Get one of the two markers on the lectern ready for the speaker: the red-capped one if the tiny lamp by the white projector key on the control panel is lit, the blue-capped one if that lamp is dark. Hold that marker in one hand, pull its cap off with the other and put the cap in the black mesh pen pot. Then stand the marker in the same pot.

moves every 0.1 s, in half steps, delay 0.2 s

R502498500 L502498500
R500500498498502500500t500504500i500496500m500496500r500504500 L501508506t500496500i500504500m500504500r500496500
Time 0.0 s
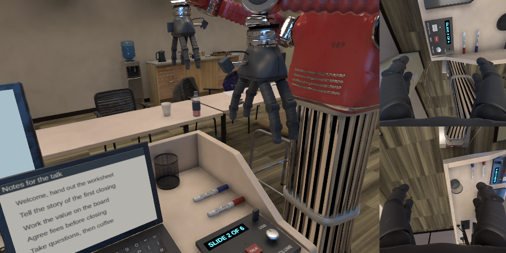C520 R491523469500600500537500407126t518426647i518574647m482574647r482426647e521468545 L531544367500600500463500593126t518574647i518426647m482426647r482574647e605495333

R500506492495502497500t500507500i500493500m500493500r500507500 L499526516500498500500t500493500i500507500m500507500r500493500
R499514485489504494500t500510500i500490500m500490500r500510500 L494552531500496500500t500490500i500510500m500510500r500490500
R496520479483508493500t500510500i500490500m500490500r500510500 L489572543500494500500t500489500i500511500m500511500r500489500
R495526473479510492500t500509500i500489500m500489500r500511500 L488588551500492500500t500491500i500511500m500511500r500489500
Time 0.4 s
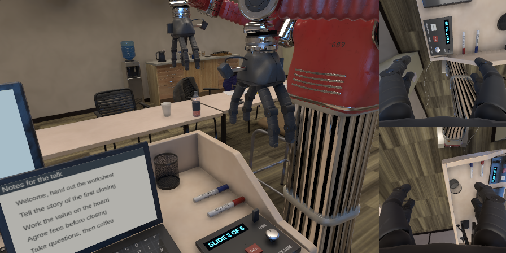C520 R491524467502600497536497407121t518431647i518568647m482568647r482432647e521468545 L530548369500600500463500593121t518569647i518431647m482431647r482569647e604496333

R494530468476510489500t500507500i500489500m500489500r500511500 L487594555500492502500t500493500i500511500m500511500r500489500
R496534467476510489500t500505500i500489500m500489500r500511500 L489596553500492502500t500495500i500511500m500511500r500489500
R497534465476512489500t500505500i500489500m500489500r500511500 L489596553500492502500t500495500i500511500m500511500r500489500
R495532464476512489500t500506500i500489500m500489500r500511500 L487594553500494500500t500494500i500511500m500511500r500489500
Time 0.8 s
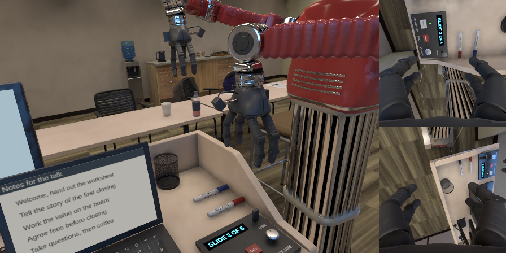C520 R490530461508598482528480406097t518442647i518555647m482555647r482445647e519474546 L527567379500600500457500591097t518558647i518444647m482444647r482556647e598504336

R495534464474512489500t500507500i500496500m500496500r500504500 L487596555500494500500t500493500i500504500m500504500r500496500e465546532
R495536466474512489500t500508500i500496500m500496500r500504500 L490598551500492502500t500492500i500505500m500505500r500495500e467548534
R495536466474512489500t500509500 L491594547500492502500t500492500e471546533
R496530469476510489500i500484498m500484498r500516498 L492588541502494502500t500493500i500516498m500516498r500484498
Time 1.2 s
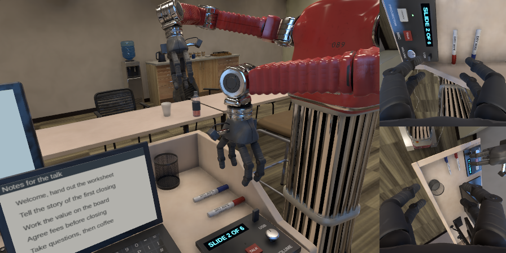C520 R489538453514592464518462409080t518450647i518545647m482545647r482455647e517482547 L525588390501600500453500588080t518550647i518455647m482455647r482545647e591514342

R498526471479508492500t500498500i500499500m500499500r500501500 L493584535502494502500t500502500i500501500m500501500r500499500
R498520477483506493500t500499500i500501500m500501500r500499500 L494574527500494500500t500501500
R499512485489506496500t500504499i500500501m500500501r500500501 L496552520500496500500t500496499i500499500m500499500r500501500
R499506494495504497500t500503500i500503500m500503500r500497500 L500528512500498502500t500497500i500497500m500497500r500503500
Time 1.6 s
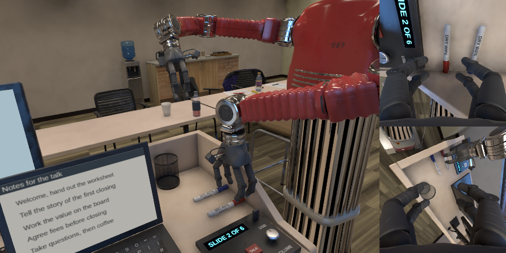C520 R488544446517584449509447415067t518455647i518538646m482538646r482462646e516490549 L523607398500600500449500586067t518545647i518463646m482463646r482538646e586524349

Lt500498500i500498500m500498500r500502500
Rt500499500
hold
hold
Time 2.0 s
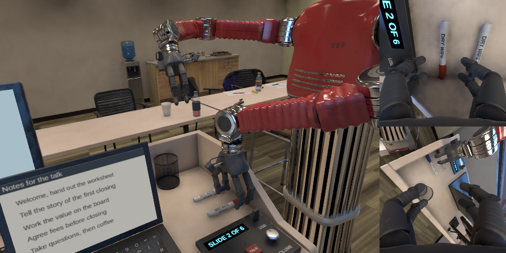C520 R487546444518582446506444417068t518457647i518542647m482542647r482458647e515493549 L522613400500600500447500585068t518543647i518458647m482458647r482542647e584529352

hold
R504496501
R506494501 L502494500
hold
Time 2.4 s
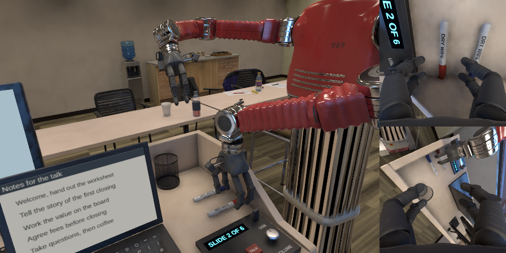C520 R487546444518582446506444417069t518457647i518543647m482543647r482458647e515493549 L522612400500600500447500585069t518543647i518458647m482458647r482543647e584528352

hold
hold
Lt500498500i500502500m500502500r500498500
L504502501500502500500t500494500i500506500m500506500r500494500
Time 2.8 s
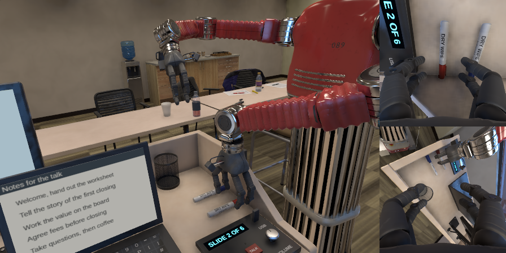C520 R488545444518582446506444417069t518457647i518543647m482543647r482457647e515493549 L522612400500600500447500585069t518543647i518458647m482458647r482543647e584528352

L504506501t500491500i500509500m500509500r500491500
L504508501500504500500t500489500i500511500m500511500r500489500
L504508503t500489500i500512500m500512500r500488500
L504510503500504500500i500508500m500508500r500492500
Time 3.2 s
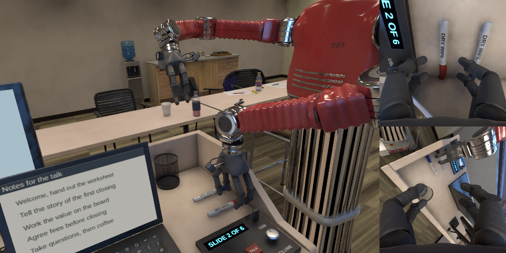C520 R488545444518582446506444417069t518457647i518543647m482543647r482457647e515493549 L522613400500600500448500586057t518536647i518463647m482463647r482537647e584529352

L504510503500504500500t500489497i500516496m500516496r500484496
L502510500t500499500i500501500m500501500r500499500
L502508500t500498500i500502500m500502500r500498500
L500508500t500490498i500513497m500513497r500487497
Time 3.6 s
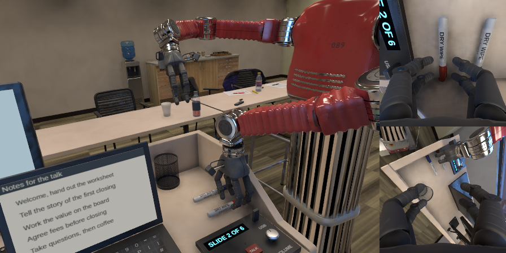C520 R488545444518582446506444417069t518457647i518543647m482543647r482457647e515493549 L523616401500600500451500587029t518523645i518478645m482478645r482522645e584530353

L500508500t500477491i500531487m500531487r500469487
L502508500t500498500i500503500m500503500r500497500
L504508501t500510503i500488504m500488504r500512504
L502498500t500514505i500483505m500484505r500516505
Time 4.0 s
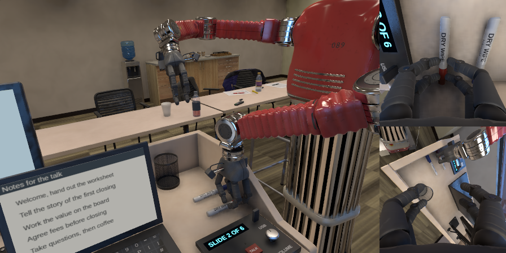C520 R488545444518582446506444417069t518457647i518543647m482543647r482457647e515493549 L522618401500600500451500587007t518513643i518490642m482489642r482511642e584531353

L502494500t500508502i500486503m500487503r500512503
Lt500502501i500495501m500496501r500504501
Lt500499500i500501500m500501500r500499500
hold
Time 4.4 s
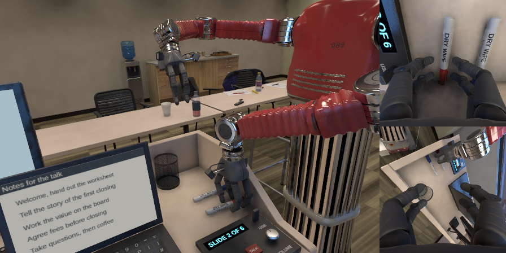C520 R488545444518582446506444417069t518457647i518543647m482543647r482457647e515493549 L523618401500600500451500587036t518525647i518474647m482473647r482526647e584531353

hold
Rt500503500i500497500m500497500r500503500 L498496498t500496500i500503500m500504500r500497500
Rt500506500i500494500m500494500r500506500 L496496497t500494500i500506500m500506500r500494500
Rt500510500i500490500m500490500r500510500 Lt500494500m500506500
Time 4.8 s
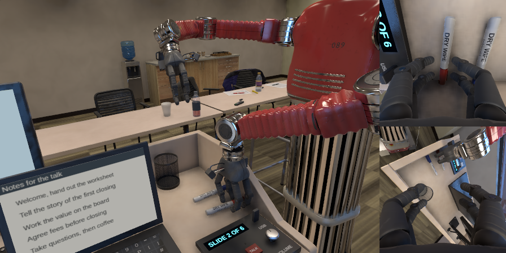C520 R488545444518582446506444417069t518457647i518542647m482542647r482458647e515493549 L523618401500600500451500587033t518524647i518476647m482476647r482524647e584531353

Rt500511500i500489500m500489500r500511500 Lt500494500i500506500m500506500r500494500
Rt500505499i500493499m500493499r500507499 Lt500494500i500506500m500506500r500494500
Rt500517496i500476494m500476494r500524494 Lt500496500i500506500m500506500r500494500
Rt500501500i500499500m500499500r500501500 Lt500500499i500506500m500506500r500494500
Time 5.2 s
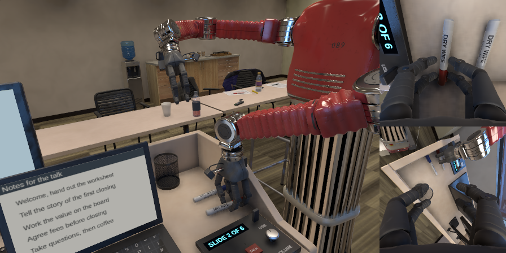C520 R488545444518582446506444417047t518468646i518532647m482532647r482468647e515493549 L522618400500600500451500587017t518516647i518483647m482483647r482517647e584531353

Rt500507499i500490498m500490498r500510498 Li500506499m500507499r500494499
Rt500495502i500508502m500508502r500492502 Lt500491497i500510496m500511496r500489496
Rt500497501i500505501m500505501r500495501 L500498500t500477490i500528484m500529483r500471483
Lt500466481i500541470m500543468r500456468
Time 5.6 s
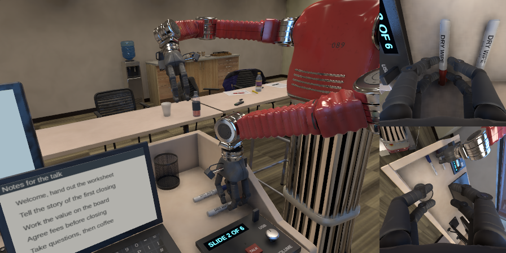C520 R488545444518582446506444417032t518475645i518522645m482522645r482478645e515493549 L522618400500600500451500587011t518515646i518488647m482487648r482514648e584531353

R502498498 L500494500t500466478i500545464m500546463r500452462
R500506492495502497500 L498478498505504497500i500543466m500544466
R499516484487506493500 L493456495511510494500i500542467m500542468r500452461
R496530471478510489500 L480426496520516492500i500542468m500542469
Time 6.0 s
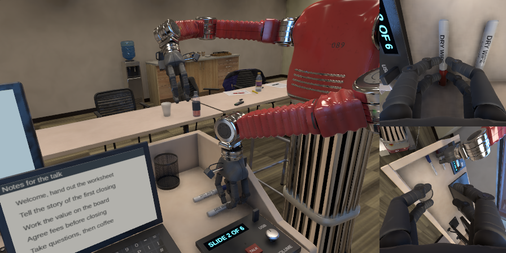C520 R488546443518581445505443418041t518471646i518528646m482528646r482472646e515493549 L522616400501600501452499588005t518511646i518490645m482490645r482514647e584530353

R496540460472514488500 L471404500524520491500
R495546456468514485500 L462394509527522489500
R493548454468516485500 L452396515529524487500
R493548452466516485500 L447394520531524486500
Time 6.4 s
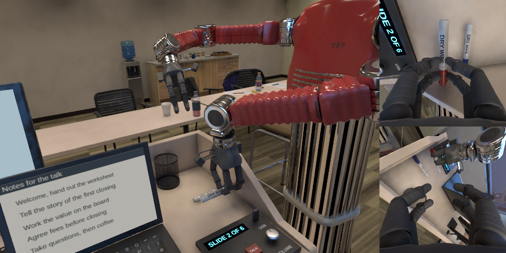C520 R487554435520568429493429430041t518471646i518528646m482528646r482472646e515504548 L516599400508598516463488592005t518511645i518490645m482490645r482514647e582524352

R495546454466516485500 L449400520529524487500
R497548454468514485500 L449400520527524489500
R496542458470514488500 L453408519525522489500
R496532467475512491500 L464428515520516492500
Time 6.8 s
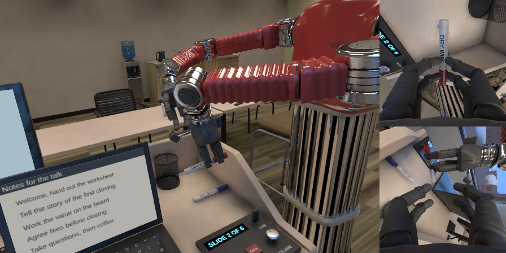C520 R485564425517548414477417449041t518471646i518528646m482528646r482472646e516521545 L505578405521592534478471593005t519511645i518490645m482490645r482514647e572518363

R498520479485508493500 L478454510513510495500
R502508488493504496500 L489474504507506497500m500542470r500451460
hold
hold
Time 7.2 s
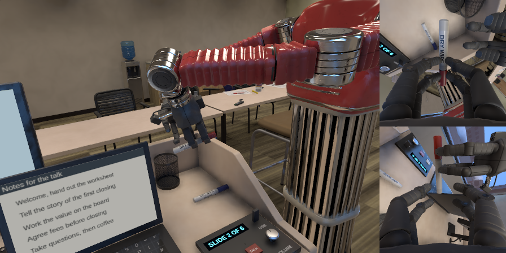C520 R484569419515536408470413461041t518471646i518528646m482528646r482472646e518530543 L500567407529586542484462591005t519511645i518490645m482490645r482514647e565514373

hold
hold
hold
Lm500541471r500451459
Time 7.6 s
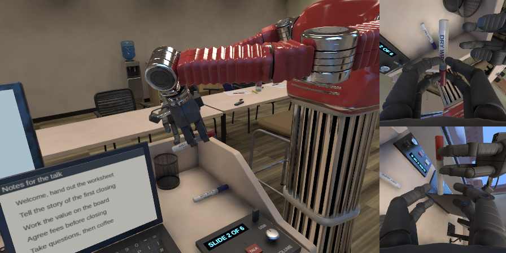C520 R484569419514536408470413461041t518471646i518528646m482528646r482472646e518531543 L500567407529586542484461591005t518511645i518490645m482490645r482514647e564513375

L504498501
hold
hold
L502498500
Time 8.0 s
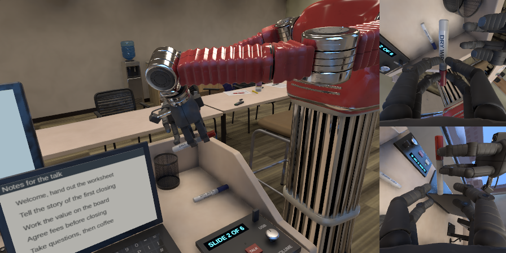C520 R484569419514536408470413461041t518471646i518528646m482528646r482472646e518531543 L500567407529586541484462591005t518511645i518490645m482490645r482514647e565513374

hold
R503500495t500503500i500497500m500497500r500503500
R505506485t500505500i500496500m500496500r500504500 L502496500
R508514471498500498500
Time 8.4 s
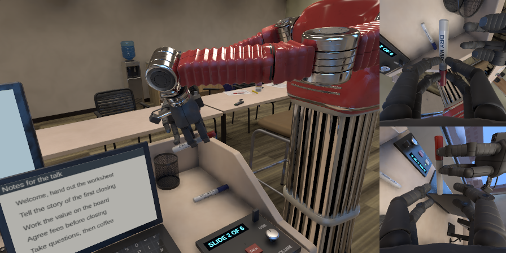C520 R484569419514536408470413461041t518471646i518528646m482528646r482472646e518531542 L500567407529586541484462591005t518511645i518490645m482490645r482514647e565513374

R510520459499500496500t500505500i500496500m500496500r500504500 Lt500467478m500541472r500451458
R512520462t500505500i500496500m500496500r500504500
R510514469500502498500i500496500m500496500r500504500
R506506483t500504500i500496500m500496500r500504500
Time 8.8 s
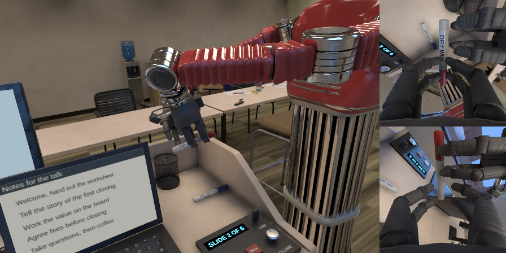C520 R485572413515535408468413462031t518477646i518524646m482524646r482476646e518533537 L500567407529586541484462591005t519511645i518490645m482490645r482514647e565513374

Rt500504500i500496500m500496500r500504500
Rt500504500i500496500m500496500r500504500
R502498500t500504500i500496500m500496500r500504500
Rt500504500i500496500m500496500r500504500
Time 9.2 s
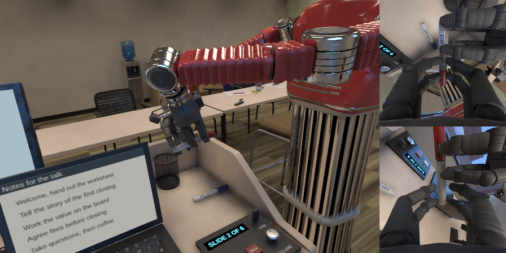C520 R486574410514535407467413462021t518482646i518519646m482519646r482481646e518535533 L500567407529586541484462591005t519511645i518490645m482490645r482514647e565513374

Rt500502500i500496500m500496500r500504500 Li500542469m500540473
Rt500499500i500496500m500496500r500504500
Ri500496501m500496501r500504501
Rt500504499i500496499m500496499r500504499
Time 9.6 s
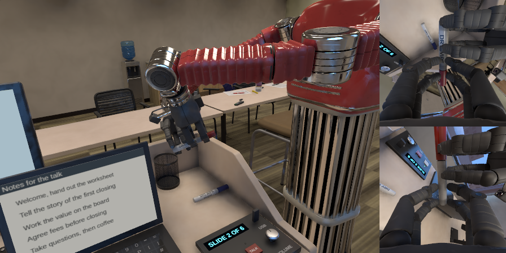C520 R486574409515535408468413462015t518485647i518515646m482515646r482485646e518535533 L500567407529586541484462591005t519511645i518490645m482490645r482514647e565513374

Rt500514495i500484493m500484493r500517493
Rt500521490i500473485m500473485r500528485
Rt500522488i500470482m500470482r500531482
Rt500521489i500471483m500471483
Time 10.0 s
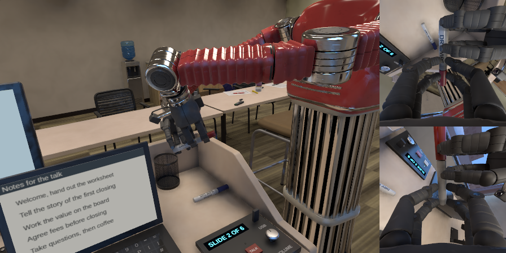C520 R486574410514535408467413462011t518486646i518513646m482513646r482486646e518535533 L500567407529586541484462591005t519511645i518490645m482490645r482514647e565513374

Rr500529484 Lm500540474r500451457
hold
hold
Lt500480489i500526485m500524488r500467480
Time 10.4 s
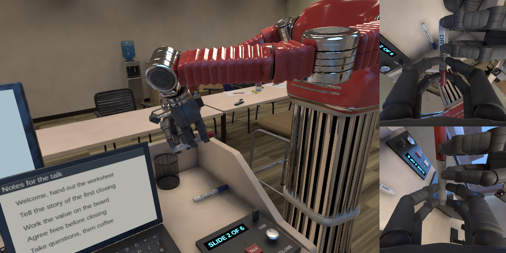C520 R486574409515535408468413462009t518487646i518512646m482513646r482487646e518535533 L500567407529586541484462591005t519511645i518490645m482490645r482513647e565513374

Lt500498499i500503499m500503499r500497499
Lt500501500i500499500m500501500r500501500
Lm500500499
Lt500500499m500500499r500501500
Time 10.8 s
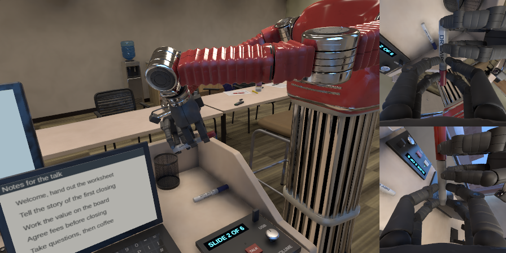C520 R486574410515535408468413462009t518487646i518512646m482513646r482487646e518535533 L500567407529586541484462591009t519513646i518488646m482488646r482514647e565513374

Li500500499r500501500
Lt500503500i500497500m500497500r500504500
Lt500508501i500491501m500491501r500509499
Lt500510501i500489501m500489501r500507499
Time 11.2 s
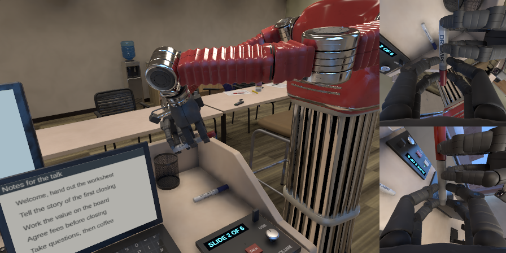C520 R486574410515535408468413462009t518487646i518512646m482513646r482487646e518535533 L500567407529586541484462591012t519514645i518487645m482487645r482517648e565513374

Lt500506501i500492501m500492501r500504499
Lt500502500i500497500m500497500
Lt500499500r500499500
Lm500501500
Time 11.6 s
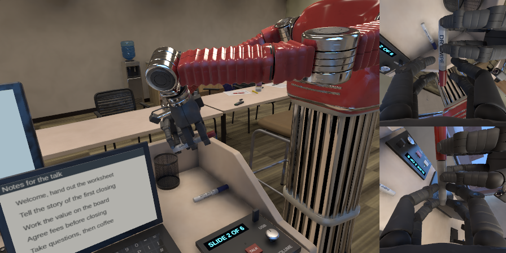C520 R486574409515535408468413462009t518487646i518512646m482513646r482487646e518535533 L500567407529586541484462591029t519523647i518478646m482478646r482523647e565513375

hold
hold
L504500503t500497500i500502500m500502500r500497500
L503504505t500495500i500504500m500504500r500495500
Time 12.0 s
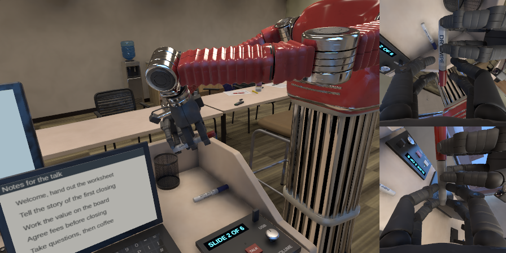C520 R486574409514535408468413462009t518487646i518512646m482513646r482487646e518535533 L500567407529586541484462591028t519522646i518478646m482478646r482522647e565513374

Lr500495500
Lt500495500i500504500m500504500r500495500
Lt500495500i500504500m500504500r500495500
L504496501t500495500i500504500m500504500r500495500
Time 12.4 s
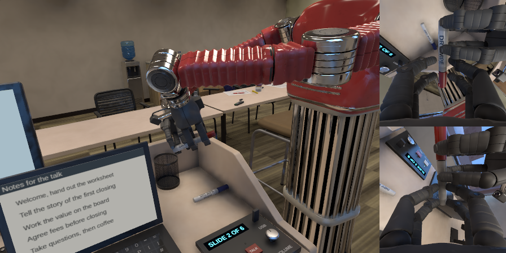C520 R486574409514535408467413462009t518487646i518512646m482513646r482487646e518535533 L500568408529586541484462591020t519517646i518481646m482481646r482518647e565514375

Lt500495500i500504500m500504500r500500499
Lt500499500i500501500m500501500r500498499
L502498500t500487494i500519492m500519492r500479491
Lt500474485i500536479m500536479r500461478
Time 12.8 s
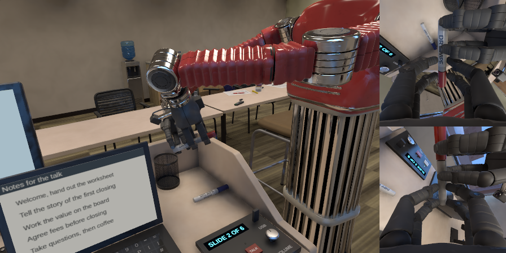C520 R486574409514535408468413462009t518487646i518512646m482513646r482487646e518535533 L500568408529586542484461591014t519514647i518484647m482484647r482516647e565514374

Lt500466476i500545466m500546466r500453465
Lt500467478i500544468r500455467
Lr500457468
hold
Lt500485492i500527485m500544468
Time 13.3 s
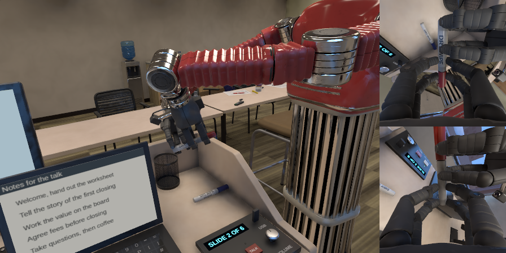C520 R486574409514535407468413462009t518487646i518512645m482513645r482487646e518535533 L500568408529586542484461591009t519511645i518486645m482486645r482512645e565514374

Lt500518499i500491499
Rt500522489i500472485m500472485 Lt500515497i500492498
Lt500514497
Lt500507500i500488499
Lt500499502i500493501
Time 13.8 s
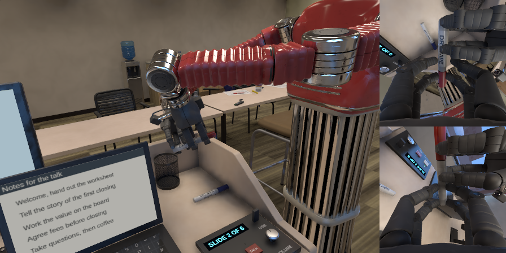C520 R486574409514535407468413462009t518487646i518512646m482512645r482487646e518535533 L500568408529586542484461591029t519525643i518480644m482486645r482512645e565514374

Lt500496503i500497502
hold
hold
hold
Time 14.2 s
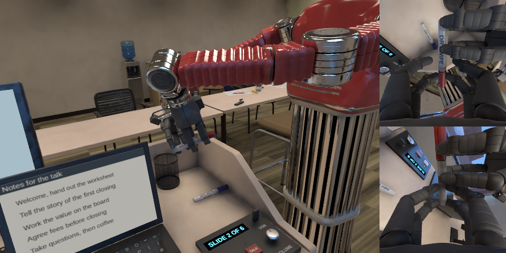C520 R486574409514535407468413462009t518487646i518512646m482512645r482487646e518535533 L500568408529586542484461591035t519524645i518474645m482486645r482512645e565514374

hold
L506496501
L510494500
L512494500
L514494501
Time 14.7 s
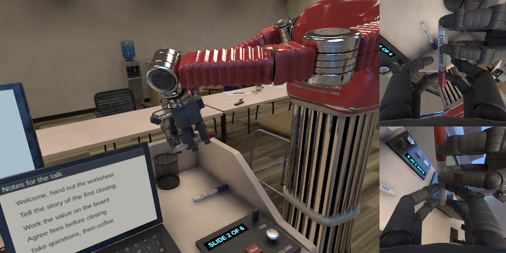C520 R486574409515535407468413462009t518487646i518512646m482512645r482487646e518535533 L501568408529586542484461591032t519523646i518475645m482486645r482512645e565514373

L514494503
L514492503
hold
hold
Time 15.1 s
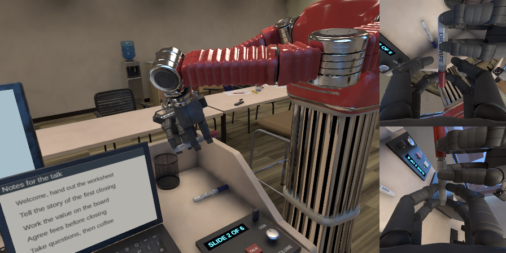C520 R486574409514535407468413462009t518487646i518512646m482512645r482487646e518535533 L502567408529586542484462591032t519523646i518475645m482487645r482512645e566514371

hold
hold
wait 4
L526486501
L551478502
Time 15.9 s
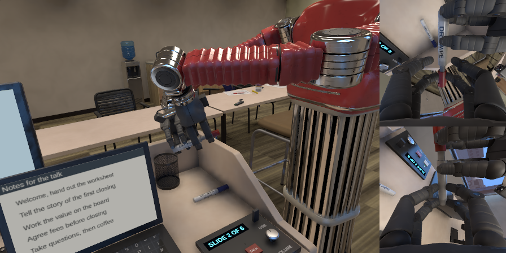C520 R486574409514535408468413462009t518487646i518512646m482512645r482487646e518535533 L503567408529586541484462591032t519523646i518475645m482487645r482512645e567514370

L565472501
L563472500
L535472497501504504500
R501498504 L505470493502508511500
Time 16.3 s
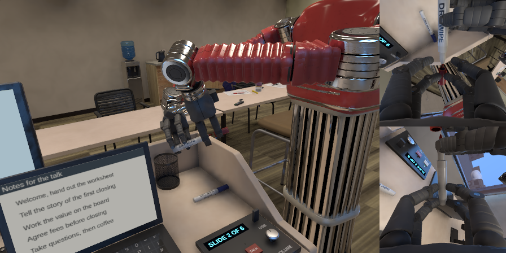C520 R486574409515535408468413462009t518487646i518512646m482512645r482487646e518535533 L511564408529586541484462591032t519523646i518475645m482492643r482510645e573514360

R497496514499500496500 L488464487502512519500
R493494525498502491500 L482460486503516525500
R494494521 L489474494t500501501i500501501
L496488499500504508500
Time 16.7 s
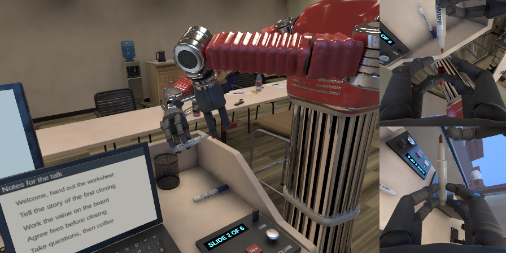C520 R486574410515535407466414462009t518487646i518512646m482512645r482487646e518535534 L514558406524588541492460591032t519523646i518475645m482497641r482506643e577512355

L500498502500500502500
Rt500522488m500473486
L504498501
Lr500470479
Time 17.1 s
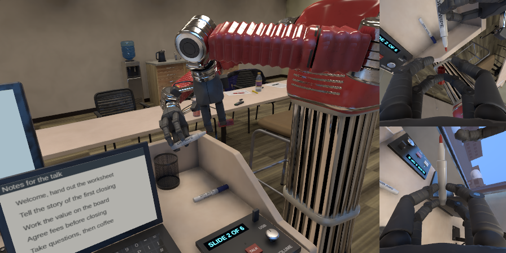C520 R485574413515534407464414463009t518487646i518512646m482512645r482487646e518535536 L512555405519590540500459591032t519524647i518476646m482497641r482506643e578510354

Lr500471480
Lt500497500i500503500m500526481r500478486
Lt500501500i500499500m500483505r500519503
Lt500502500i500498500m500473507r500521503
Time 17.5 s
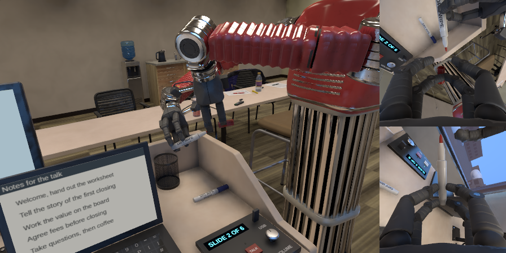C520 R485574413515534407464414463009t518487646i518513646m482513646r482487646e518535536 L512555405519590540500459591032t519524647i518476646m482498640r482507644e578511354

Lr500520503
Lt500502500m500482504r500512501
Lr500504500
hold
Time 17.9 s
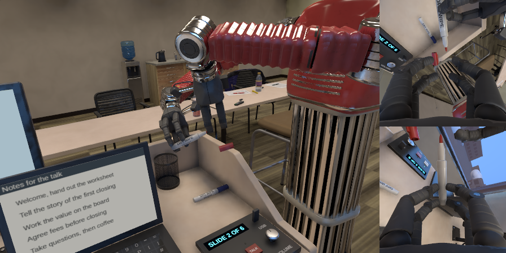C520 R485574413515534407464414463009t518487646i518513646m482513646r482487646e518535536 L512555405519589540500459591035t519525647i518475646m482476646r482526647e578511354

Lm500499500r500499500
Lm500501500
hold
Lr500499500
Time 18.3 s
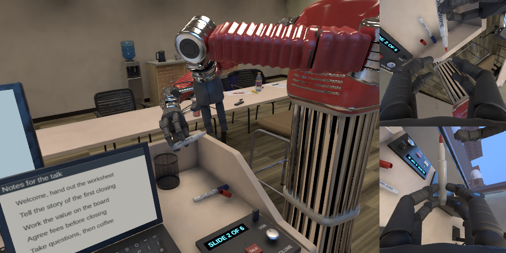C520 R485574413515534407464414463009t518487646i518513646m482513646r482487646e518535536 L512555405519589540500459591036t519526647i518474646m482473647r482528646e578511354

Lt500499500
R498496510498500498500 L502504498498496502500i500501500m500502500r500499500
R494494521497502493500 L505514497496490501500t500493498i500509498m500509498r500491498
R487494536496504489500 L506528491491482502500t500499500i500501500m500502500r500498500
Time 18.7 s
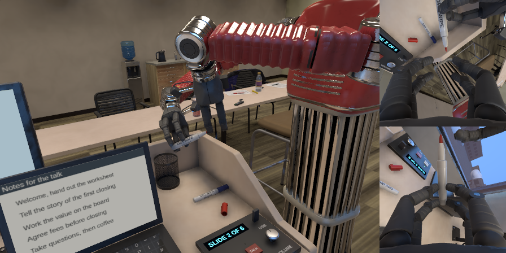C520 R485574413515534407464414463009t518487646i518513646m482513646r482487646e518536536 L512555405519590540499459591035t519526647i518474646m482474647r482527646e578511353

R482492549495506485500 L506538489487476505500
R475490562492506480500 L509548487483472505500
R474488570490506478500 L509550485483470505500
R471488576491506476500 L507552485483468505500
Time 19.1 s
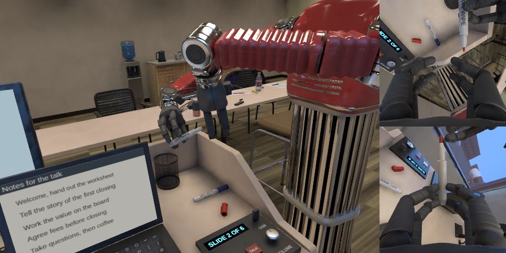C520 R481573421515529406455417467009t518487646i518513646m482513646r482487646e520537542 L512562403511593536487466593031t519524646i518477646m482477646r482524646e582513349

R470490578491508476500 L507554483482468507500
R472490578489508475500 L507554485482468507500
R472490578489508475500 L507552485482468507500
R470488578491508476500 L507552485481468504500
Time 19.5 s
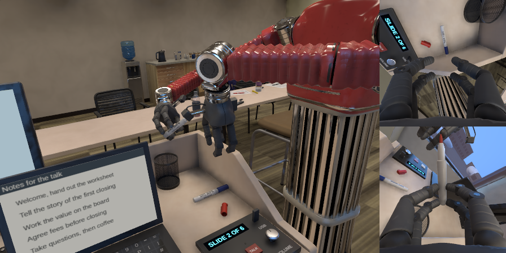C520 R476571435515521403441423474009t518487646i518513646m482513646r482487646e522538549 L513573400502596526470475592033t519524647i518476646m482476646r482524646e585515347

R471490576491506474500 L507554483481468504500
R471488572491506476500 L507554485482470507500
R471490576491508476500 L507554485482468507500
R476490569490506478500 L507552487483468505500
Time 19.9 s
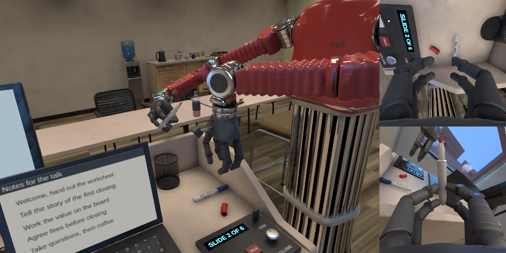C520 R468569452512511401426435484009t518487646i518513646m482513646r482487646e526539557 L514586396493599511448487584033t519524647i518476646m482476646r482524646e588519345

R480490559492506480500 L506552489483468505500
R483492545495504487500 L506554491482470507500
R490494529496502491500 L504550493483472505500
R495496515 L503548496485472505500
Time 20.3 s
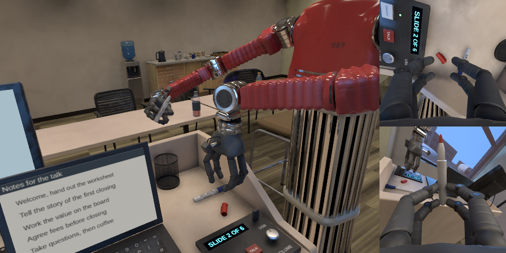C520 R463567465509504400417446491009t518487646i518513646m482513646r482487646e527539560 L515596393489599498432494573033t519524647i518476646m482476646r482524646e587522347

L502544498485474505500
L504536501487478504500
L502526500491484502500
L502512502496492501500
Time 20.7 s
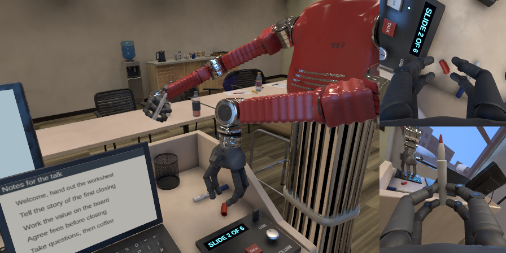C520 R461567469508502400414449492009t518487646i518513646m482513646r482487646e527539560 L515607391487598485419498558033t519524647i518476646m482476646r482524646e585528351

L502504500
hold
Rt500523488r500528485
hold
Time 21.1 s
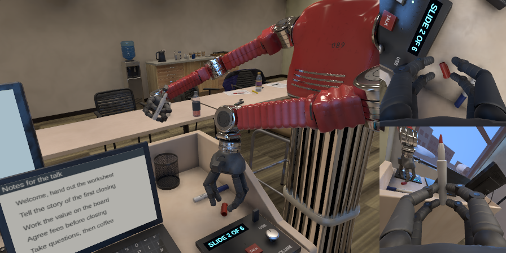C520 R462567469508502400414449492009t518487646i518513646m482513646r482487646e527539560 L515611391488597480415500552033t519524647i518476646m482476646r482524646e583530353

L502500500500490502500
L500504498500478500500e492502509
L500508498500470500500
L498508498500468500500
L500510498500468500500
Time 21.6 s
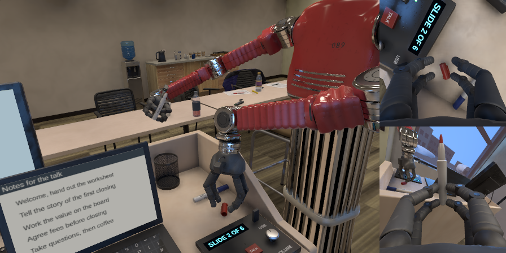C520 R462567469508502400414449492009t518487646i518513646m482513646r482487646e527539560 L515612390490597478410500543033t519524647i518476646m482476646r482524646e582530354

L501508496500468500500
L502506498500478500500
L502508500500490500500
L500508500
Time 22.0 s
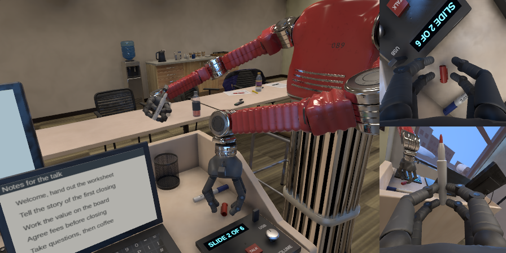C520 R462567469508502400414449492009t518487646i518513646m482513646r482487646e527539560 L515614390494597477403500524033t519524647i518476646m482476646r482524646e581532357

L500508500
L502508500
L502508500
L502508500
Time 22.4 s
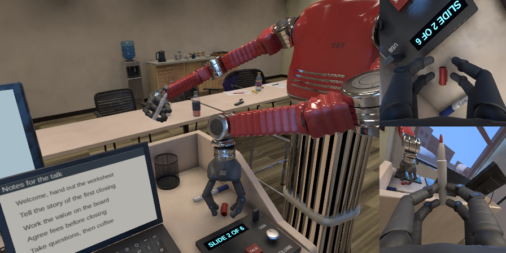C520 R462567469508502400414449492009t518487646i518513646m482513646r482487646e527539560 L515616390496597477402500519033t519524647i518476646m482476646r482524646e581534358

L502508500
L502496500
hold
hold
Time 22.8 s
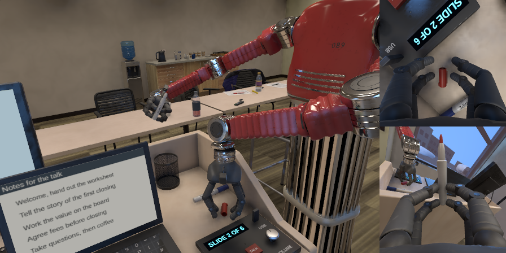C520 R462567469508502400414449492009t518487646i518513646m482513646r482487646e527539560 L515618390495597477402500520033t519524647i518476646m482476646r482524646e581534358

L502498500
hold
hold
L502500500
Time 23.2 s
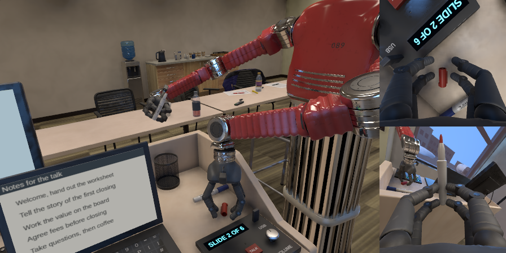C520 R461567469508502400414449492009t518487646i518513646m482513646r482487646e527539560 L515618390496597477402500520033t519524647i518476646m482476646r482525646e581534358

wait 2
Lm500512500r500488500
Lm500513499r500487499
hold
Lm500501501r500500501
L502500500m499495502r499505502
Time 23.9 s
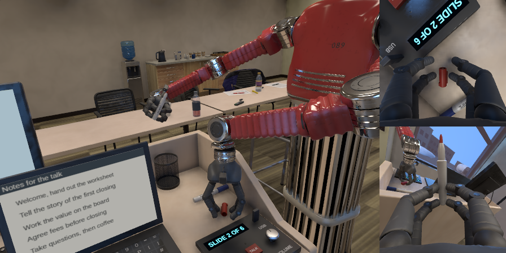C520 R462567469508502400414449492009t518487646i518513646m482513646r482487646e527539560 L515618390496597477402500520033t519524647i518476646m482484646r482516646e581534358

Lm499493502r499507502
Lm499491502r499509502
Lm500490503r499510503
Lm500490503r499510503
Lr499509502
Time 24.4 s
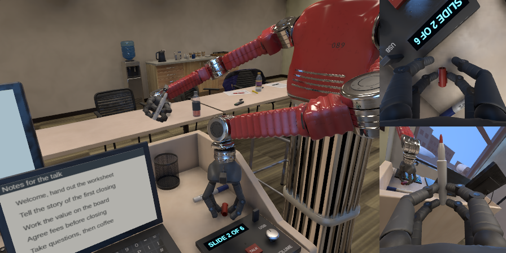C520 R462567469508502400414449492009t518487646i518513646m482513646r482487646e527539560 L515618390495597477402500520033t519524647i518476646m482483647r482518647e581534358

Lm499491502r499509502
hold
Rt500523486
L502502498
L502500498
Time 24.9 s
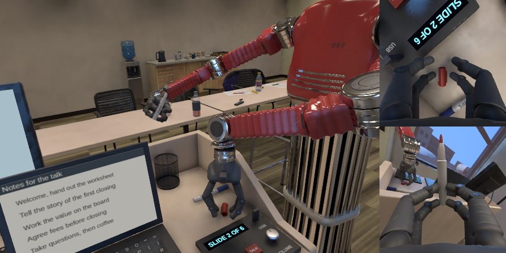C520 R462567469508502400414449492009t518487646i518513646m482513646r482487646e527539560 L515617390495597477402500520033t519524647i518476646m482478648r482523648e581534358

hold
hold
hold
Lt500497500i500503500m500504497r500496497
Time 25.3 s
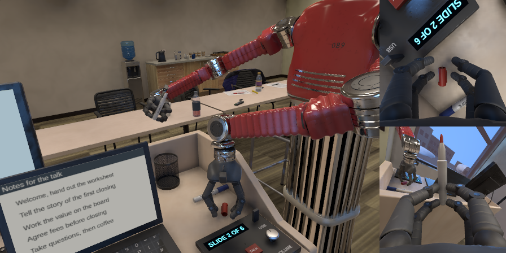C520 R462567469508502400414449492009t519488645i518513646m482513646r482487646e527539560 L515617390495597477402500520033t519524647i518476646m482475649r482526649e581534358

Lr500495497
Lm500505497r500494497
Lm500502499r500496498
Lr500499499
Lr500501500
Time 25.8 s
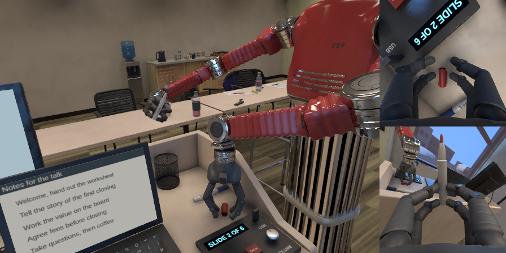C520 R461567469508502400414449492009t519488645i518513646m482513646r482487646e527539560 L515618390496597477402500520027t519521647i518478646m482479646r482521646e581534358

Lm500499500
Lm500514497r500485497
Lm500519493r500481493
Lm500519492r500482492
Lm500518491r500482491
Rt500522488i500471484 Lm500518491
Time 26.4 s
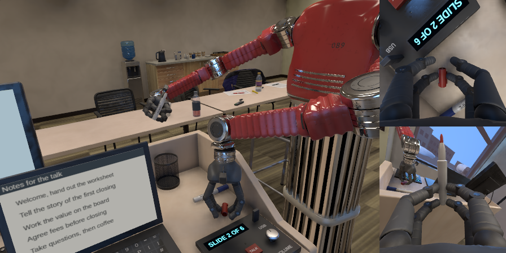C520 R462567469508502400414449492009t519488645i518513646m482513646r482487646e527539560 L515618390496597477402500520027t519521647i518478646m482486645r482514645e581534358

Lm500518491
hold
hold
hold
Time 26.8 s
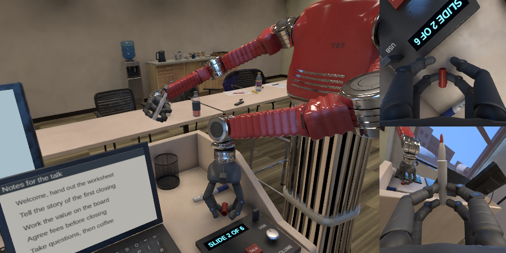C520 R462567469508502400414449492009t519488645i518513646m482513646r482487646e527539560 L515618390496597477402500520027t519521647i518478646m482487643r482514644e581534358

hold
L500490500500506502500
L498480498499514506500
L496466497496524507500
L493458496496530509500
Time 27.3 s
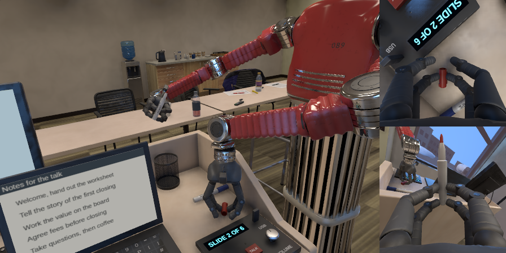C520 R461567469508502400414449492009t519488645i518513646m482513646r482487646e527539560 L515617390495597477402500521027t519521647i518478646m482488643r482514644e581534358

L488456500498536510500
L487460504498538510500
L484462509498538512500
L483464513498538512500
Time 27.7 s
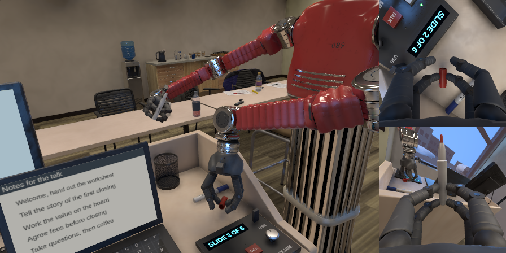C520 R462567469508502400414449492009t519488645i518513646m482513646r482487646e527539560 L513610389484596477409495540027t519521647i518478646m482488643r482514644e583530353

L480468520498536512500
L477472524498536512500
L474476529498538512500
L472476529498538512500
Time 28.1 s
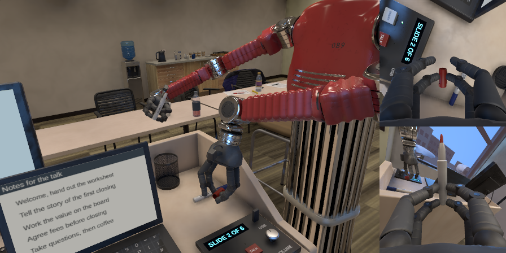C520 R462567469508502400414449492009t519488645i518513646m482513646r482487646e527539560 L508602393469593482426488566027t519521647i518478646m482488643r482514644e585525350

L473476531498538510500
L473476531498536510500
L473478531498536512500
L473478531498538512500
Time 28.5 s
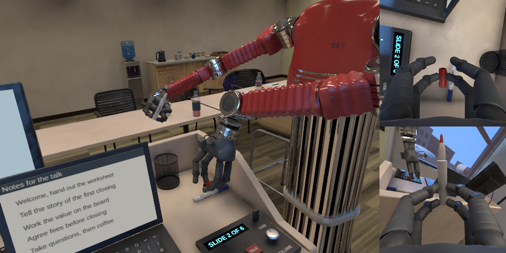C520 R462567469508502400414449492009t519488645i518513646m482513646r482487646e527539560 L502598398459591490445485582027t519521647i518478646m482488643r482514644e584523350

L473476531498538512500
L472476529498538512500
L471478531498538512500e491484504
L471478531498538512500
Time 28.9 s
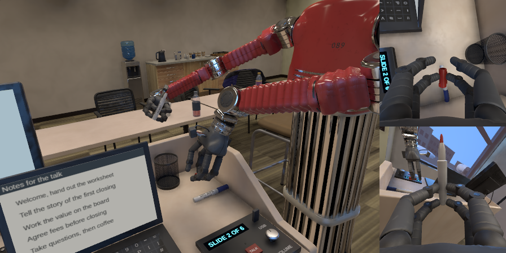C520 R462567469508502400414449492009t519488645i518513646m482513646r482487646e527539560 L495594406450587502473483595027t519521647i518478646m482488643r482514644e583521351

L471476531498538512500
L474478529498536512500
L472476529498536512500
L471476531498538512500
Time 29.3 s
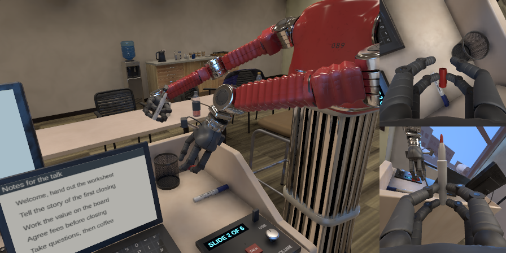C520 R462567469508502400414449492009t519488645i518513646m482513646r482487646e527539560 L489590412445583514501484599027t519521647i518478646m482488643r482514644e580518352

L471476531498538512500
L471478531498538512500
L472478529498538512500
L471478531498538512500
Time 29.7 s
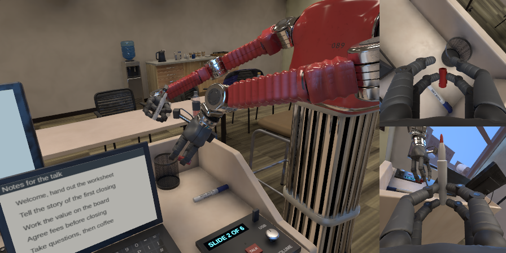C520 R461567469508502400414449492009t519488645i518513646m482513646r482487646e527539560 L483586418444579526526486596027t519521647i518478646m482488643r482514644e578517354

L471480531498538512500
L473484533498538512500
Rt500522489i500470483r500527486 L475490534498538512500
L474496536498538512500
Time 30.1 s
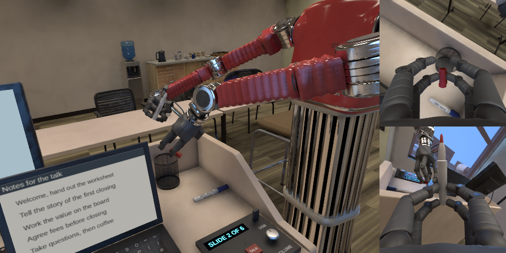C520 R462567469508502400414449492009t519488645i518513646m482513646r482487646e527539560 L477582425447575540551491585027t519521647i518478646m482488643r482514644e575516358

L477500534496534511500
L479504533496532509500
L485504525498526508500
L492504519499518506500
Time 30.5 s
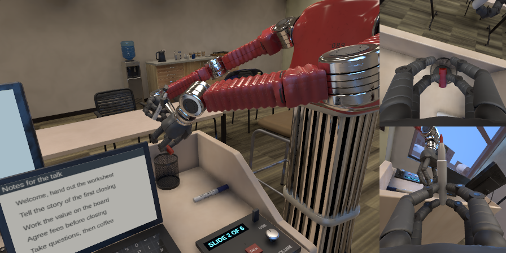C520 R461567469508502400414449492009t519488645i518513646m482513646r482487646e527539560 L471581433454572553574498567027t519521647i518478646m482488643r482514644e570524368

L498500510
L499496504500502502500
L502496500
hold
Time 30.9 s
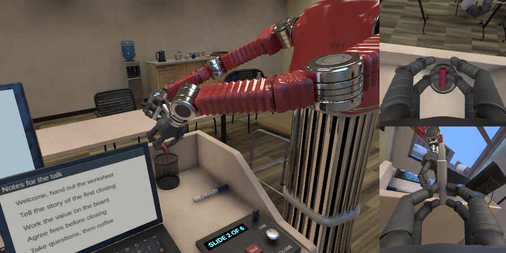C520 R461567469508502400414449492009t519488645i518513646m482513646r482487646e527539560 L469582436458571557581500559027t519521647i518478646m482488643r482514644e569526372

L502498500
L502508500
L504520501
L504534501
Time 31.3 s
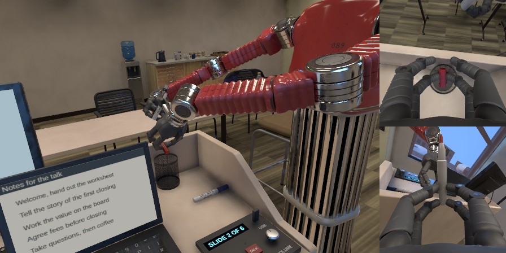C520 R462567469508502400414449492009t519488645i518513646m482513646r482487646e527539560 L469582436458571557581501559027t519521647i518478646m482488643r482514644e569527372

L504538503
L502532502
L502522500
L502508500
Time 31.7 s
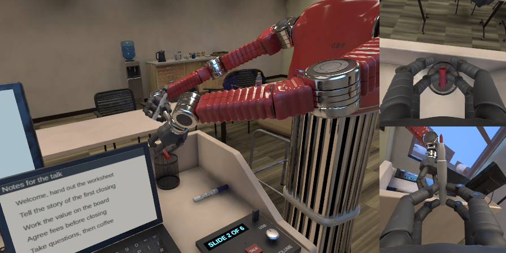C520 R462567469508502400414449492009t519488645i518513646m482513646r482487646e527539560 L469589437458571557581500559027t519521647i518478646m482488643r482514644e569530374

L502500500
hold
hold
Lm500490499r500510499
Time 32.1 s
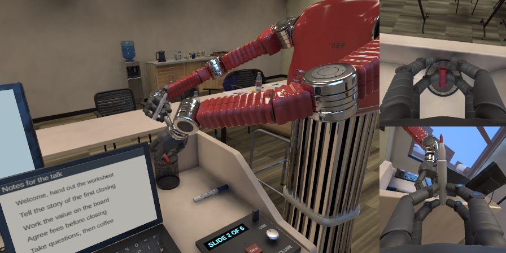C520 R462567469508502400414449492009t519488645i518513646m482513646r482487646e527539560 L469592437458571557581500559027t519521647i518478646m482488643r482514644e569532375

Lm500492498r500508498
Lm500492498r500508498
Lm500489500r500510500
Lm500494503r500504503
Lm500499504r500501504
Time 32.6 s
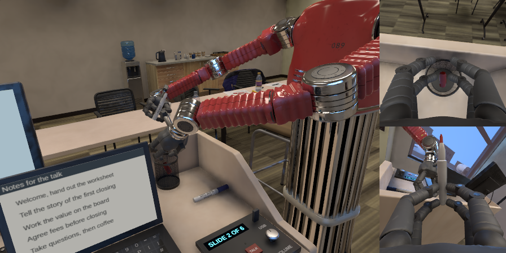C520 R462567469508502400414449492009t519488645i518513646m482513646r482487646e527539560 L469592437458571557581500559027t519521647i518478646m482480641r482521642e569532375

hold
Lm500502503
hold
hold
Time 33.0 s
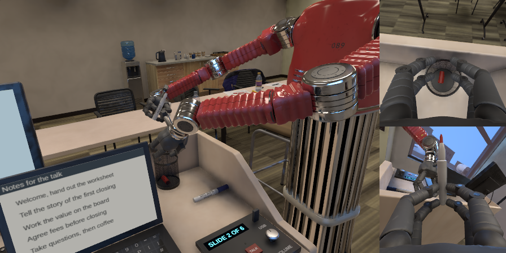C520 R462567469508502400414449492009t519488645i518513646m482513646r482487646e527539560 L469592437458571557581501559027t519521647i518478646m482476645r482524646e569532375

hold
L502480500497502504500
L504458503495502507500
L507434514491502513500
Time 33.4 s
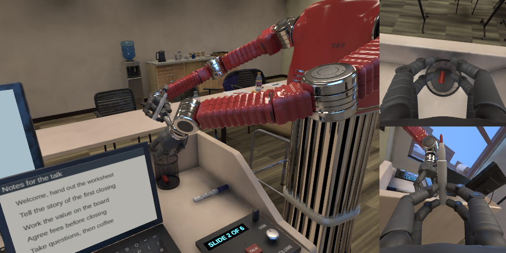C520 R461567469508502400414449492009t519488645i518513646m482513646r482487646e527539560 L469591437458571557581501558027t519521647i518478646m482477647r482523646e569531374

L511418525489502516500
L516408542486502518500
L520410553486502518500
L524414562488504518500
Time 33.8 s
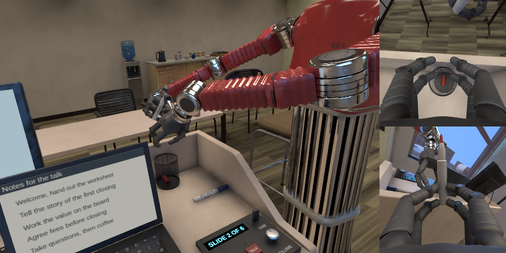C520 R462567469508502400414449492009t519488645i518513646m482513646r482487646e527539560 L470578440452570553581512557027t519521647i518478646m482477647r482523646e569524370

L524414562488504518500e489426506
L522412562488502518500
L522410564486502518500
L522418562486502518500
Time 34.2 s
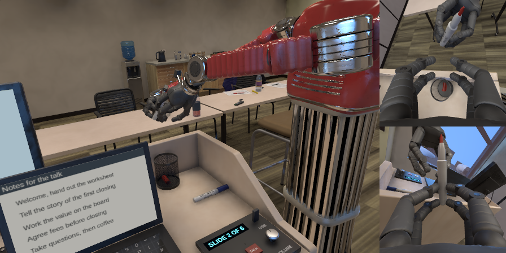C520 R461567469508502400414449492009t519488645i518513646m482513646r482487646e527539560 L475558454443567547579530553027t519521647i518478646m482477647r482523646e566504369

L516424562488502518500
L497456556491502515500
L478490551494502509500
L473514535
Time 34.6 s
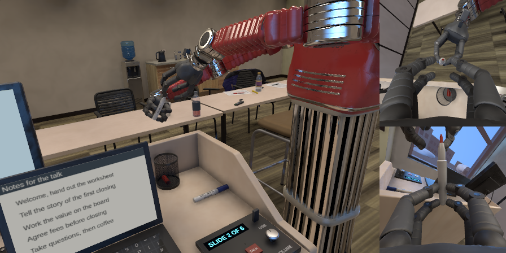C520 R462567469508502400414449492009t519488645i518513646m482513646r482487646e527539560 L477544465436564542576543549027t519521647i518478646m482477647r482523646e565497374

L477518522
L488508508
L498500502
hold
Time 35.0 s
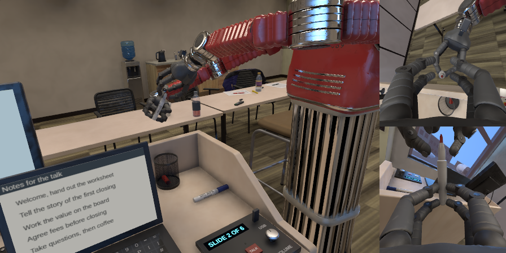C520 R461567469508502400414449492009t519488645i518513646m482513646r482487646e527539560 L472547471435564541575546548027t519521647i518478646m482477647r482523646e561498382

hold
L502498500m500509500r500491501
Lm500519493r500481493
Lm500519493r500481493
Lm500518492r500482492
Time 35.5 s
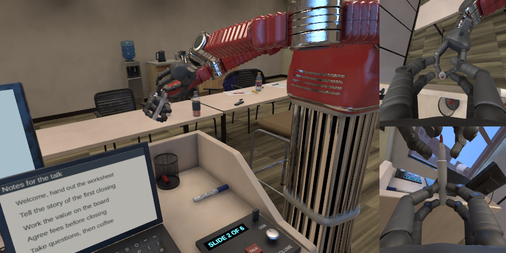C520 R461567469508502400414449492009t519488645i518513646m482513646r482487646e527539560 L472547471435563541575546548027t519521647i518478646m482480647r482520647e561498383

Lm500518491r500482491
hold
hold
Lr500483491
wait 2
Rt500512495i500484493m500485494r500514494
Rt499500500i500499500m500499500r500501500
Rt500499500i500501500m500501500r500499500
hold
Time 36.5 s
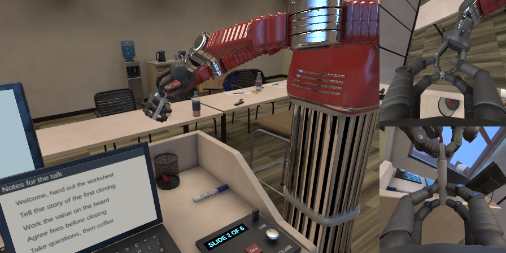C520 R462567469508502400414449492010t519487646i518513646m482513646r482487646e527539560 L472547471435563541575546548027t519521647i518478646m482489644r482511643e561498383

Rt500500499i500500499m500500499r500500499
Rt500500499i500501499m500501499r500500499
Rt500496500i500505500m500505500r500495500
Rt500493500i500507500m500507500r500493500
Rt500494501i500506501
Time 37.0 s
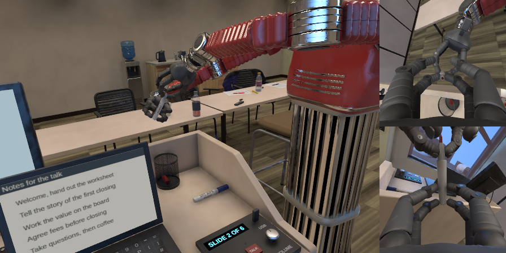C520 R462567469508502400414449492014t518485646i518515646m482515646r482485646e527539560 L472547471435563541575546548027t519521647i518478646m482489643r482511643e561498383

Rt500497501
R502496511m500501501r500499501 L504498493498500498500
R500496529 L502498478500498492500
R498496551 L500502457501498486500
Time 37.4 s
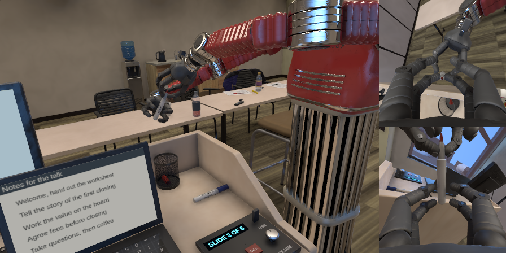C520 R461567469508502400414449492027t518478646i518521646m482521646r482479646e527539560 L472547471435563541575546548027t519521647i518478646m482489643r482511643e561498383

R496496571 L498506438502498478500
R496496571 L495514425502498472500
R496496558 L490522416502498468500
R500496533 L490528416503498466500
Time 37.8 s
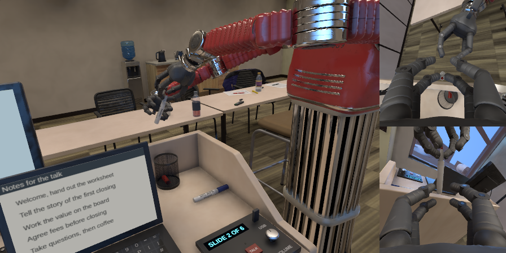C520 R461567478508502400414449492027t518479647i518522647m482522647r482478647e529538564 L472548463441569541578538549027t519521647i518478646m482489643r482511643e562498379

R499496516 L489530414503496466500
R502496502 L490534429504498468500
L493542452504498470500
L497542473501498476500
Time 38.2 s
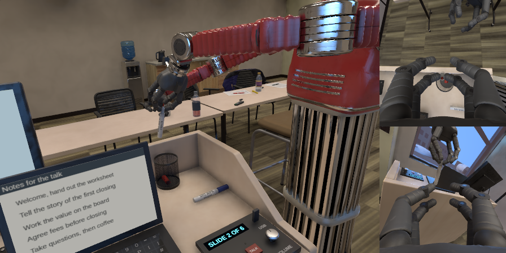C520 R460567486508502400414449492027t518479647i518522647m482522647r482478647e530537566 L469555443460582542584515552027t519521647i518478646m482489643r482511643e563504377

L498534489499498484500
L500522498500498490500
hold
hold
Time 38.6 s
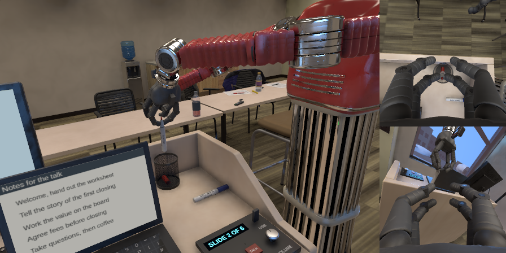C520 R460567486508502400414449492027t518479647i518522647m482522647r482478647e530537566 L469563438472586543585501552027t519521647i518478646m482489643r482511643e561507382

L502496500
hold
L506508501
L512526502
L521552506
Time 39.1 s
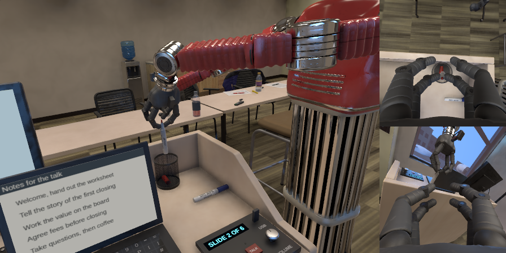C520 R460567486508502400414449492027t518479647i518522647m482522647r482478647e530537566 L469565438474587543585500553027t519521647i518478646m482489643r482511643e561508383

L529574508
L529588508
L517582506
L510566502
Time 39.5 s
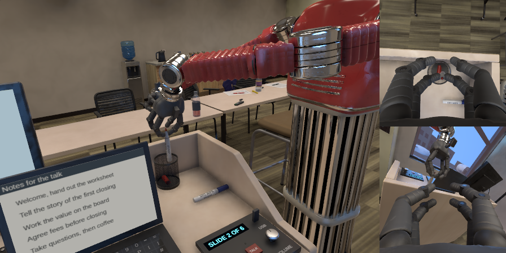C520 R460567486508502400414449492027t518479647i518522647m482522647r482478647e530537566 L472575439474587543585500553027t519521647i518478646m482489643r482511643e562513380

L504546501
L502524500
L502506502
hold
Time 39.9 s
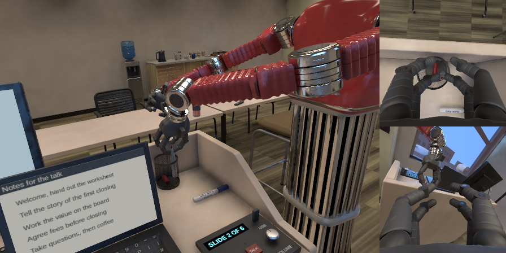C520 R460567486508502400414449492027t518479647i518522647m482522647r482478647e530537566 L474591440474587543585500553027t519521647i518478646m482489643r482511643e563522382

L502498500
hold
Lm500491499r500509498
Lm500492498r500508498
Lm500492498r500508498
Lm500490500r500511501
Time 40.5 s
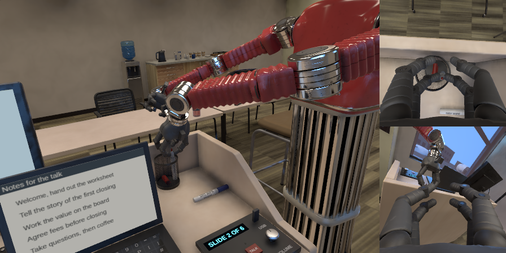C520 R460567486508502400414449492027t518479647i518522647m482522647r482478647e530537566 L474591440474587543585500553027t519521647i518478646m482488643r482511642e563522382

L502496500m500496503r500505504
Lm500500503r500500503
Lm500504503r500496503
Lm500503503r500497503
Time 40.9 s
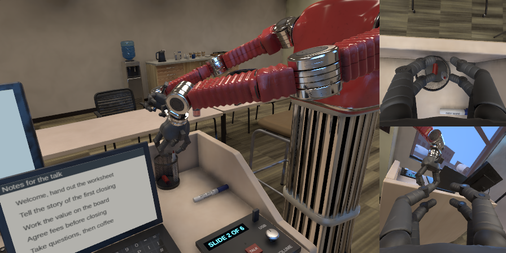C520 R460567486508502400414449492027t518479647i518522647m482522647r482478647e530537566 L474591440474587543585500553027t519521647i518478646m482477643r482523643e563522382

hold
hold
hold
hold
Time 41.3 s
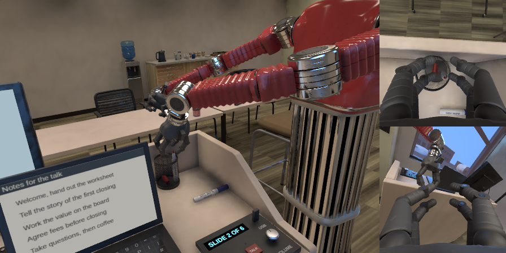C520 R460567486508502400414449492027t518479647i518522647m482522647r482478647e530537566 L474591440474587543585500553027t519521647i518478646m482480647r482520647e563522382

Rt500497500i500503500m500503500r500497500 L502478500t500503500i500497500m500495500r500505500
Rt500493500i500507500m500507500r500493500 L502456498t500507500i500494500m500492500r500508500
Rt500490500i500510500m500510500r500490500 L505426493t500510500i500490500m500489500r500511500
Rt500491500i500509500m500509500r500491500 L513410486t500509500i500491500m500490500r500510500
L516402479
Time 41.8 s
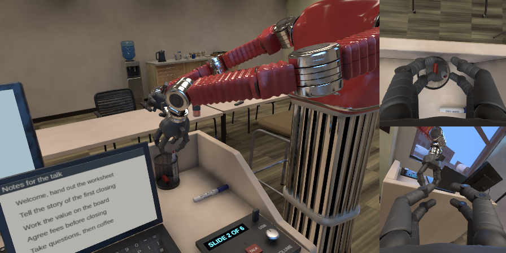C520 R460567486508502400414449492035t518474647i518525647m482525647r482475647e530537566 L474586440474587543585500553034t519526647i518475646m482476647r482525647e563518379

L519412475
L516428479
L511452484i500499500e506470483
L507474493
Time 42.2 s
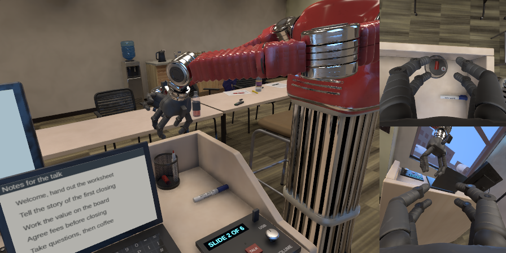C520 R460567486508502400414449492049t518467647i518533647m482532647r482468647e530537566 L477567435473587542585500553049t519533647i518468646m482468647r482533647e566508371

hold
L502498500
hold
hold
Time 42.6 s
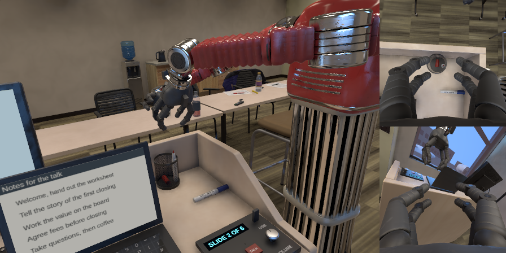C520 R460567486508502400414449492050t518467647i518533647m482533647r482467647e530537566 L478563434474587543585500553050t519533647i518467646m482467647r482533647e566506370

hold
hold
hold
hold
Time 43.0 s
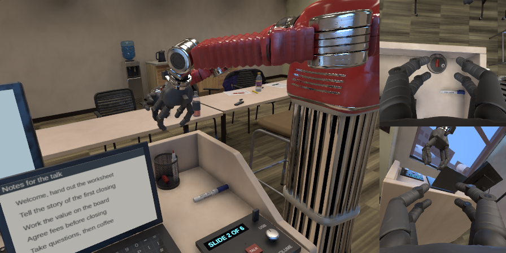C520 R460567486508502400414449492050t518467647i518533647m482533647r482467647e530537566 L478563433474587543585500553050t519533647i518467646m482467647r482533647e566506370

hold
hold
hold
hold
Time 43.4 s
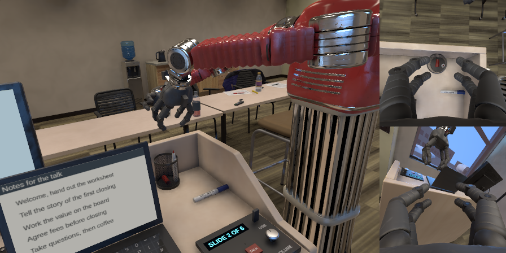C520 R460567486508502400414449492050t518467647i518533647m482533647r482467647e530537566 L478563433474587543585500553050t519533647i518467646m482467647r482533647e566506370

done
